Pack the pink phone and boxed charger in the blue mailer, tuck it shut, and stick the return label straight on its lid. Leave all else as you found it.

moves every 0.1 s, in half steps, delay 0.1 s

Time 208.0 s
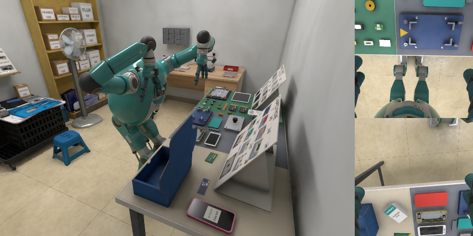C527 R468585479500600500544500590126t500425646i512574647m488574647e410562447 L536582534500600501456500410126t500575645i512426647m488426647e551543605

hold
Rt500498499i500503499m500503499
Rt500490494i500510495m500510495
Rt500481487i500520488m500520488
Rt500477482i500524484m500524484
Rt500481485i500520486m500520486
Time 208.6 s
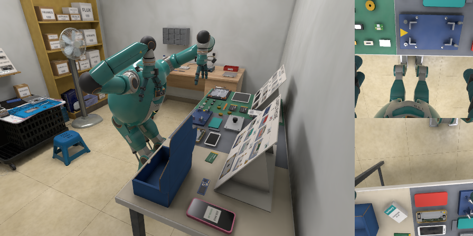C527 R468585479500600500544500590126t500409635i512590638m488590638e410562447 L536582534500600501456500410126t500575645i512426647m488426647e551543605

hold
hold
hold
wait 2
B500497500
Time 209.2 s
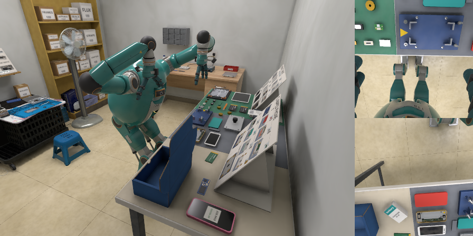C527 R468585479500600500544500590126t500398626i512602629m488602629e410562447 L536582534500600501456500410126t500575645i512426647m488426647e551543605

B501495500
B502492500
B502489500
B502487500
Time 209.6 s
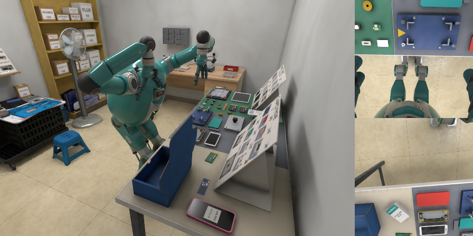C527 R467585477500600500544500590126t500398626i512602629m488602629e409562445 L535582532500600500456500410126t500575645i512426647m488426647e551543603

B503485500
B504483500
B504480500
B504477500
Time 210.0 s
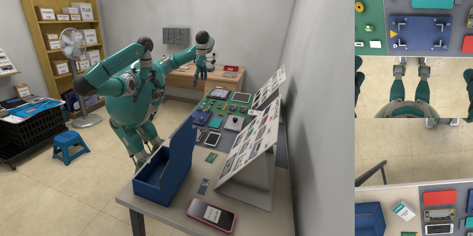C527 R465585469500600500544500590126t500398626i512602629m488602629e407562436 L533582524500600500456500410126t500575645i512426647m488426647e548543594

B505475500
B505474500
B505472500
B506470500
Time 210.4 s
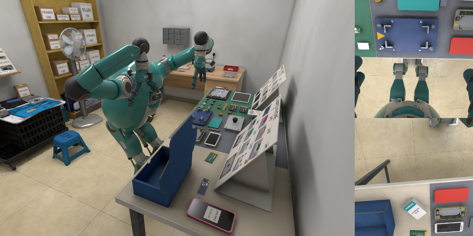C527 R462585458500600500544500590126t500398626i512602629m488602629e404562425 L530582513500600500456500410126t500575645i512426647m488426647e545543583

B506468500
B506466500
B507464500
B507464500
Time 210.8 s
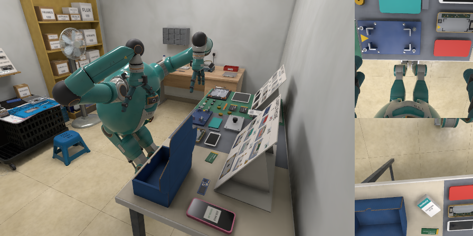C527 R458585443500600500544500590126t500398626i512602629m488602629e400562411 L526582499500600500456500410126t500575645i512426647m488426647e542543569

B507463500
B508462500
B508461500
B508460500
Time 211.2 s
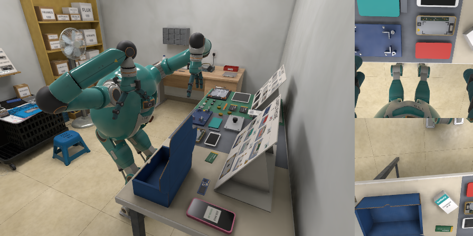C527 R454585427500600500544500590126t500398626i512602629m488602629e396562395 L522582483500600500456500410126t500575645i512426647m488426647e537543553

B507460500
B507460500
B508459500
B508460500
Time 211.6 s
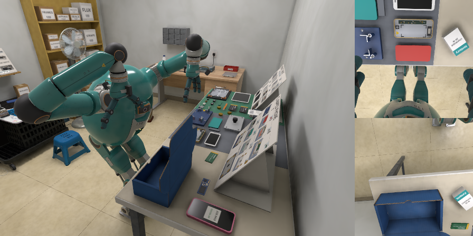C527 R449585410500600500544500590126t500398626i512602629m488602629e391562378 L517582466500600500456500410126t500575645i512426647m488426647e533543536

B508460500
B508460500
B508460500
B507462500
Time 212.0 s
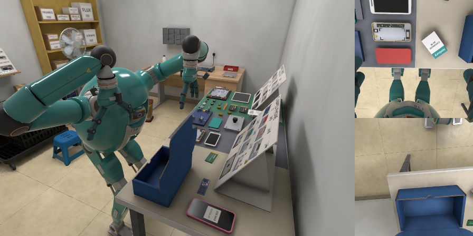C527 R445585393500600500544500590126t500398626i512602629m488602629e387562361 L513582448500600501456500410126t500575645i512426647m488426647e528543519

B507462500
B507463500
B507465500
B506466500
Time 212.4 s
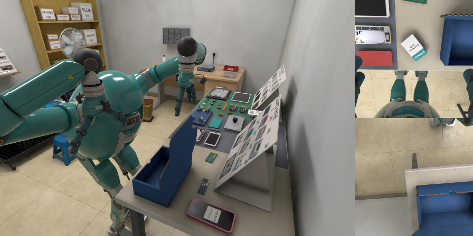C527 R440585377500600500544500590126t500398626i512602629m488602629e383562345 L509582432500600501456500410126t500575645i512426647m488426647e524543503

B506467500
B506469500
B506471500
B506473500
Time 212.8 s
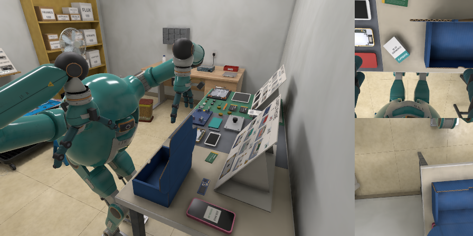C527 R437585365500600500544500590126t500398626i512602629m488602629e380562335 L505582421500600501456500410126t500575645i512426647m488426647e521543492

B505475500
B504476500
B504478500
B504480500
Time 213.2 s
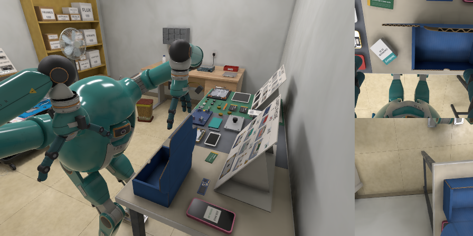C527 R434585354500600500544500590126t500398626i512602629m488602629e376562321 L502582409500600501456500410126t500575645i512426647m488426647e517543479

B503483500
B503486500
B502489500
B502491500
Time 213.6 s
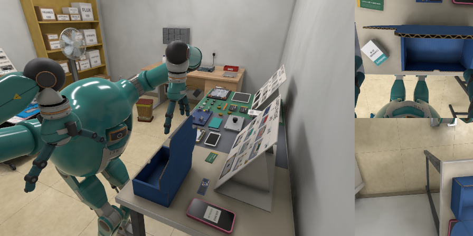C527 R432585347500600500544500590126t500398626i512602629m488602629e375562315 L501582403500600501456500410126t500575645i512426647m488426647e516543473

B501493500
B501495500
hold
hold
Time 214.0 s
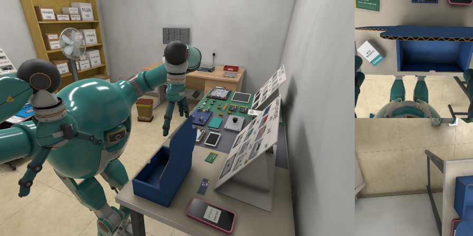C527 R432585345500600500544500590126t500398626i512602629m488602629e374562313 L500582400500600501456500410126t500575645i512426647m488426647e515543471

hold
R513510501498490495500t500509507i500490505m500490505 L499512513501492498500t500492500i500509500m500509500
R530522496500476488500t500512510i500487508m500487508 L501526528500484496500t500488500i500512500m500512500
R554540494499456481500t500512510i500487509m500487509 L503548552502470492500t500489500i500511500m500511500
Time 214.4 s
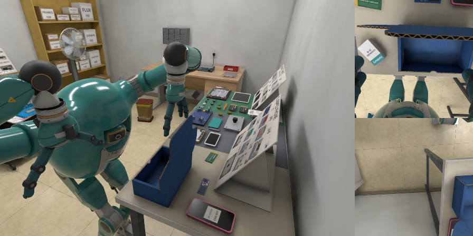C527 R435587345504600500536498593126t500404631i512594634m488594634e374563313 L500585404501600501461501408117t500568646i512434647m488434647e516544474

R576554492498440471500t500502501i500498501m500498501 L504566571502458488500t500491499i500511499m500511499
R589562488501432466500t500510506i500491505m500491505 L502578583501452487500t500493500i500511500m500511500
R596564485503428465500t500503502i500496502m500496502 L502580586501452487500t500494500i500511500m500511500
R599564482505426466500t500512507i500489506m500489506 L501580588499450486500t500494500i500512500m500512500
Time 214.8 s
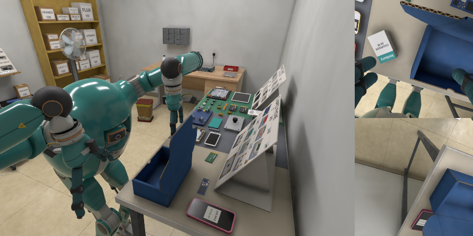C527 R453600343524597508488494599126t500413637i512586639m488586639e377573309 L501601420511599503494504400094t500558646i512447647m488447647e520547488

R603564480509426468500t500519508i500484507m500484507 L502582586499450486500t500493500i500510500m500510500e506514563
R605560476512428470500t500499500i500501500m500501500 L505584574498458487500t500493500i500505500m500505500e506518551
R609558474514430476500t500492497i500507497m500507497 L507582557499468490500t500492500i500504500m500504500
R610554475512432479500t500488495 L510566531498484495500i500501500m500501500
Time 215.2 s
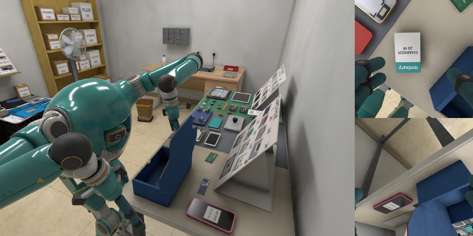C527 R475612338533588533438494578126t500418641i512581642m488581642e389591307 L502618436519598506525501403078t500550646i512455647m488455647e522551500

R613550478509434484500 L509546512t500496500i500507500m500507500
R614542484504438489500 L505524503t500500499i500501500m500501500
R617534492498444495500 Lt500497500
R620522503487456499500 Lt500491500i500505500m500505500
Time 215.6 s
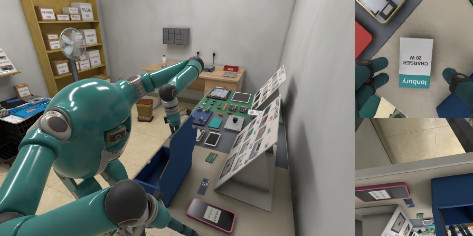C527 R500621334521584550409498542126t500412638i512586639m488586639e420602312 L503625438520598506527501404071t500547645i512458647m488458647e523555501

R617508520472470505500 Lt500497500i500499500m500499500
R607490546456492512500e624436560
R593480568446512518500e610422566
R569494569450522516500
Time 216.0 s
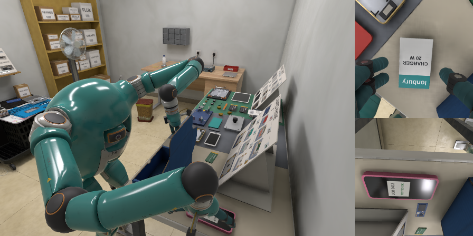C527 R520622340510594532405499532126t500412638i512586639m488586639e442595321 L503625438520598506527501404067t500543645i512459647m488459647e523555501

R546520558463520514500
R523536533480512507500
R508536514
R499524502
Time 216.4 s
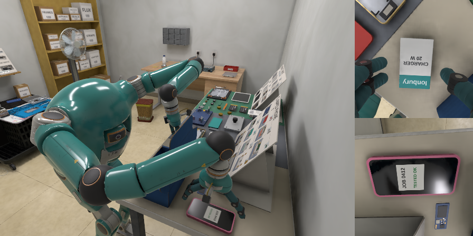C527 R528628350504599510410499543126t500412638i512586639m488586639e456589333 L503625438520598506527501404069t500544645i512458647m488458647e523555501

R500508500500500500500
R500500500
L500500500
R500502500 L500502500
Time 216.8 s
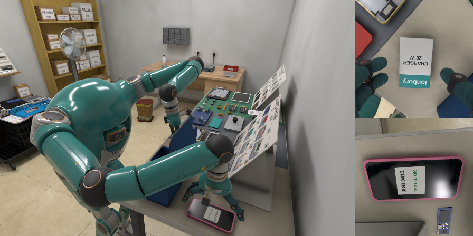C527 R528629350504599509410499543126t500412638i512586639m488586639e456590333 L503625438520598506527501404069t500544645i512458647m488458647e523555501

R500510500 L500510500
R502520501500502500500 L503522502500502500500
R502528501 L505532503
R501530503 L508536502
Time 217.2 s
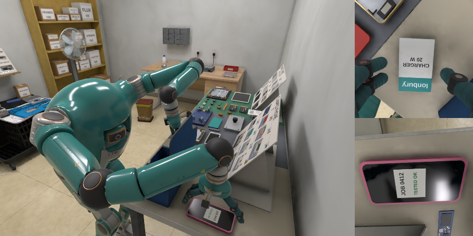C527 R528632350504599510410499544126t500412638i512586639m488586639e455591333 L503628438520598506526501404069t500544645i512458647m488458647e524556501

R501524503 L506532501
R499518502 L506522501
R500510500 L502510501
hold
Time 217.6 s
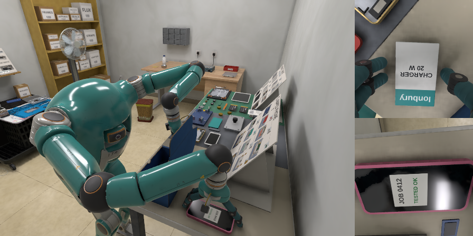C527 R529637350504599509410499544126t500412638i512586639m488586639e455594333 L505634439520598506526501404069t500544645i512458647m488458647e525560501

L500500500
Rt500507504i500496503m500496503 Lt500496500i500504500m500504500
Rt500515507i500488507m500488507 Lt500488500i500512500m500512500
Rt500514507i500487507m500487507 Lt500488500i500512500m500512500
Ri500487505m500487505 Lt500488500i500512500m500512500
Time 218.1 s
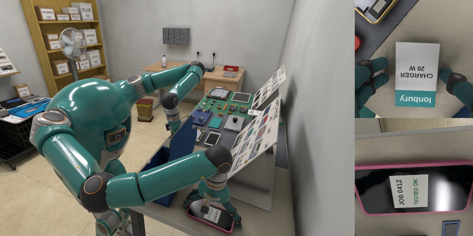C527 R529636350504599509410500544126t500420642i512582642m488580643e455594333 L505634439520598506526501403056t500537645i512464647m488464647e525560501

Rt500496498i500499500m500499500 Lt500501500i500512500m500512500
Rt500502501i500496502m500496502 Lt500498500i500502500m500502500
Rt500509503i500492503m500492503 Lt500491498i500505499m500504499
Rt500515506i500488505m500489505 Lt500482496i500506498m500506498
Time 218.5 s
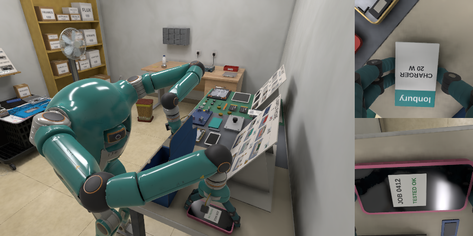C527 R529636350504599510410499544126t500419642i512579643m488578644e455594333 L505634439520598506526501403047t500535646i512471647m488471647e525560501

Rm500489504 Lt500481495i500509497m500509497
Rt500515506i500487505m500487505 Li500513497m500513497
Rt500516506i500487505 Lt500484496
Rm500486505 Li500514497
Rm500487505
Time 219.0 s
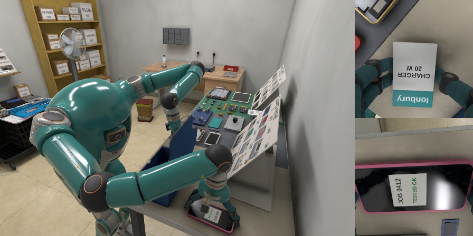C527 R529636350504599510410499544126t500421643i512578644m488577645e455594333 L505634439520598506526501403045t500531645i512469647m488469647e525560501

R500502500 L500498500
R499490497 L498490499
R499472497 L497478498e494480499
R498446495 L492462498
R497426494 L489450496
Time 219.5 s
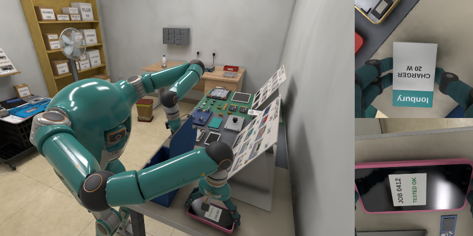C527 R529632350504599510410499544126t500420643i512577644m488577645e455593333 L504631438520598506526501403045t500531645i512469647m488469647e525559501

R498406492501506498500e502434497 L486440497
R499396490501514498500e497412496 L488438498
R500384488504528497500e495412502 L490448497
R500384491506542494500e495420504 L492468498
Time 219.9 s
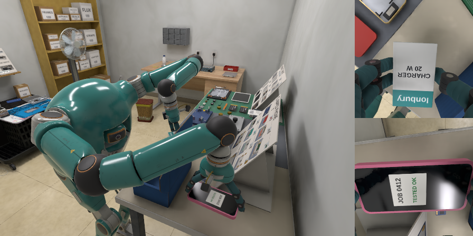C527 R528612348506599510414500550126t500421643i512577644m488577645e455579332 L502618438520598506526500404045t500531645i512469647m488469647e522552501

R495384493506550494500e489424503 L497486498
R489382496505554491500e479424500
R479382504504556489500e471428495
R468388512504558489500e461428492
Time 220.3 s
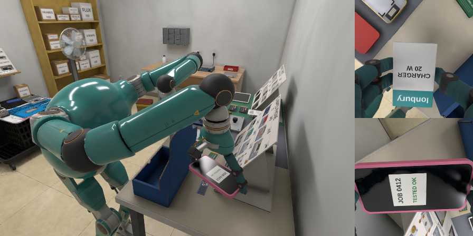C527 R526583347517598510442501582126t500421643i512577644m488577645e451559332 L501615437520598506526500403045t500531645i512469647m488469647e521549501

R453400519503560490500e454438488
R440398529502562488500e441428487
R426424541501562489500e438444484
R415444553501560489500e437450485
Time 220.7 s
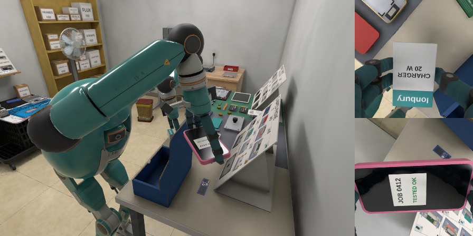C527 R516565352526597503479502598126t500421643i512577644m488577645e442548330 L501615437520598506526501403045t500531645i512469647m488469647e521550501

R409472561500552491500e439458486
R407498565500546496500e449470490
R412522568501538498500t500517506i500489504m500488504e465482492
R420544570502532501500e478490495
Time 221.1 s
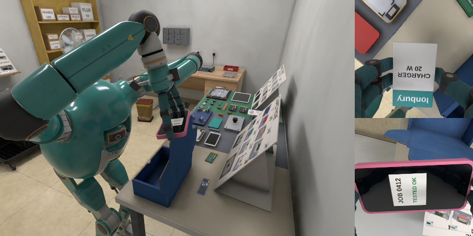C527 R496561365530595492517503599126t500421643i512577644m488577645e429539327 L501615437520598506526501403045t500531645i512469647m488469647e521550501

R433562566504526505500e492498498
R444578563505522507500e504504500
R459590557506516510500e518512501
R475598553508512511500e529518502
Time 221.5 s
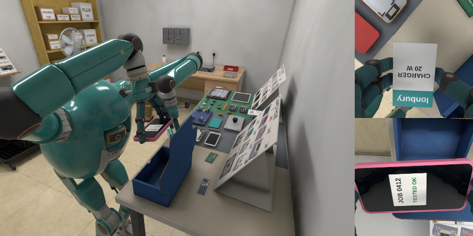C527 R482576379525596489535502594126t500421643i512578644m488577645e427538327 L501615437520598506526501403045t500531645i512469647m488469647e521550501

R493606544508508511500e539528504
R509608537508504511500e547536506
R524606527509502512500e555556503
R532596520509500512500e553558504
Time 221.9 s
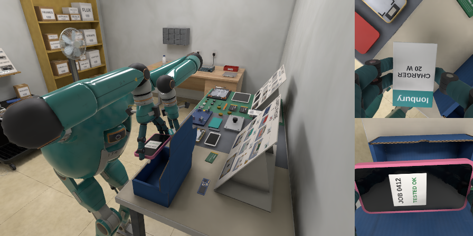C527 R482601389515599493540500592126t500421643i512578644m488577645e438547328 L501615437520598506526501403045t500531645i512469647m488469647e521550501

R530572512507500508500
R522546505504500505500
R511520501 L499500502
hold
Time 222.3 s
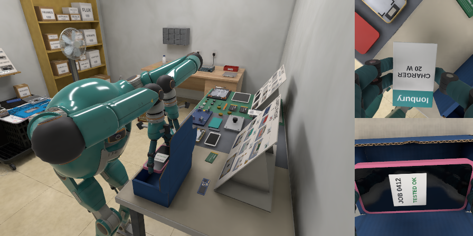C527 R487613390510599497540499591126t500421643i512578644m488577645e444554328 L501615437520598506526501403045t500531645i512469647m488469647e521550501

hold
hold
hold
R502514501
R503532499
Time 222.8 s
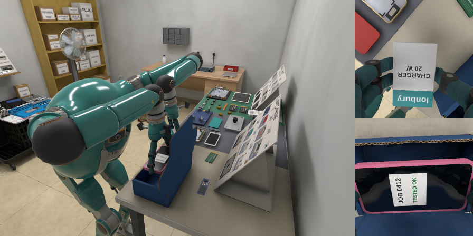C527 R487614390510599497540499592126t500421643i512578644m488577645e444554328 L501615437520598506526501403045t500531645i512469647m488469647e521550501

R504558497
R505574498
R503574499
R500564500e510530499
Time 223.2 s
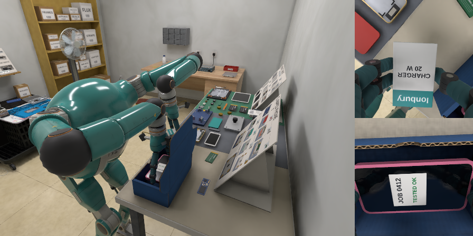C527 R488628390510599496540499591126t500421643i512578644m488577645e447562327 L501615437520598506526501403045t500531645i512469647m488469647e521550501

R500544500t500518506e507518499
R500528500t500514505i500492503m500491503e504512500
R500514500t500504502i500497501m500497501
Rt500499500i500501500m500501500
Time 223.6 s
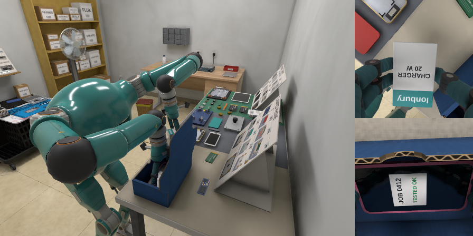C527 R488635390510599497541499591126t500421643i512579644m488578644e448565327 L501615437520598506526501404045t500531645i512469647m488469647e521550501

Rt500497498i500502499m500502499
Rt500497498i500503498m500503498
Rt500496497i500504497m500504497
Rt500494496i500507495m500506496
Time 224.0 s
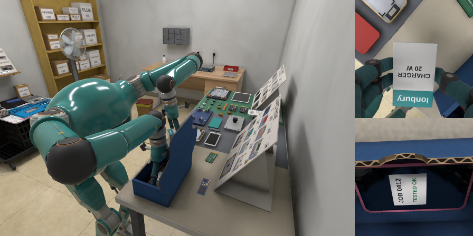C527 R488635390510599497541499591126t500417641i512581642m488581643e448565327 L501615437520598506526501403045t500531645i512469647m488469647e521550501

Rt500496497i500504497
hold
hold
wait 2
R500484500t500500501
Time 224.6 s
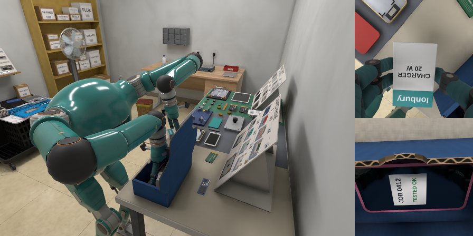C527 R488635390510599497541499591126t500413638i512585639m488585640e448565327 L501615437520598506526501403045t500531645i512469647m488469647e521550501

R500468500t500502502i500498502m500495503
R500446500t500511507i500490507m500487507
R499430497t500513507 L499498497
R496414491500494500500t500512505i500488505m500489504 L498494487500502500500
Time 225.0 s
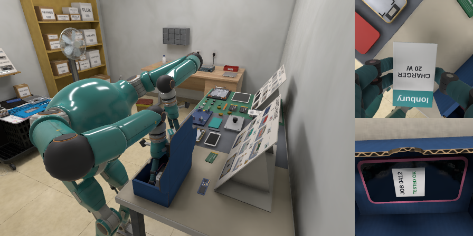C527 R488626390510599497540499591126t500418642i512581643m488578644e446560327 L501615437520598506526501403045t500531645i512469647m488469647e521550501

R489408482499482502500t500509502i500486502m500490501 L493490471502508501500
R475422454498460499500i500488501m500487501e436470467 L486484447502516501500
R462442424499436497500t500503500i500488500m500488500e406488447 L480480425500526500500
R453454407497426496500t500503500i500488500m500488500e386500441 L473480409500538500500
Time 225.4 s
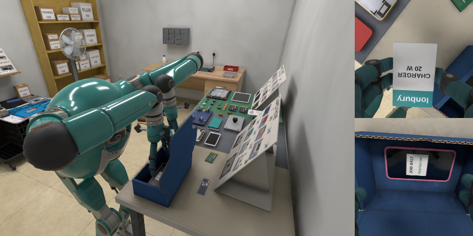C527 R485611385512599498526499597120t500429645i512566647m488566647e438555324 L500613431520598506520502402045t500531645i512469647m488469647e521549494

R451456406497426496500t500510500i500488500m500488500 L470482403499548502500
R455454408496428495500t500511500i500488500m500488500 L469486400499550502500
R458452408494430494500t500511500i500488500m500488500 L470490403498548499500e480500418
R463454415495426493500t500509500i500488500m500488500 L472490407497542496500e476498425
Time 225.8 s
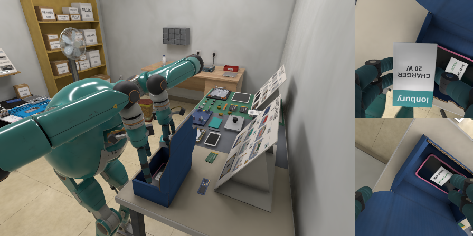C527 R474599363517599504466502594093t500440646i512551647m488550647e407556312 L493609408519598499484502401045t500531645i512469647m488469647e518548471

R467456424494420490500t500508500i500488500m500488500 L475490413498536499500e475500434
R477472446492422489500t500509500i500488500m500488500 L483492436498524499500e481502453
R486486464491428488500t500510500i500488500m500488500 L492494461498514499500
R493494480493448492500t500511500i500488500m500488500 L498496483498506499500
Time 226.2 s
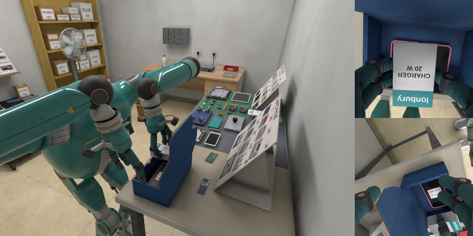C527 R468591349521597511422510561070t500450646i512537647m488536647e392558311 L488608391520598493462501408045t500531645i512469647m488469647e513549460

R495498488496468495500t500510500i500488500m500488500 L500500496
R497500496497484498500t500510500i500489500m500495500
R498500499498494499500t500512500i500495500m500495500
R500500500t500512500i500496500m500496500
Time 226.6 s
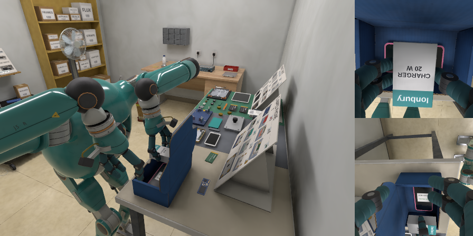C527 R467591347522597512411515543045t500462646i512524647m488525647e390558311 L488608390520598493460501408045t500531645i512469647m488469647e513549459

Rt500512500
Rt500502500i500497500
Rt500505499i500494499m500494499
Rt500502500i500499500m500499500
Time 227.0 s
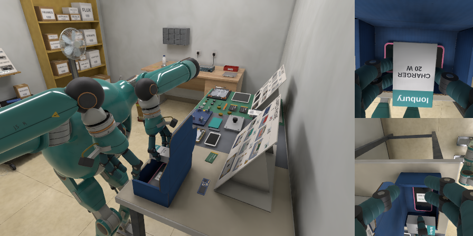C527 R467591347522597512411515543031t500473646i512521647m488521647e390558311 L488608390520598493460501408045t500531645i512469647m488469647e513549459

Rt500508498i500497499m500496499 L500512500
Rt500501500i500503500m500502500 L500528500
Rt500502500 L499552502
L501574503
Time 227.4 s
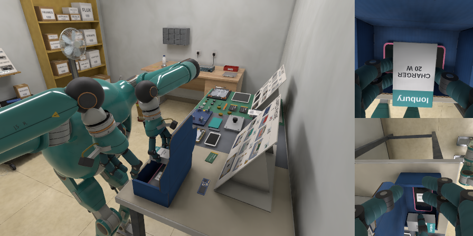C527 R467591347522597512411515543025t500477645i512519646m488519646e390558311 L488612390520598493460501408045t500531645i512469647m488469647e514552459

L501580503
L500570500
L500552500
L500534500t500487497i500512497m500512497
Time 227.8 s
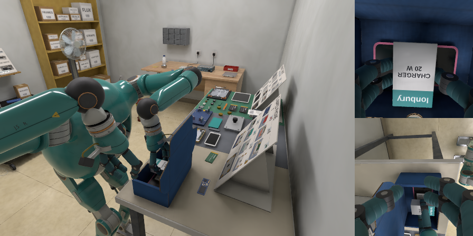C527 R467591347522597512411515543026t500478645i512521646m488521646e390558311 L488628390520598493460501408045t500531645i512469647m488469647e517560457

L500516500t500495499i500505499m500505499
Lt500501500i500499500m500499500
Lt500502500i500498500m500498500
Lt500502500i500497500m500497500
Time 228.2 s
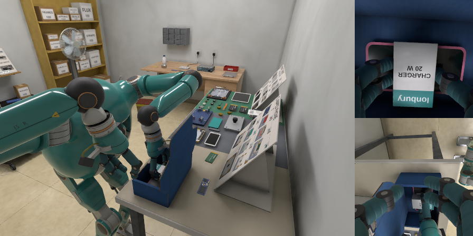C527 R467591347522597512411515543026t500478645i512521646m488521646e390558311 L488631390520598493460501408049t500534645i512468647m488468647e517561457

Lt500503500i500496500m500496500
L500500500t500507500i500494500m500493500
Lt500505500m500495500
hold
hold
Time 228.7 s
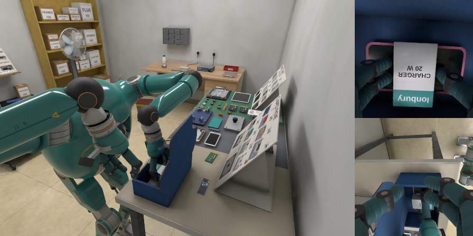C527 R467591347522597512411515543026t500478645i512521646m488521646e390558311 L488631390520598493460501408060t500539645i512462647m488462647e517561457

hold
hold
L500486500
L500468500t500496500i500504500m500504500
L497446501t500488500i500512500m500512500
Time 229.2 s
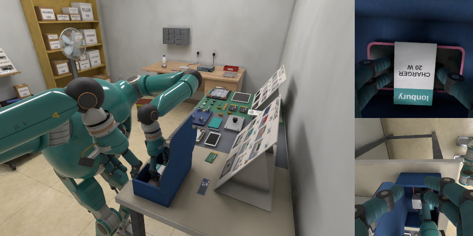C527 R467591347522597512411515543026t500478645i512521646m488521646e390558311 L488627390520598492460501408060t500539645i512462647m488462647e516559457

L495428502t500488500i500512500m500512500e490456510
L495414502t500488500i500512500m500512500
L495410502t500498499i500502499m500502499
L496432503t500493498i500506498m500506498
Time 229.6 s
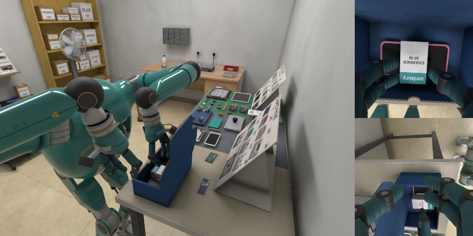C527 R467591347522597512411515543026t500478645i512521646m488521646e390558311 L487612391520598492460501408035t500526645i512474647m488474647e515552459

L496456503t500499500i500501500m500501500
L499478502t500494499i500506499m500506499
Lt500490497i500508498m500508498
Lt500500501i500501500m500500501
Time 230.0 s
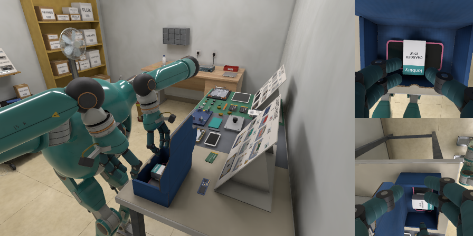C527 R467591347522597512411515543026t500478645i512521646m488521646e390558311 L487604391520598493460501408027t500522644i512478646m488478646e513547460

Lt500496500i500503500m500503500
Lt500504502i500497501m500497501 B499500500
Lt500497499i500502500m500503499 B492499496
Lt500503501i500498501m500499501 B478498489
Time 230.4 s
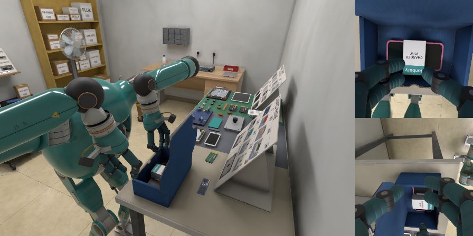C527 R467591347522597512411515543026t500478645i512521646m488521646e389558311 L486604391519598493460501408022t500520644i512480646m488480646e512547460

Li500499501m500499501 B462497481
B450497476
B443497473
B443497472
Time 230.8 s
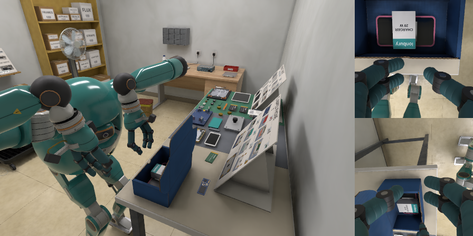C527 R445591350523597511414515548026t500478645i512521646m488521646e370558317 L467604393519598492455501411025t500522645i512479646m488479647e500547460

B449497475
B459497480
B472498486
B488499493
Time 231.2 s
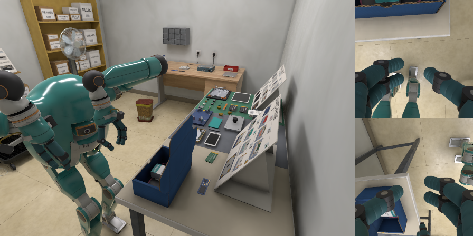C527 R417590356524597509417516554026t500478645i512521646m488521646e336558330 L442604397519598490448501414025t500522645i512479647m488479647e477547461

hold
hold
hold
hold
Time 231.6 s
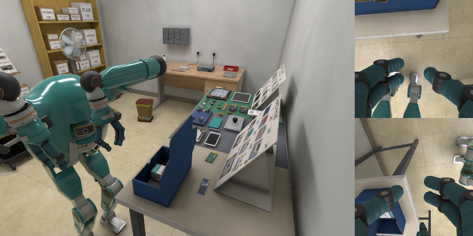C527 R417591355524597509417515554026t500478645i512521646m488521646e336558330 L443604396518598490448501415025t500522645i512479647m488479647e477547461

hold
hold
hold
hold
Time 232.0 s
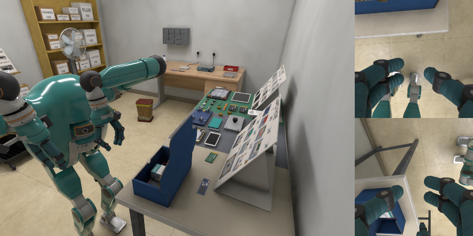C527 R417591355524597509417515554026t500478645i512521646m488521646e336558330 L442604397518598490448501415025t500522645i512479647m488479647e477547461

hold
R513500501 L515496506500510500500
R531498499500498500500 L535492511503524499500
R559496496 L563484519503542499500
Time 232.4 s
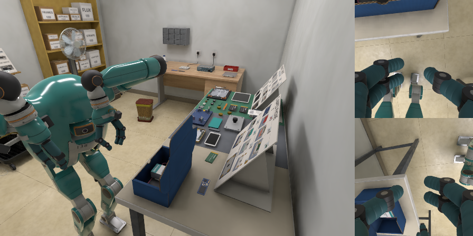C527 R419591355524597509417515554026t500478645i512521646m488521646e337558330 L444604398518598489444501417025t500522645i512479647m488479647e478547462

R583494496500496500500 L586478527504556497500
R600494497500494500500 L602472534505562496500
R606494495500494500500 L606470536503564495500
R606494495498494499500e601494513 L604468535502560497500
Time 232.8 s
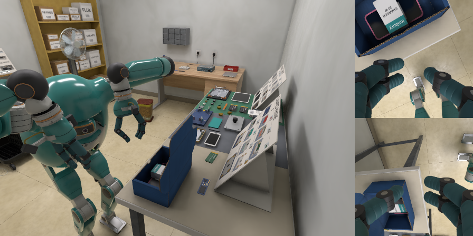C527 R440589354523597511415514551026t500478645i512521646m488521646e360559328 L465598404514598484413505452025t500522645i512479647m488479647e488552480

R606492495498496499500 L606468536501560494500
R605492497498496499500 L605468533501558494500
R603494496498494499500 L607470530499554493500
R606492495498494499500 L610472525499554493500e507506541
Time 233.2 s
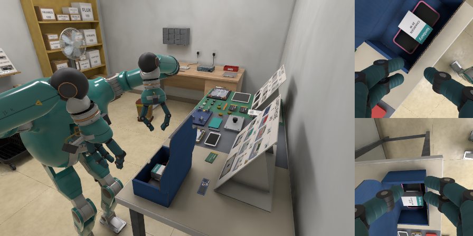C527 R460588353522597512413514548026t500478645i512521646m488521646e376558332 L485592411510598481401508487025t500522645i512479647m488479647e492554491

R604492494498496499500 L610474520500552491500
R600492494499496497500 L606478511500550491500
R590494495499496497500 L599486503498546492500
R566496496498496499500 L577492497498534495500
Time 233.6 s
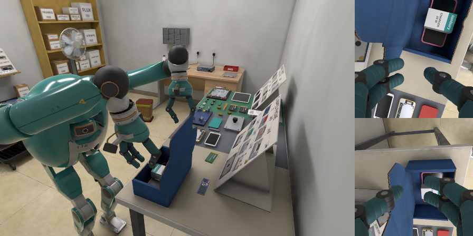C527 R484586352522597513411514544026t500478645i512521646m488521646e402557347 L511586414506597476405513528025t500522645i512479647m488479647e494557496

R540496497498498499500 L548496497498522495500
R520496497 L521496496
hold
hold
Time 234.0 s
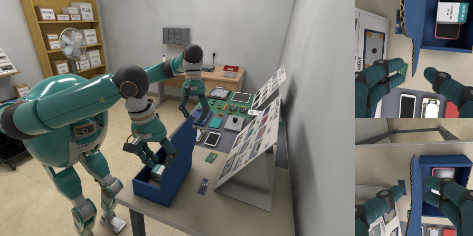C527 R490586352522597513411515543026t500478645i512521646m488521646e408556353 L517586414505597475408515537025t500522645i512479647m488479647e493557494

hold
R503510502t500503500i500497500m500497500 L501512498t500497500i500504500m500504500
R506518506t500504500i500496500m500496500 L503524495500502500500t500496500i500505500
R508526507t500504500i500496500m500496500 L505534491t500500501i500501500m500501500
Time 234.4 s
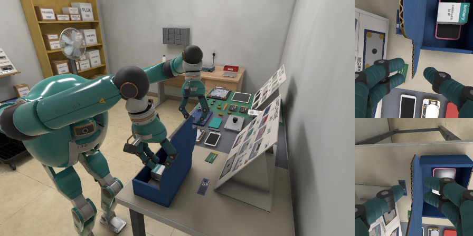C527 R490588352522597512411515543022t500480645i512519646m488519646e408558353 L518588413506597475408515537021t500520645i512482647m488482647e494559494

R509530505i500499500m500499500 L503536490t500493498i500505498m500506498
R509528505t500510497i500493498m500493498 L500534491t500498500i500501500m500502500
R505522503t500502500i500498500m500498500e499504497 L499526493t500494498i500505499m500505499
R502512501t500510496i500492497m500492497 Lt500499501i500501501m500501501
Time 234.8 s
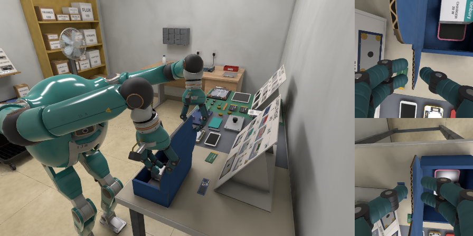C527 R492594353522597512411515543010t500487644i512514645m488514645e409560352 L518595411505597475409515538014t500516645i512485646m488485646e495562494

R500502500t500501502i500498501m500498501 L500504500t500497501i500503501m500504501
Ri500498501m500498501 Lt500498501i500503501m500504501
Rt500500502i500499502m500499502 Lt500496500i500505500m500505500
Rt500503501i500497501m500497501 Lt500495500i500506500m500506500
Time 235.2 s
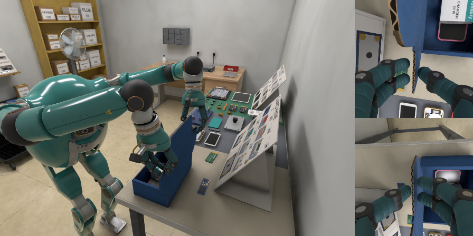C527 R492594353522597512411515543007t500488645i512512646m488512646e408560352 L518596411505597475409515538007t500513645i512488647m488489647e495562494

Rt500505500i500496500m500496500 Lt500495500i500505500m500506500
Rt500505500i500495500m500495500 Lt500495500i500505500m500505500
R499500502500502500500t500499500i500495500m500495500 L500500500502496501500t500495498i500504498m500505498
R496500503499516502500t500504498i500498499m500497499 L496500500503482502500t500485492i500511494m500512493
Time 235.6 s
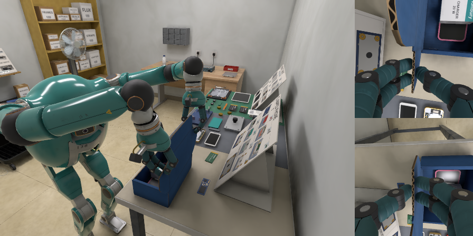C527 R492594353522597512411515543001t500491646i512509647m488508647e408560352 L518596411505597475408515537000t500510646i512492647m488493648e495562494

R493500505499534506500t500515492i500490495m500490495 L491502500505466503500t500476485i500518490m500520489
R491500509497552510500t500526486i500485492m500484491 L486500501509450505500t500474484i500519490m500522488
R489500515498562512500t500528483i500482490m500480489 L483498502511438509500i500519490e491478475
R489498515499566513500 L481498496510434510500m500523488
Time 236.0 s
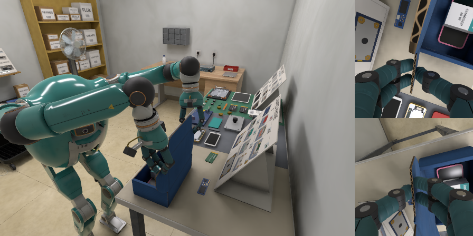C527 R490594355518598504431510571000t500493645i512506646m488508646e408558352 L516596412509598484401510504000t500508645i512495645m488493647e494559491

R491498516502568513500m500479489 L482498495509434512500i500518491m500524487
R494498519503568511500 L482500492507432513500
R497498521505568512500 L483500490507430513500
R499498522506568510500e520490530 L484500489505432512500
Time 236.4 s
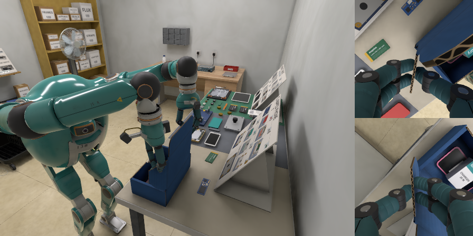C527 R488594358509600500473503596000t500493645i512506646m488507646e412557357 L512596411506600494411503455000t500507645i512495645m488493647e492557484

R501498523504570505500e510488519 L484500487502432508500
R501500523501570498500e498492503 L483502486498430503500
R498502524499570493500e491494491 L480504487495430497500
R493506526498564483500e470494467 L473508492489436487500
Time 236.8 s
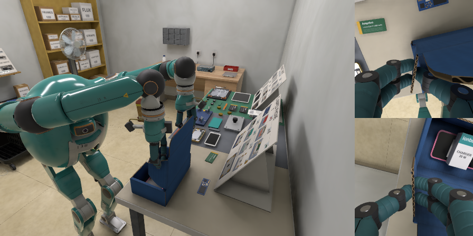C527 R487594362507600497525501597000t500493645i512507646m488506646e412555358 L509596409507600496444501417000t500508645i512495645m488493647e491556482

R484510528495554472500 L468512496484446480500
R475516525491534463500 L462518502482464471500
R469524522486512460500 L462526511481486464500
R469528519484500459500 L462530515480498461500
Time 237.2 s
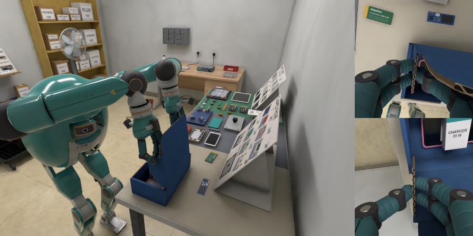C527 R482596366529595485550498586000t500493645i512507646m488506646e399554346 L502598409530595488469498405000t500508645i512494645m488493647e492554490

R468536516479496456500 L463538516480504457500
R466544515474490451500i500481490 L462548518482508451500
R463552516471488449500 L464556519485512446500
R469554515471488449500 L471558516486512444500e505522482
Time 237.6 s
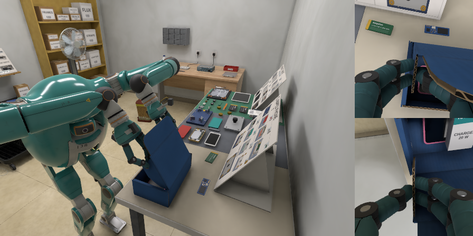C527 R476603369556578473547497588000t500493645i512507646m488506646e388557338 L496604413558578475465497406000t500508645i512495645m488493647e493555495

R476554514472488452500 L477558512485510448500i500517492m500523487e505530466
R482550511473490458500e495550484 L481554510486508455500e501536453
R488534509481494469500 L488540505491504467500e499522456
R500504504495496497500 L499510502503504495500e494494490
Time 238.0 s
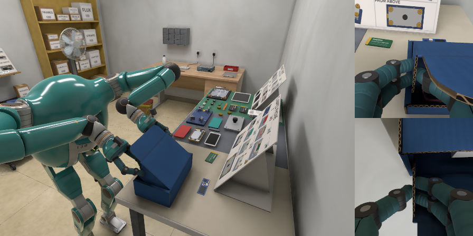C527 R471613370579549464541501591000t500493645i512507646m488506646e383567333 L491614415580549464459501409000t500508645i512494645m488494647e493560488

R510478499503494523500 L508484498517506519500e495466529
R516464493504490539500 L515470497526508531500
R514464492504490539500t500517491i500487494m500487494 L515468497527512529500t500483491i500512495m500515492
R510478494502492524500t500504498i500497499m500497499 L510482499517508519500t500496498i500503499m500503499
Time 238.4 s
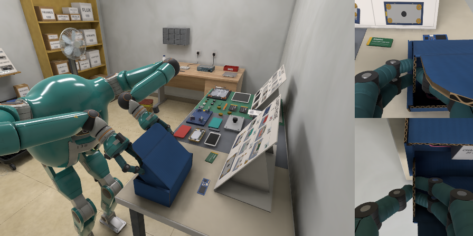C527 R473608370570564469535507593000t500493645i512508646m488506646e382560334 L493609415570564468454507412000t500508645i512493646m488494646e492554494

R504492497t500499500i500501500m500501500 Lt500501500i500499500m500498500
Rt500498500i500502500m500502500 Lt500502500i500498500m500497500
Rt500497500i500503500m500503500 Lt500503500i500497500m500496500
Rt500494500i500504500m500505500 Lt500505500i500496500m500493500
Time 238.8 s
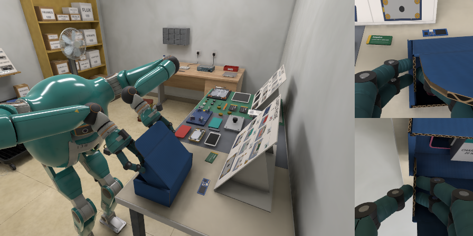C527 R473607369568567471533508594002t500491645i512511647m488509646e382558334 L493609415568567469452508412002t500511645i512491646m488492647e492553495

Rt500494500i500505499m500506500 Lt500506500i500495500m500493500
Ri500503500 Lt500504500
hold
hold
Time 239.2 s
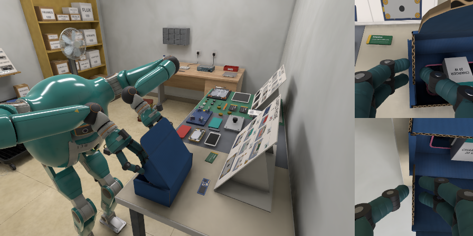C527 R473607369568567470533508594013t500485645i512515646m488514646e382558334 L494609415568567469452508412013t500516645i512486646m488485647e492553495

R499498502500502500500t500497500i500503500m500504500 L497496501499500502500t500503500i500496500m500497500
R493488505503504502500 L489488503498498503500m500497500
R482476511506506501500t500497500 L481476505497496505500
R472464514508506502500 L472464509496494507500i500498501
R470462517506504501500t500494500i500506500m500506500 L471464516496496507500t500496500i500504500m500505500
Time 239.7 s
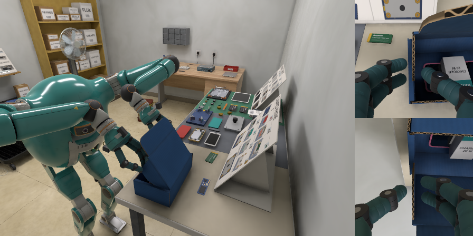C527 R470604371567568470536505593019t500482645i512517646m488518646e380556335 L491605416566568470454505411019t500519645i512483646m488482647e491551496

R479472525503502502500t500492500i500508500m500508500 L483484527498500508500m500505500
R486480538 L506502538495504513500t500496500i500505500m500505500
R485478565 L542510548491508529500t500496500i500504500m500505500
R482466586499502502500 L572508547486512542500t500496500i500504500m500505500
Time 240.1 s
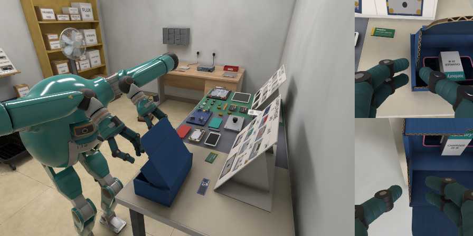C527 R466598376566570471537503593032t500475645i512524647m488524646e381553336 L488602421562572468454500411012t500515645i512486646m488487647e491550503

R488454599499506502500e564446561 L595504514486512550500t500496500i500504500m500505500e490528609
R502446595498510503500 L604502473489510549500t500496500i500504500m500505500
R525440578497514505500 L597508437491510545500t500496500i500504500m500505500
R541444557497514505500 L575518416495510538500t500496500i500505500m500504500
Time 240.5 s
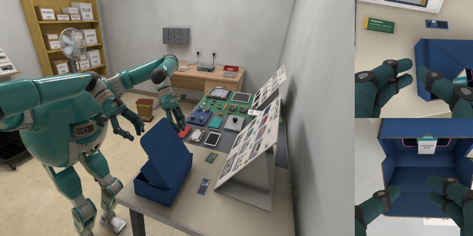C527 R464587398563570467542506591035t500474645i512525647m488526646e397540353 L509604422528585456452473417001t500510645i512491646m488493647e492558520

R538458539495512504500 L550526402499508531500t500496500
R524474523 L529532395502506526500t500495498i500503499m500504498
R511488509500502500500 L509540390503504520500t500487493i500510495m500512494
R503498502 L493544389503504515500t500478487i500517491m500518490e494524380
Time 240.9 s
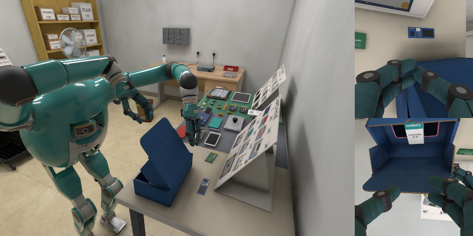C527 R471580405558571461548509587035t500474645i512525647m488526646e403537362 L518609404507589454455462419000t500506645i512495646m488496647e496563503

L481544395503504511500t500480488m500517491
R500500500 L476538411502502508500t500487494i500510496m500511495
L480530438t500495498i500504499m500505498
L486520463t500502500i500499500m500500501
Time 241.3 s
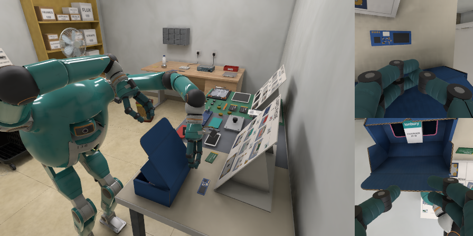C527 R471579405558571461548509587035t500474645i512525647m488526646e404537362 L515618383496590456457459420000t500502643i512498645m488499645e493569479

L494508483500500500500t500502500i500498500m500499500
Li500499500
hold
hold
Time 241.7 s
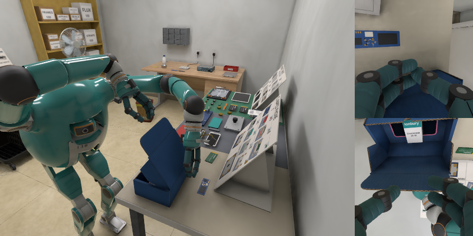C527 R471579405558571461548508587035t500474645i512525647m488526646e404537362 L513621377496590456457459420000t500505644i512496645m488497646e491570474

R516496493502500505500 L494504503
R529492484505500512500 L486510508
R536496481506498515500 L485512510500498500500
R532500484505498512500 L488510509
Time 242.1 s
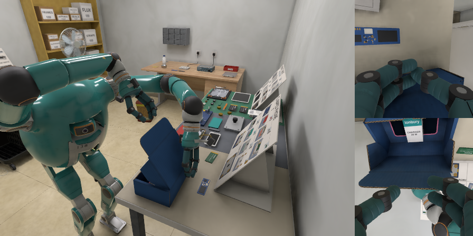C527 R475578403554575463547509588035t500474645i512525647m488526646e405538362 L511622379496590456457459420000t500505644i512496646m488497646e492571476

R523508488 L493506505
R516514493e504504500 L496504503i500501500
R509516496e501502498
R503516499497500496500 Lm500501500
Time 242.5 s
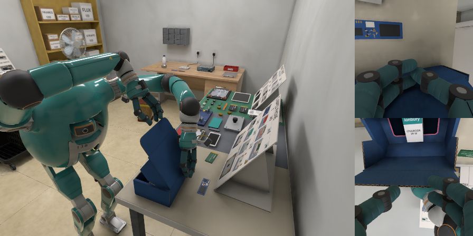C527 R480580401552578464546509588035t500474645i512525647m488526646e406540362 L510623379496590456458459419000t500505644i512496646m488497646e493570477

R494524503498500492500
R487530507497500489500
R485538506497500489500 L501500498
R489542503495498488500t500501501
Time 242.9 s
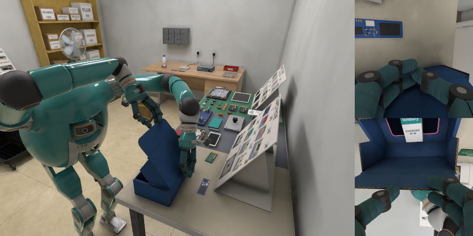C527 R478584402556574462547509588036t500472645i512525647m488526646e406541361 L510623380496590456458459419000t500505644i512496646m488497646e493571477

R492544502497498489500t500502501
R495546502499498490500t500501500i500499500 Lt500499500
R500548500499498490500t500507498i500494498m500495499
R503548499499498493500t500514496i500490497m500491498
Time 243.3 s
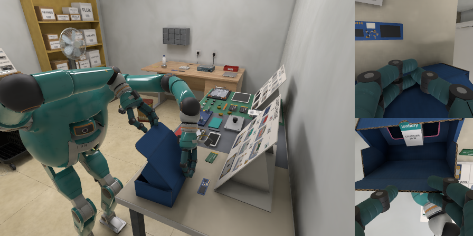C527 R474589403561567459549509587038t500470645i512525647m488526646e407542361 L511623380497590456457459419000t500505644i512496646m488496646e493571477

R505546498501496498500t500521495i500487496m500488497 Lm500502499
R505542498503496504500t500520495i500489497m500488497
R508540498505498507500t500512498i500496500m500494499e506516494 Lm500502499
R516540495506498510500t500487505i500512504m500511504
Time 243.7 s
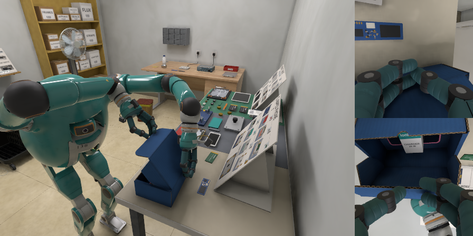C527 R474599403562566459548509587009t500487641i512512643m488513643e409547360 L510623379496590456457459419000t500505644i512496646m488496646e493571477

R525538489506498510500t500481506m500515504
R529532484504498509500t500479506m500518505
R518514492503500506500t500494501m500517504
R499498502t500502499i500502500m500515503
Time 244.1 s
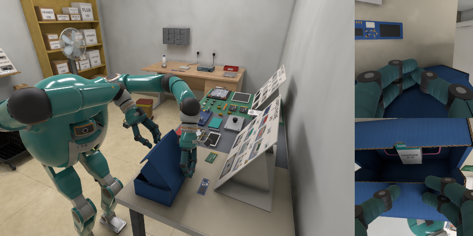C527 R479605401558572462547509588036t500469647i512524647m488520645e411550359 L510623379496590456457459419000t500505644i512496646m488496646e493571477

R481476510501500503500m500514503 Lt500499500
R467458514500498504500
R469450510493490508500
R479456504485478510500m500502500
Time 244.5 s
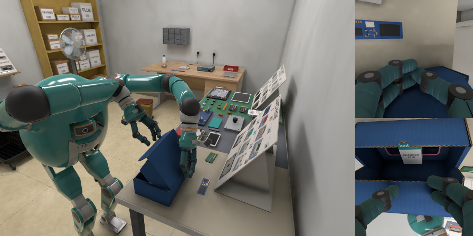C527 R475601403557573462546509588039t500473646i512525647m488532648e409547359 L510623379496590456458459419000t500505644i512496646m488496646e493571477

R495470493471460516500m500499500
R508480482457444524500m500494499
R513486477450434527500m500492499e475482488
R515486477450432527500m500492499
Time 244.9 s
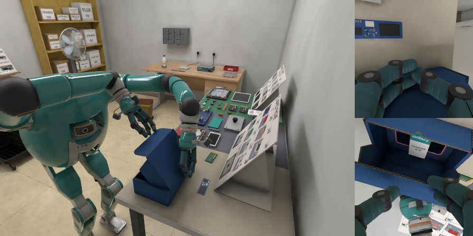C527 R474593401559572464511537592039t500473645i512525647m488532648e403541357 L510623379496590456458459419000t500505644i512496646m488496646e493571477

R514488478450432527500m500495499
R515486477449432529500
R515488477449432529500
R515490477451436526500
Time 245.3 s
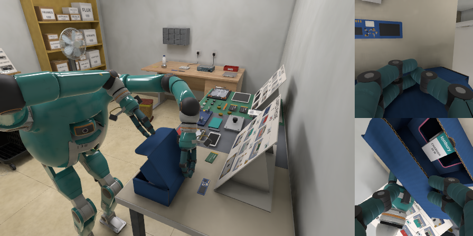C527 R477590397562572469459563565036t500473645i512527647m488525646e398540354 L510623379496590456458459419000t500505644i512496646m488496646e493571477

R511492481461450520500i500498500
R507494488474466513500
R504498493486482508500m500501500
Ri500498499
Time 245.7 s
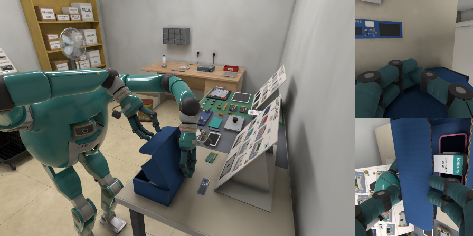C527 R479588393563573473434568531035t500473645i512527647m488524646e396539352 L510623379496590456458459419000t500505644i512496646m488496646e493571477

Rm500502500
Ri500497499m500503501
R500498500
R502484501503500504500
R504470500504500509500m500504501e497484510
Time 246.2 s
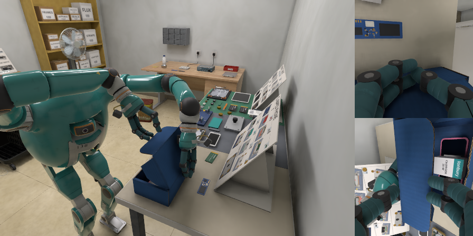C527 R479588393562574473433568530035t500473645i512526646m488524646e396539352 L510623379496590456458459419000t500505644i512496646m488496646e493571477

R527476492506502515500e511490518
R547490485506504517500i500500501m500501500
R538510485507502513500i500501501m500499500
R516520493503500506500
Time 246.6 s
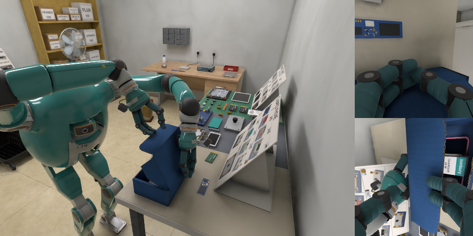C527 R486584391554581476426559534035t500473645i512524646m488527647e400539356 L510623379496590456458459419000t500505644i512496646m488496646e493571477

R498528499501500503500i500501500
R491532504
R488536505
R488538505499500497500i500502500
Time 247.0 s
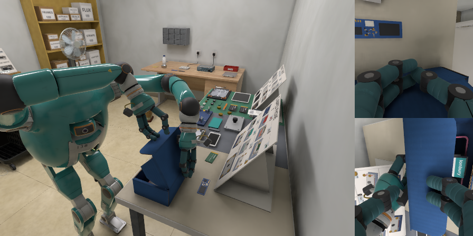C527 R485590392552582476425557534033t500473645i512524646m488523646e400541355 L510623379496590456458459419000t500505644i512496646m488496646e493571477

R488540505497500494500m500503501
R487540507495500488500i500503500m500504501
R487540507494500485500i500502500e498506495
R487548507493500484500t500505499i500501500m500505501
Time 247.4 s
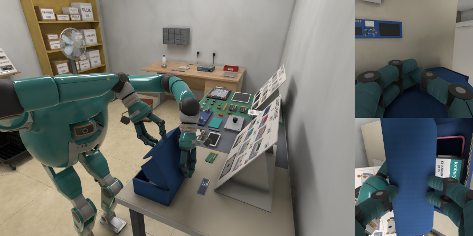C527 R483596393558577474430563533040t500467646i512526646m488523646e400543353 L510623379496590456458459419000t500505644i512496646m488496646e493571477

R487556507491500483500t500509499i500499500
R487560507492498486500t500515498
R493562505497498494500t500518499m500499500
R498562503t500516499
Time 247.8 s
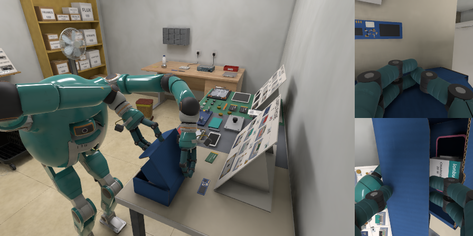C527 R479602394569565469441576528042t500467645i512526646m488528647e401545352 L510623379497590456457459419000t500505644i512496646m488496646e493571477

R502564501502500508500t500513500
R503562499503500511500
R505546496506500517500t500496504 Lm500503499
R505528496509500525500t500487507m500498499
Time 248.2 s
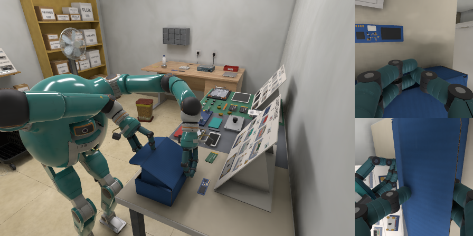C527 R476611396569566469440575528019t500490639i512527647m488527647e403549352 L511622380497590456457459420000t500505644i512496646m488496646e493571477

R502522497513502530500t500482508i500498500m500497499
R499524497515502531500t500478509
R499530497514502528500t500475509i500498500
R502532497511500525500t500472508i500498500m500498500e508510502
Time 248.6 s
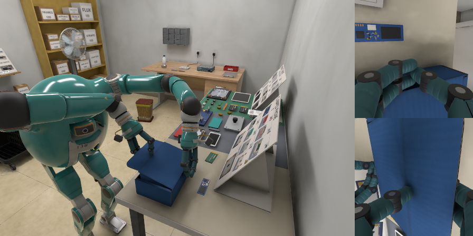C527 R474615397555580475427560533019t500490640i512526647m488526646e403549352 L511622380497590456457459420000t500505644i512496646m488496646e493571477

R505532496509500521500t500470507i500498500
R507526495507502513500t500469506i500498500
R508516493503502506500t500468505
Rt500467505
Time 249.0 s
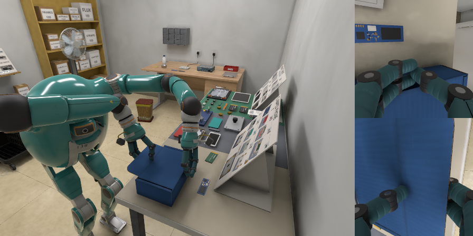C527 R472621398543588481420547536024t500484643i512525647m488525646e404551352 L511622380497590456457459420000t500505644i512496646m488495647e493571477

Rt500467504m500501500
Rt500466504
Rt500466504
Rt500487500
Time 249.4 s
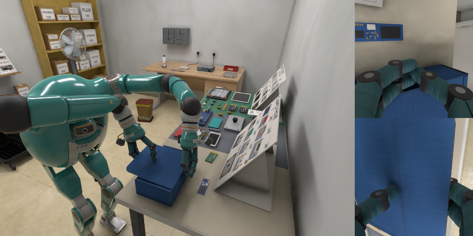C527 R473622397542589481419546537054t500454648i512525647m488525646e404552352 L510623379496590456457459420000t500505644i512496646m488496646e493571477

Rt500501500
R499500502t500509500
Rt500514500
Rt500518500i500500499
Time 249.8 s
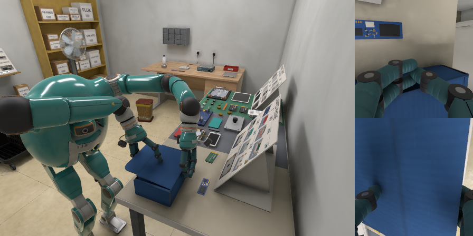C527 R473622397542589481419546537058t500450647i512525647m488526646e404552352 L510623379496590456457459419000t500505644i512496646m488496646e493571477

Rt500521499
Rt500522498i500499500
Rt500520497
Rt500518497
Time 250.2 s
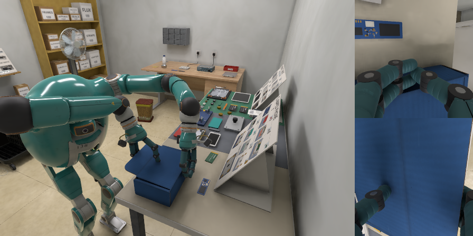C527 R474622397543588481420547537043t500465647i512526646m488526646e404552352 L510623379496590456458459419000t500505644i512496646m488496646e493571477

Rt500515496
Rt500512497
Rt500511497
Rm500499501
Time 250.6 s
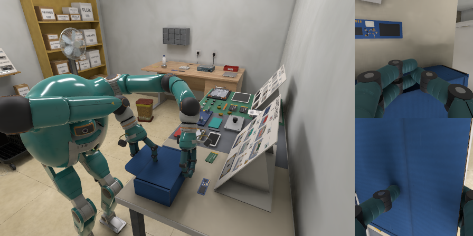C527 R474622397543588481420547537035t500474645i512526647m488526646e404552352 L510623379496590456458459419000t500505644i512496646m488496646e493571477

R496500500503498504500
R494492499502496505500t500509498m500498500
R495482497503496511500m500498500
R499474497506498517500t500503500
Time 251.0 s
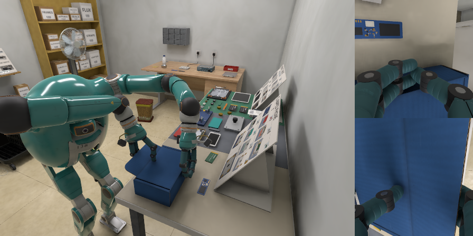C527 R473621397542589482419546536029t500479644i512525647m488526647e404551351 L510623379496590456458459419000t500505644i512496646m488496646e493571477

R505468496508500523500t500500501
R507464495512500527500t500498501i500499500m500499500
R511462492515500531500t500495501i500501500m500501499
R516460493514502533500i500499500m500499499
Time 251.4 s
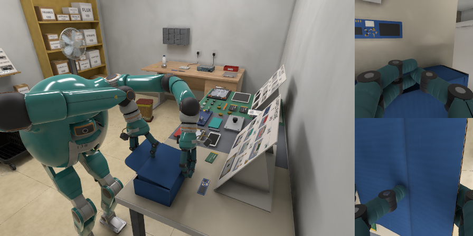C527 R474613396525596490412527538027t500481644i512525647m488525647e405550353 L510623379496590456458459419000t500505644i512496646m488496646e493571477

R517462494513502535500t500489501i500506500m500506499
R517464494512500532500t500493501i500501500m500502500
R512470495512500527500t500485500i500510500m500510500e531498538
R508474498511500522500t500492500i500505500m500502500e525500532
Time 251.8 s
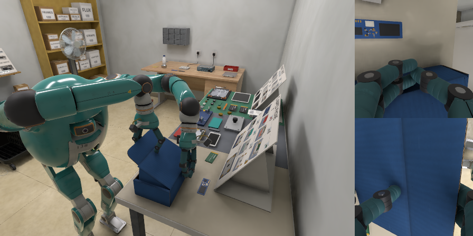C527 R477605395502600499408502539039t500472645i512528647m488528646e412550361 L510623379496590456458459419000t500505644i512496646m488496646e493571477

R503480499507500516500t500487500i500513500m500509501e519500524
R500490500503500511500t500498500i500504500m500503500e510502515
R497494501502500505500t500492500i500509500m500512500
R495496502501500503500t500499500i500501500m500504500
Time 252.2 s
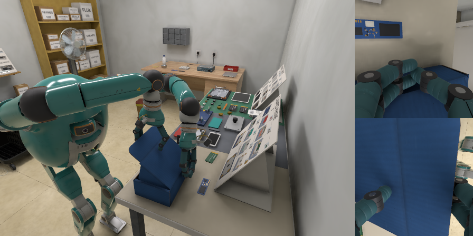C527 R477601395491599504408490539058t500461645i512537647m488535647e414550364 L510623379496590456458459419000t500505644i512496646m488496646e493570477

R493496501t500491500i500509500m500511500
R494496503501500503500m500507500
R493498505
R493500505t500498500
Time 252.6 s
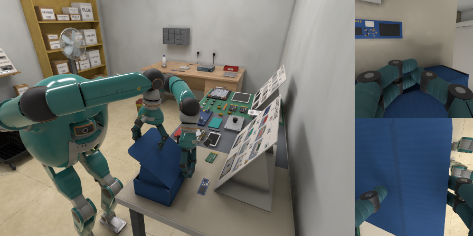C527 R476600395489599505409488539072t500454645i512544647m488544647e414550364 L510623379496590456458459419000t500505644i512496646m488496646e493570477

R495500502
hold
hold
R495486502
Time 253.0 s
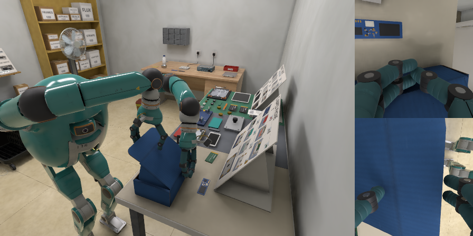C527 R475600396489599505409488539077t500452645i512546647m488546647e414550364 L510623379496590456458459419000t500505644i512496646m488497646e493570477

R490470506498502499500t500505500i500496500m500496500
R485454510496502491500t500513500i500488500m500488500
R482448513492506482500
R481460514489520475500t500512500i500488500m500488500e460456485
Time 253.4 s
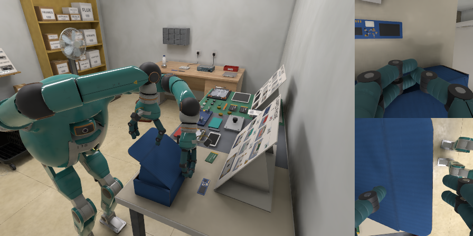C527 R472593397493600503409493540063t500460646i512540647m488540647e410545362 L510623379496590456458459419000t500505644i512496646m488497646e493570477

R482478515488536473500t500511500i500488500m500488500e459458487
R484494516489554466500t500504499i500497499m500497499e460460489
R483500518490568460500t500513497i500489498m500489498
R484500516493572455500t500501500i500499500m500499500
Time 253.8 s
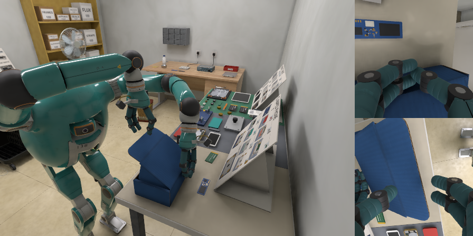C527 R469589400512599494422513561042t500470645i512530647m488529647e403538360 L510623379496590456458459419000t500505644i512496646m488497646e493571477

R487502516497572452500t500510498i500491499m500491499
R490504513503570449500t500498502i500499501m500500501e484480505
R492504514509568448500t500507499i500494499m500494499e491488504
R492506514515566444500t500496502i500502501m500502501e504504500
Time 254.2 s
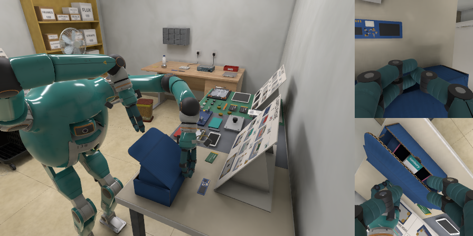C527 R467590403539589476479534592030t500477645i512524646m488524646e397531361 L510623379496590456458459419000t500505644i512496646m488497646e493571477

R491508516517562441500t500497501e513508505
R490512517520556444500
R490512517519546449500
R492510514515534460500
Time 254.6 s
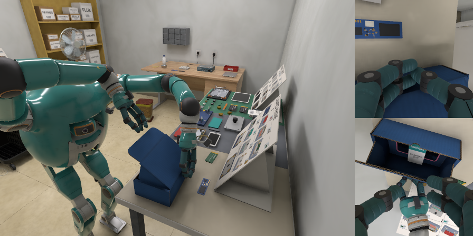C527 R465591406559572464533520592034t500474646i512525647m488525647e400532363 L510623379496590456458459419000t500505644i512496646m488497646e493571477

R494508510511520476500
R497504505506510490500
hold
hold
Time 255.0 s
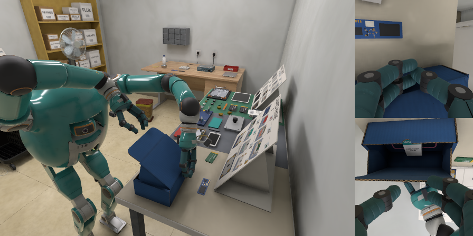C527 R464593408564565460547508588034t500474646i512525647m488525647e402532365 L510623379496590456458459419000t500505644i512496646m488497646e493571477

R505506496
R510512494
R515516494
R515516494
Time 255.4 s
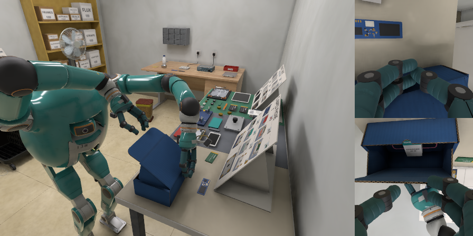C527 R466594407564565460547508588034t500474646i512525647m488525647e403533365 L510623379496590456458459419000t500505644i512496646m488497646e493571477

R513514493
R512512495
R508518498
R507522499
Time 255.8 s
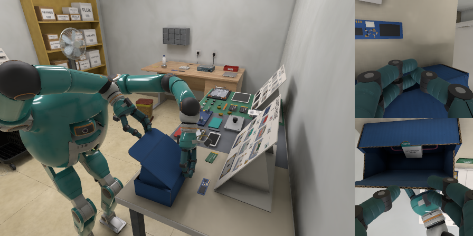C527 R468597406564565459548508588035t500473646i512525647m488525647e405535365 L510623379497590456458459419000t500505644i512496646m488496646e493571477

R506524497
R506522497
R506522497502498501500
R508522498501498503500e505508498
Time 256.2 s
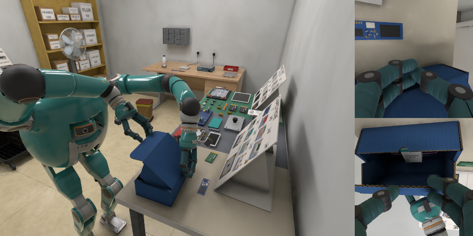C527 R469601406564565459548508588035t500473646i512525647m488525647e406537365 L510623379496590456458459419000t500505644i512496646m488496646e493571477

R512524495503500504500t500502499e507510499
R518526492502500505500t500501499e508512498
R526528487502500505500
R531526485502500505500m500502501
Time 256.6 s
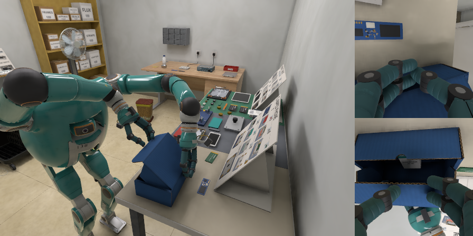C527 R472607405562568461546508588033t500474645i512525647m488524646e408540364 L510623379496590456458459419000t500505644i512496646m488496646e493571477

R532522484502500505500t500499501
R528514486m500503501
R506500494501502503500
R481482505503502504500m500503501
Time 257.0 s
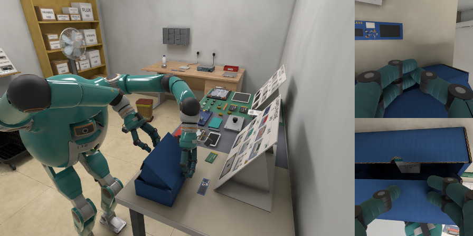C527 R477610403560570462546509588034t500473646i512525647m488524646e409543364 L510623379496590456458459419000t500505644i512496646m488496646e493571477

R465464513503502506500
R465452513501498507500
R479448504493482517500
R496450491484464528500m500499500
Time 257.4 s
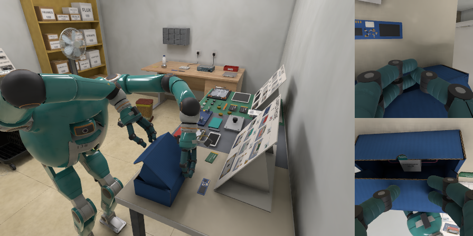C527 R471604405558573463545509589036t500473646i512525647m488527647e406539363 L510623379496590456458459419000t500505644i512496646m488496646e493571477

R511456481479448538500
R518460476473436544500
R522466473471430543500
R525476472474428543500
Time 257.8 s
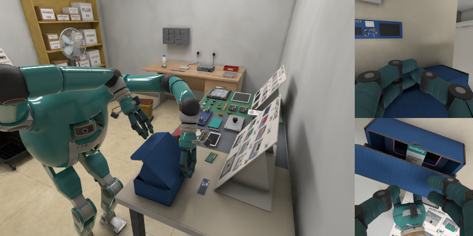C527 R472594402550582471506530595035t500473646i512525647m488526647e400536359 L510623379496590456458459419000t500505644i512496646m488496646e493571477

R529490473478426540500e504512493
R533500473480422537500
R536504472481420533500
R533506473484424532500
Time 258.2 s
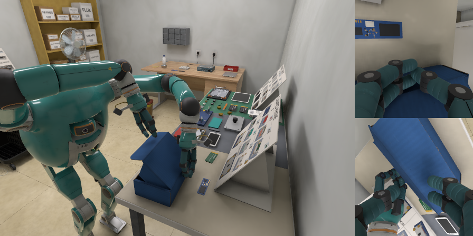C527 R479591396537591483440537571035t500473646i512525647m488526647e402540357 L510623379496590456458459419000t500505644i512496646m488496646e493571477

R526504478487440527500
R519502486489458519500
R510500494493478508500
R503500499499492502500
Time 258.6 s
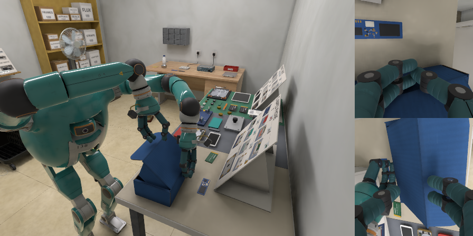C527 R484592392527596489413529539035t500473646i512525647m488526647e406544359 L510623379496590456458459419000t500505644i512496646m488496646e493571477

R498500499500498500500
hold
R497502501
R491508504501500503500
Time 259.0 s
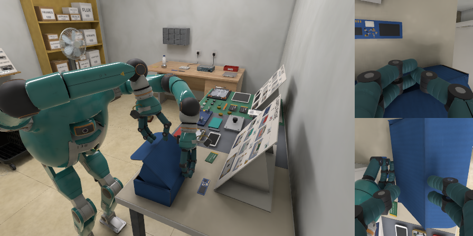C527 R484592392527596489412529537035t500473646i512525647m488526647e406544358 L510623379496590456458459419000t500505644i512496646m488496646e493571477

R483516506502500505500
R478520511503500506500e494500494
R478520511503498506500
R486524504502498505500
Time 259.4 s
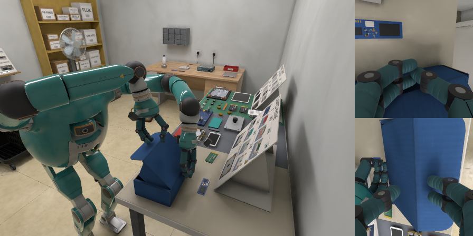C527 R480595393524597491411525537035t500473646i512525647m488526647e405545357 L510623379496590456458459419000t500505644i512496646m488496646e493571477

R496532500499500502500
R501534498493500484500
R500532500487500465500
R500526500482500454500
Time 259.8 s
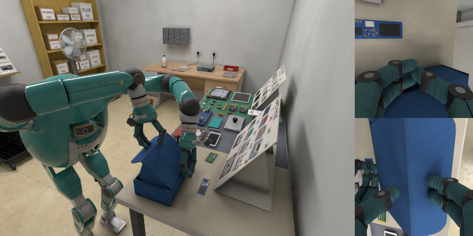C527 R479601394526596489411528536036t500473646i512525647m488527647e405546356 L510623379496590456458459419000t500505644i512496646m488496646e493571477

R500524500482500451500e476492482
R502520501481498453500m500497499
R502518501483498456500i500498499
R499520502488500468500m500497499
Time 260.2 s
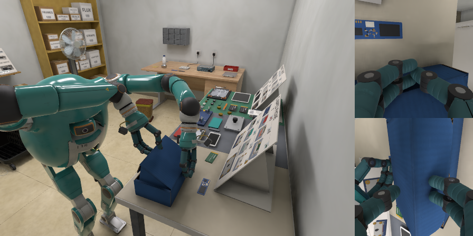C527 R479606394557579477427561530036t500473646i512527647m488527647e400545351 L510623379496590456458459419000t500505644i512496646m488496646e493570477

R499520502492500482500
R502514501496500491500i500498500m500498500
hold
R504502497
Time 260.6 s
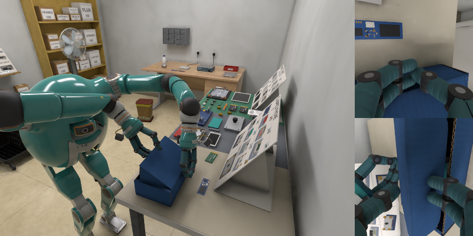C527 R479609394568568473437574525035t500473646i512525646m488525646e401548350 L510623379496590456458459419000t500505644i512496646m488496646e493571477

Rm500499501
R504502497i500500501
R501508498m500500501
R498516499
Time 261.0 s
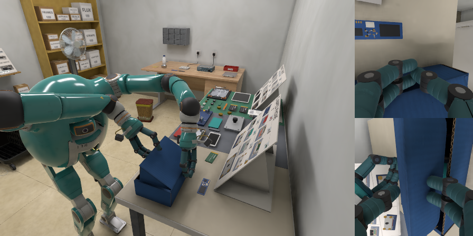C527 R479609394569567473438574526034t500473646i512525646m488524646e401548350 L510623379496590456458459419000t500505644i512496646m488496646e493571477

R496520500498500499500
R495520502500500500500m500501500
R493516501503502511500
R493514501506502522500t500501499
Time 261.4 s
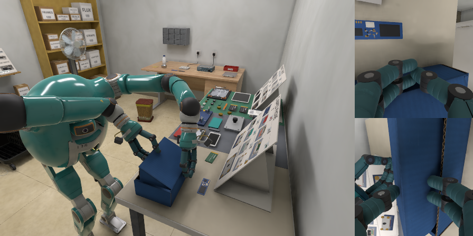C527 R477613395568568473437573526035t500473646i512526647m488525647e402550350 L510623379496590456458459419000t500505644i512496646m488496646e493571477

R492514502509502528500
R489520503513500530500
R489526503512500527500
R491528504510500524500
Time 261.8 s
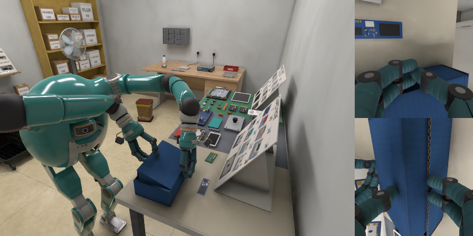C527 R475616395555580477426560530036t500472645i512525647m488525647e402550350 L510623379496590456458459419000t500505644i512496646m488496646e493570477

R494528503507500520500t500503500
R495524502506500515500
R497516501t500504500e503504502
R500506500501500503500e501496503
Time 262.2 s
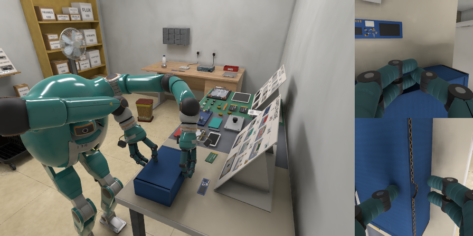C527 R473622396543589483418546534036t500472646i512525647m488525647e403552350 L510623379496590456458459419000t500505644i512496646m488496646e493571477

hold
Rt500504499
R500500500t500506499i500495499m500496500 L500500500
R498488499i500494500m500495500 L509488500500498500500t500503500i500497500m500498500
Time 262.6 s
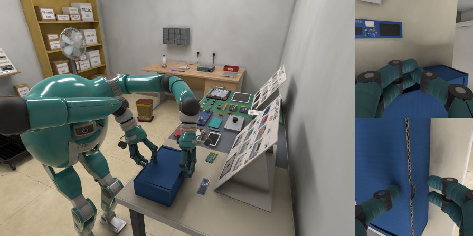C527 R473622396542589483418546534034t500474646i512525647m488525647e403552351 L510623379496590456458459419000t500505644i512496646m488496646e493571477

R499472497502502501500t500505500i500494500m500495500 L519474504t500511501i500489501m500490500
R505458487508512502500t500504500i500496500m500495500 L533468523500500500500t500515501i500485501m500484500
R512454475515528506500t500506498i500495498m500495498 L548470545500504500500t500513501i500487501
R523462455524546514500t500502500i500499500m500498500 L557482571500508500500i500492500
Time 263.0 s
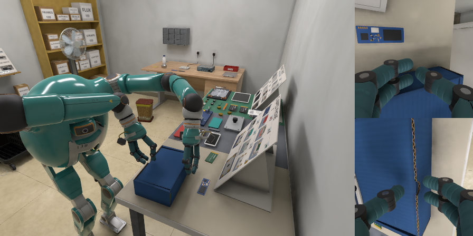C527 R474616394540590484419543541022t500480645i512519647m488519647e401549350 L515618383496590456458459419013t500516645i512486647m488487646e493569480

R532470438533562519500t500506498i500494498m500495498 L561494587501510503500
R545478424532570520500t500499501i500501501m500500501e517512510 L563500592501510503500
R550480418529572523500e534512526 L559500590500508500500
R543484423523570524500e544514536 L560496593
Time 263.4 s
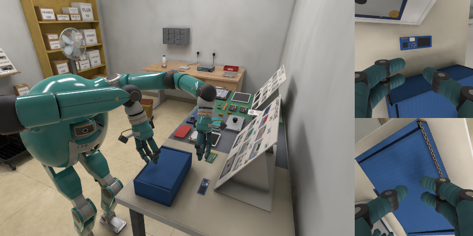C527 R481610381520597491443519580015t500483644i512516646m488516646e405552353 L528616401492590456453458422023t500521646i512481647m488481646e496570493

R532486435518564521500 L560494593
R521490454512548516500 L559494595502498501500
R512494470506532510500 L561494596502494501500
R505498487502514505500 L559490595501488498500
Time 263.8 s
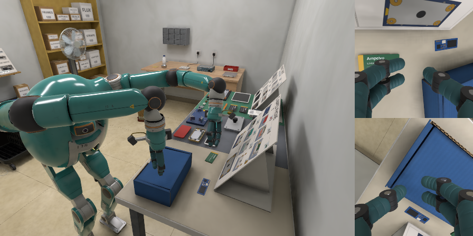C527 R487607369503600500479501598019t500482645i512518647m488518647e413555359 L541615421492590457453458422023t500521646i512480647m488480646e497570504

L558492597499482497500
L558490594499476497500
L558490594500472496500
L558490594498464495500e486488558
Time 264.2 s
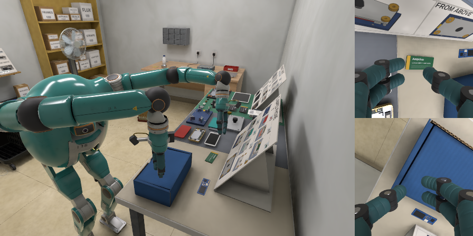C527 R488607368501600500483500598019t500482645i512518647m488518647e413555360 L554612442501590456464459416023t500521646i512480647m488480646e496570516

L557490596494458494500e485490565
R500500500 L557492596492454493500e483492564
L557496598490448494500e476496567
L557496596484444491500e476494567
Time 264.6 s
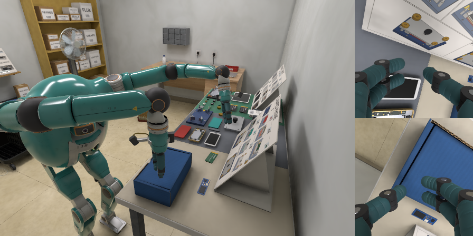C527 R488607368501600500482501598019t500482645i512518647m488518647e413555360 L566611462519587455490456411023t500521646i512480647m488480646e492568530

L556504597482440492500
L555506595475436491500
L556512593471436491500
L556518593465436489500
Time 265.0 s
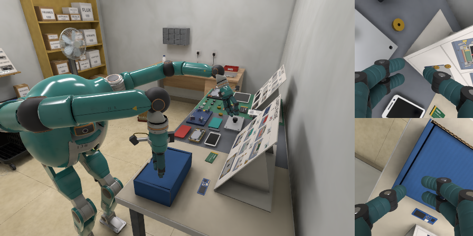C527 R488607368502600500482501598019t500482645i512518647m488518647e413555360 L579611483545578457526442423023t500521646i512480647m488480646e486568544

L554522592461438487500
L552526587459442487500
L551528581459446487500
L539524561467460489500
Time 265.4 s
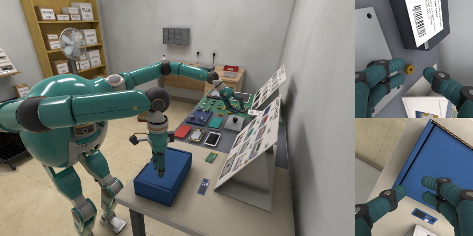C527 R488607368502600500482501598019t500482645i512518647m488518647e413555360 L592616503570561463548422460023t500521646i512480647m488480646e481570551

L524514539479476493500
L512506520490488497500
L505502507
hold
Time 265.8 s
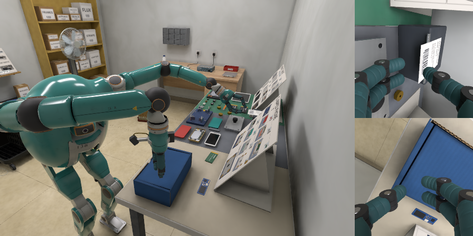C527 R488607368502600500482501598019t500482645i512518647m488518647e413555360 L596618510578553467549415479023t500521646i512480647m488480646e481571551

L500500500500500500500
L501500498t500497500i500503500m500503500
L508504490t500497499i500502500m500501500
L517508482t500498500i500502500m500502500
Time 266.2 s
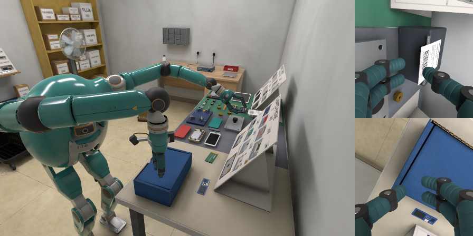C527 R488607368502600500482501598019t500482645i512518647m488518647e413555360 L597619510578553467549415479020t500519645i512482647m488482646e482571551

L525508480t500498500i500501500
L531506481500498500500t500496499i500503499m500503499
L529504484t500499500i500501500m500501500
L526500487t500501500e518510471
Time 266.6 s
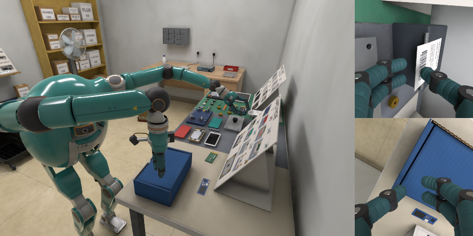C527 R488607368501600500482501598019t500482645i512518647m488518647e413555360 L603620505578553467549415480015t500516645i512484646m488483646e486575544

L515500494e511504484
L505500498e503502495
R498502499500502500500 Le500502500
Lt500497500i500503500m500502500
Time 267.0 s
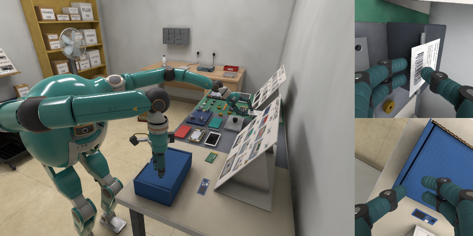C527 R488607368501600499483501599019t500482645i512518647m488518647e413555360 L605620505578553468549415480017t500518645i512483646m488483646e488576542

Lt500496500i500505500m500504500
L500502500t500496500
Lt500496500i500505500m500504500
Lt500496500i500505500m500504500
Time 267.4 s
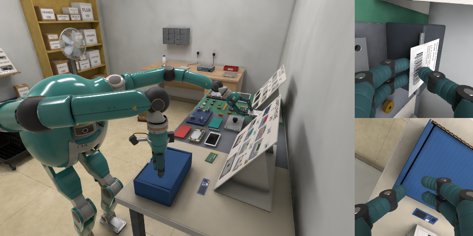C527 R488607368502600499483501599019t500482645i512518647m488518647e413555360 L605620505578553468549415480009t500513645i512488646m488487646e488576542

Lt500496500i500505500m500504500
Lt500496500i500505500m500504500
Lt500496500i500505500m500504500
Lt500501500m500504500
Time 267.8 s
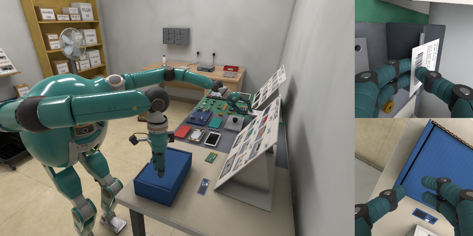C527 R488607368502600499483501599019t500482645i512518647m488518647e413555360 L605620505578553468549415480001t500510645i512492647m488491646e488576542

Lt500501500i500500499m500505500
Lt500497499i500503499m500501500
Lt500494498i500503499m500501499
hold
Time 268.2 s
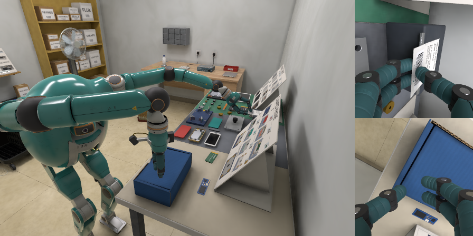C527 R488607368502600499483501599019t500482645i512518647m488518647e413555360 L605620505578553468549415480000t500510645i512493647m488493647e488576542

Li500504498m500502498
hold
hold
L500486500
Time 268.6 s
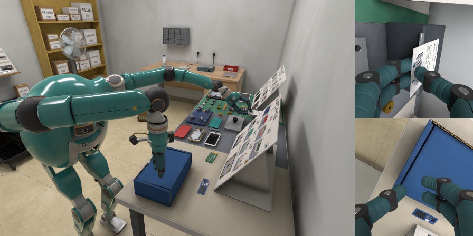C527 R488607368502600499483501599019t500482645i512518647m488518647e413555360 L605620505578553468549415480000t500509645i512494647m488493646e488576542

L500470500
L497452501
L490440501
L477430492
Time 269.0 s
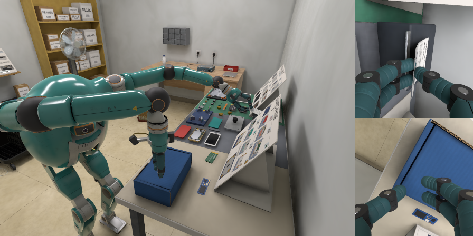C527 R488607368502600499483501599019t500482645i512518647m488518647e413555360 L604611505578553468549415480000t500508645i512494646m488493646e487572543

L460432478500502500500
L437452453
L418474434499502502500
L410486423499504502500
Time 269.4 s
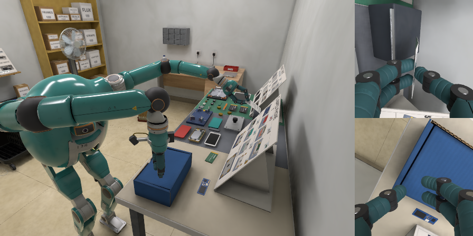C527 R488607368502600499483501599019t500482645i512518647m488518647e413555360 L592600496578553467549415479000t500508645i512494646m488493646e480565550

L410492420
L411496418499502502500
L410496415
L412498416499502502500
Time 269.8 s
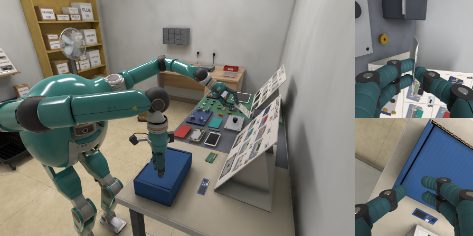C527 R488607368502600500483501599019t500482645i512518647m488518647e413555360 L575599481577553466549415479000t500508645i512494646m488493646e477563554

L413500415
L414502416e515494477
L414502416
L415502414
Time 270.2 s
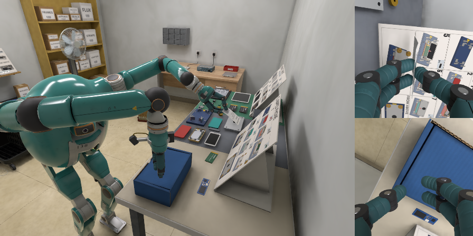C527 R488607368502600499483501599019t500482645i512518647m488518647e413555360 L556599463577553465549415479000t500508645i512494646m488493646e479563551

L416506416
L415506414
L414504413
L414506416e538500416
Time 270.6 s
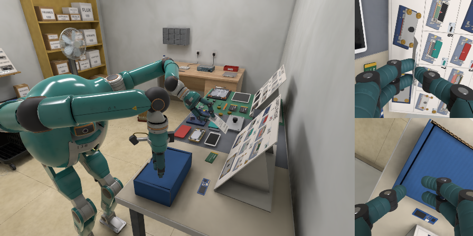C527 R488607368502600499483501599019t500482645i512518647m488518647e413555360 L535600442577553465549415479000t500508645i512494646m488493646e488564537

L414506416e535496405
L416506416
L415508414500498500500
L414508416e516500376
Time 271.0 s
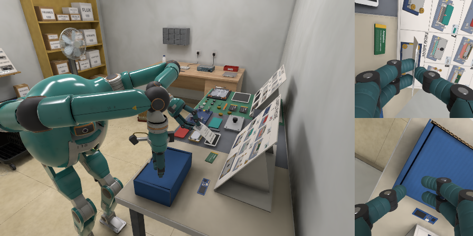C527 R488607368502600499483501599019t500482645i512518647m488518647e413555360 L517601424577553466549415479000t500508645i512494646m488493646e495564514

L414506416500498500500
L413506417
L413508417502498501500
L415508418e470486373
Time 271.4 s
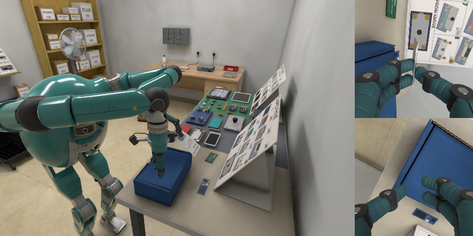C527 R488607368502600499483501599019t500482645i512518647m488518647e413555360 L498602406578553467549416479000t500508645i512494646m488493646e494565487

Re500500500 L420508426501498498500e455458388
L442504445e456458418
L462504465e472478452
L482500483e487490479
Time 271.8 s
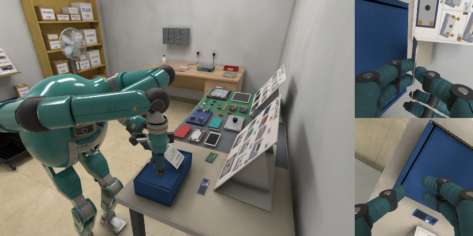C527 R487607367502600500483501599019t500482645i512518647m488518647e413555360 L485603393579553468549415480000t500508645i512494646m488493646e486558468

hold
hold
hold
R508504511 L499508497500498500500t500496498i500502500m500502500
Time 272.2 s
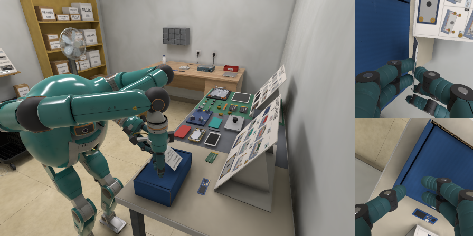C527 R488607368502600499483501599019t500482645i512518647m488518647e413555360 L484604392578553468549415480000t500508645i512494646m488493646e485558467

R517508523 L497518496500496500500e492494489
R524512534 L497528498e489488487
R527512538 L496528500500498500500e492500486
R528514541 L493528501e497508489
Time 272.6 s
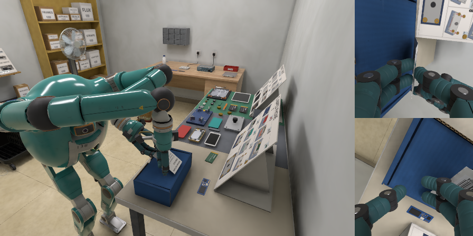C527 R492609374501600500483501599019t500482645i512518647m488518647e418557366 L483609392579553469549415481000t500508645i512494647m488493646e484557464

R528518541 L492528502e500516491
R522520538 L491520504e499512493
R516524532 L491516504
R510524519 L495508502
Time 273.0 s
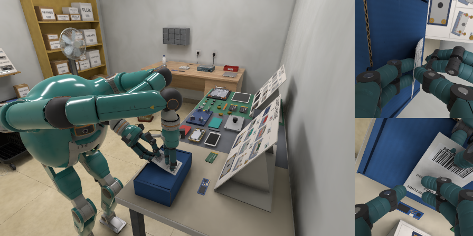C527 R497614382501600499483501599019t500482645i512518647m488518647e423560372 L482613393579553470549415481000t500508645i512494647m488493646e483560463

R505522512
R503520504
R502514501
R500510500 L500500500
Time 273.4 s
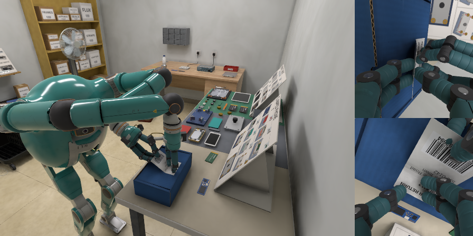C527 R498617384501600500483501599018t500482645i512516646m488518647e423562373 L481614393579553470549415481000t500508645i512494647m488493646e483560463

hold
hold
R499510497i500503501m500501500 Lt500497499m500501499
R499512497 Lt500499500i500501500m500501500
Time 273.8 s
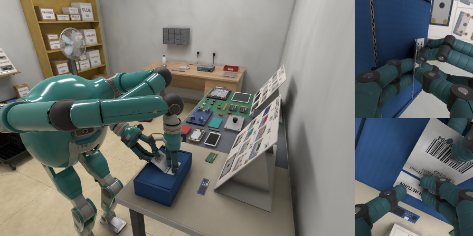C527 R498618384502600500483500599017t500482645i512516646m488517646e423563373 L481614393579553470549415481000t500508645i512494647m488493646e483560463

R499512497i500504501 Lt500501500i500499500m500499500
Ri500504502m500502501 Lt500502500i500498500m500498500
Ri500505502 Lt500503500i500496500m500496500
Lt500505500i500495500m500495500
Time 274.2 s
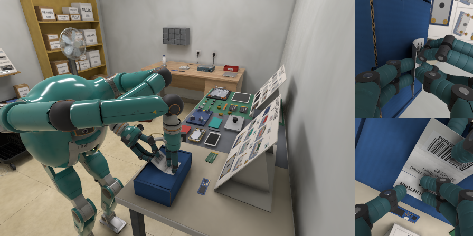C527 R498618384502600500483500599018t500482645i512516646m488517646e423563372 L481614393579553470549415481002t500510645i512492647m488491646e483560463

Rt500499500i500505502 Lt500510500i500486499m500490500
Rt500498501m500502502 Li500486498
Ri500506503 Li500488498
Lt500503500i500492498m500497500
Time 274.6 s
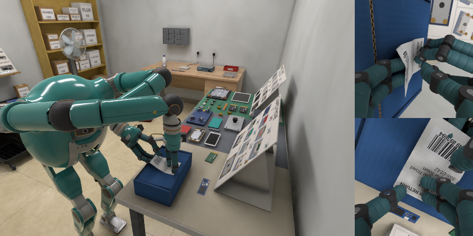C527 R498618384502600500483500599019t500481645i512517646m488518646e423563372 L482614392579553470549415481022t500519645i512480646m488481647e484560463

R500512500 Lm500498500
Ri500506502 Li500495500m500499500
Ri500507502 Li500495501m500501500
Lm500501500
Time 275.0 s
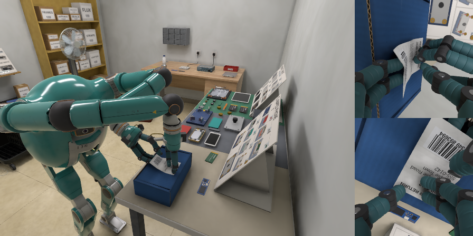C527 R498618384502600500483500599019t500480646i512517646m488518647e423563372 L482613392579553470549415481024t500520645i512479645m488479647e484560463

Li500496502
Rm500502501 Li500497502
Ri500508502 L491502504
L483502506e490484492
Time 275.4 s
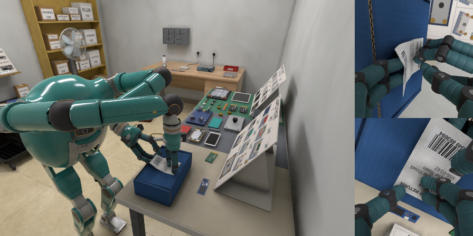C527 R498618384502600500483500599019t500480646i512517646m488518647e423563372 L481613393579553470549415481024t500520645i512479646m488480647e483560463

Rt500501500i500508502 L474500510i500498501e484474489
L464500514i500498500e478466486
L470498513i500501500e477470485
L478496511i500503499e483476490
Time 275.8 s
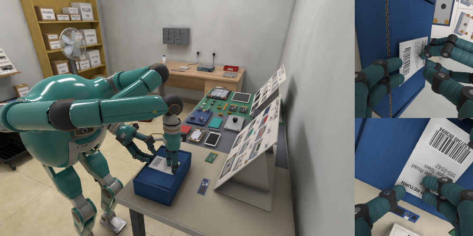C527 R498618384502600500483500599020t500481646i512519647m488518647e423562373 L475613395579553469549415481025t500520645i512477648m488480647e479553460

R498500499 L487500516501500503500e493486501
R498484499 L498498524502500505500e506490517
R485482506i500503501 L506494542505498512500e521486541
R470490513i500497499m500499500 L509488558506500517500t500503500i500498500m500497500e528484561
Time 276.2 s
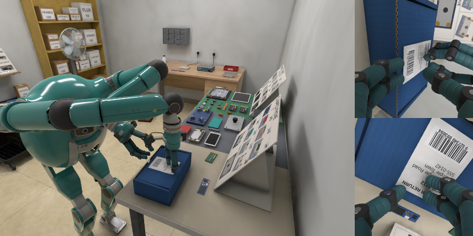C527 R497615384501600500483500599023t500481646i512524648m488519647e422561372 L474613401577557470553418480023t500520645i512480647m488480647e480551464

R471512511i500495499 L514486570508500518500t500509500i500492500m500492500e533482580
R488528505i500495498m500499499e491500483 L520484575508500518500e532484591
R498528499500498500500 L527482575506500517500e529486601
R501512498 L528480568506500517500
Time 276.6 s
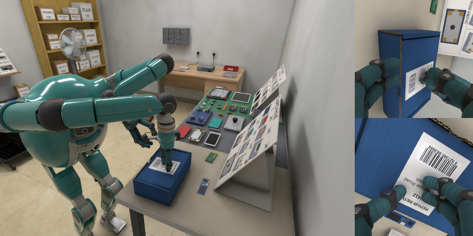C527 R493618386502600500483501599020t500482646i512519647m488518646e420560367 L476610415570567473562425476037t500528645i512473647m488474647e486548477

R501500498t500499500i500499500 L524486552507498513500
R500484500 L518490533505498507500
R488480505 L509494517503500504500
R471488511
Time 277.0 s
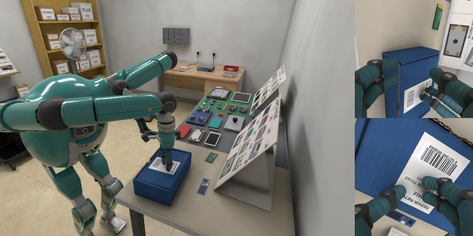C527 R492616386502600499483501598020t500481646i512518646m488518646e420559367 L481607425564573476568432473040t500529645i512472647m488472647e489546494

R474512510
R489528503
R500528500
hold
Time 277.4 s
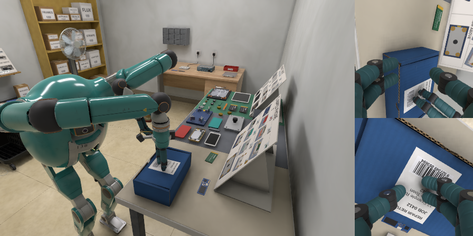C527 R488618387502600499483501598020t500481645i512518646m488518646e417558364 L481607425564573476568432473040t500529645i512472647m488472647e489546496

R503498499
R500484500
R488480505e490480497
R471490511
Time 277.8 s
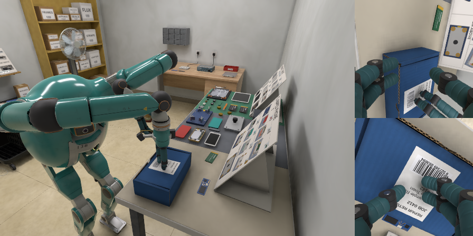C527 R487616388502600499483501598020t500481646i512518646m488518646e416556363 L481607425564573476568432473040t500529645i512472647m488472647e489546496

R474510510
R489528503
R500526500
hold
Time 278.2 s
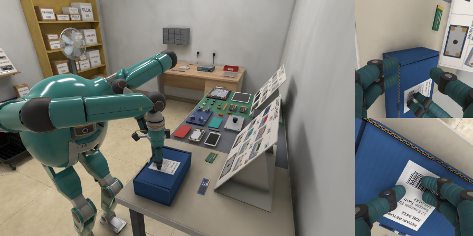C527 R484618389502600499483501598020t500481645i512518646m488517646e414556361 L481607425564573476568432473040t500529645i512472647m488472647e489546496

R500512500
Rt500501500
Ri500500501m500501501
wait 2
L504500497
Ri500501501
Rm500502502
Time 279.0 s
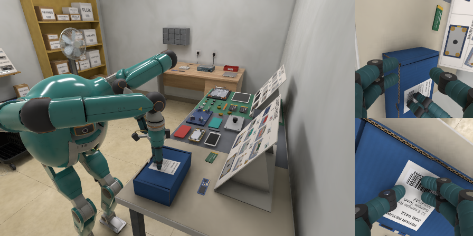C527 R484618389502600499483501598020t500480646i512517646m488517646e414557361 L481607425564573476568432473040t500529645i512472647m488472647e489546496

Rt500502500
hold
R501506498t500494500i500509501m500510502
R501494498t500483500i500520500m500522501
R497474494t500478499i500528499m500529500
R491446483t500485500i500519499m500524499
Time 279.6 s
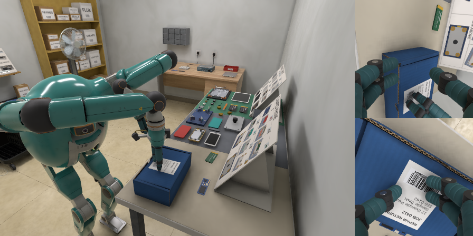C527 R484616389502600500482501598048t500468646i512533647m488533648e414556361 L481607425564573476568432473040t500529645i512472647m488472647e489546496

R482428467500502500500i500507500m500507499e476464489 L499500502
R473426450i500498500m500498499e465460481
R466430438m500495500
R464434437m500496500
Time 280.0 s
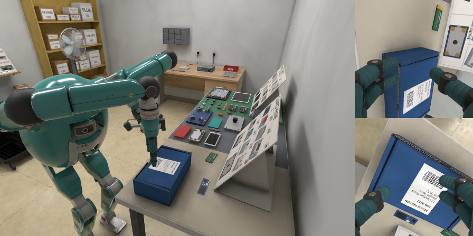C527 R478601379502600500483501599062t500461646i512539647m488540646e407548356 L481607425564573476568432473040t500529645i512472647m488472647e489546496

R468442446
R478458462
R488476477
hold
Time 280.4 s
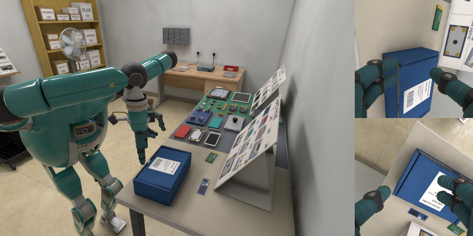C527 R473591370502600500483501599060t500461646i512538647m488538647e401545353 L481607425564573476568432473040t500529645i512472647m488472647e489546496

R499498497
hold
hold
L503490506t500507500i500493500m500493500
L510480515t500515500i500485500m500485500
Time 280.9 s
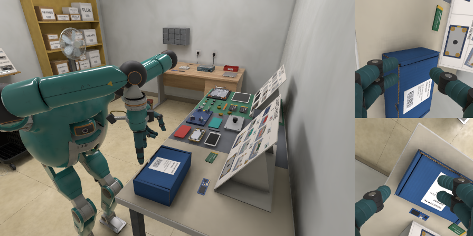C527 R473591370502600499483501599060t500461646i512538647m488538647e401545353 L481606426564573476568432473042t500530645i512471647m488471647e489546497

L518462529
L524450539
L526442544e487482577
L527444542
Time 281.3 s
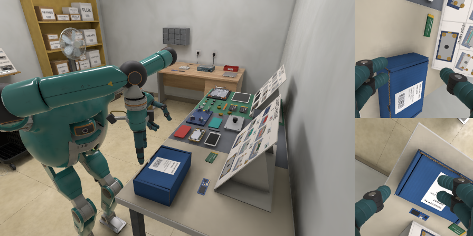C527 R473591370502600499483501599060t500461646i512538647m488538647e401545353 L486596433564573476568432473069t500544645i512458647m488458647e488543510

L519456531
L512472520
L506486510
hold
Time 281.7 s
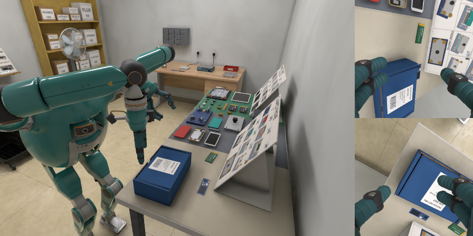C527 R473591370502600499483501599060t500461646i512538647m488538647e401545353 L489590438564573476568432473069t500544645i512457647m488458647e486542518

hold
hold
hold
hold
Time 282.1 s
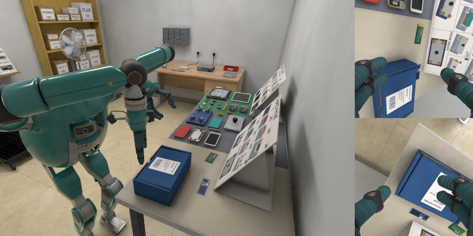C527 R473591370502600499483501599060t500461646i512538647m488538647e401545353 L489589438564573476568432473069t500544645i512457647m488458647e486542519

hold
hold
hold
hold
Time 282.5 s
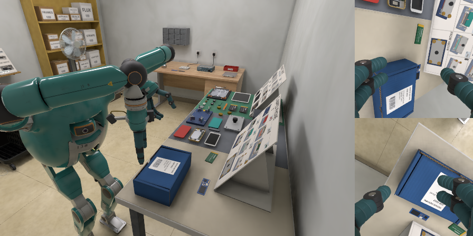C527 R473591370502600499483501599060t500461646i512538647m488538647e401545353 L489589438564573476568432473069t500544645i512457647m488458647e486542519

done
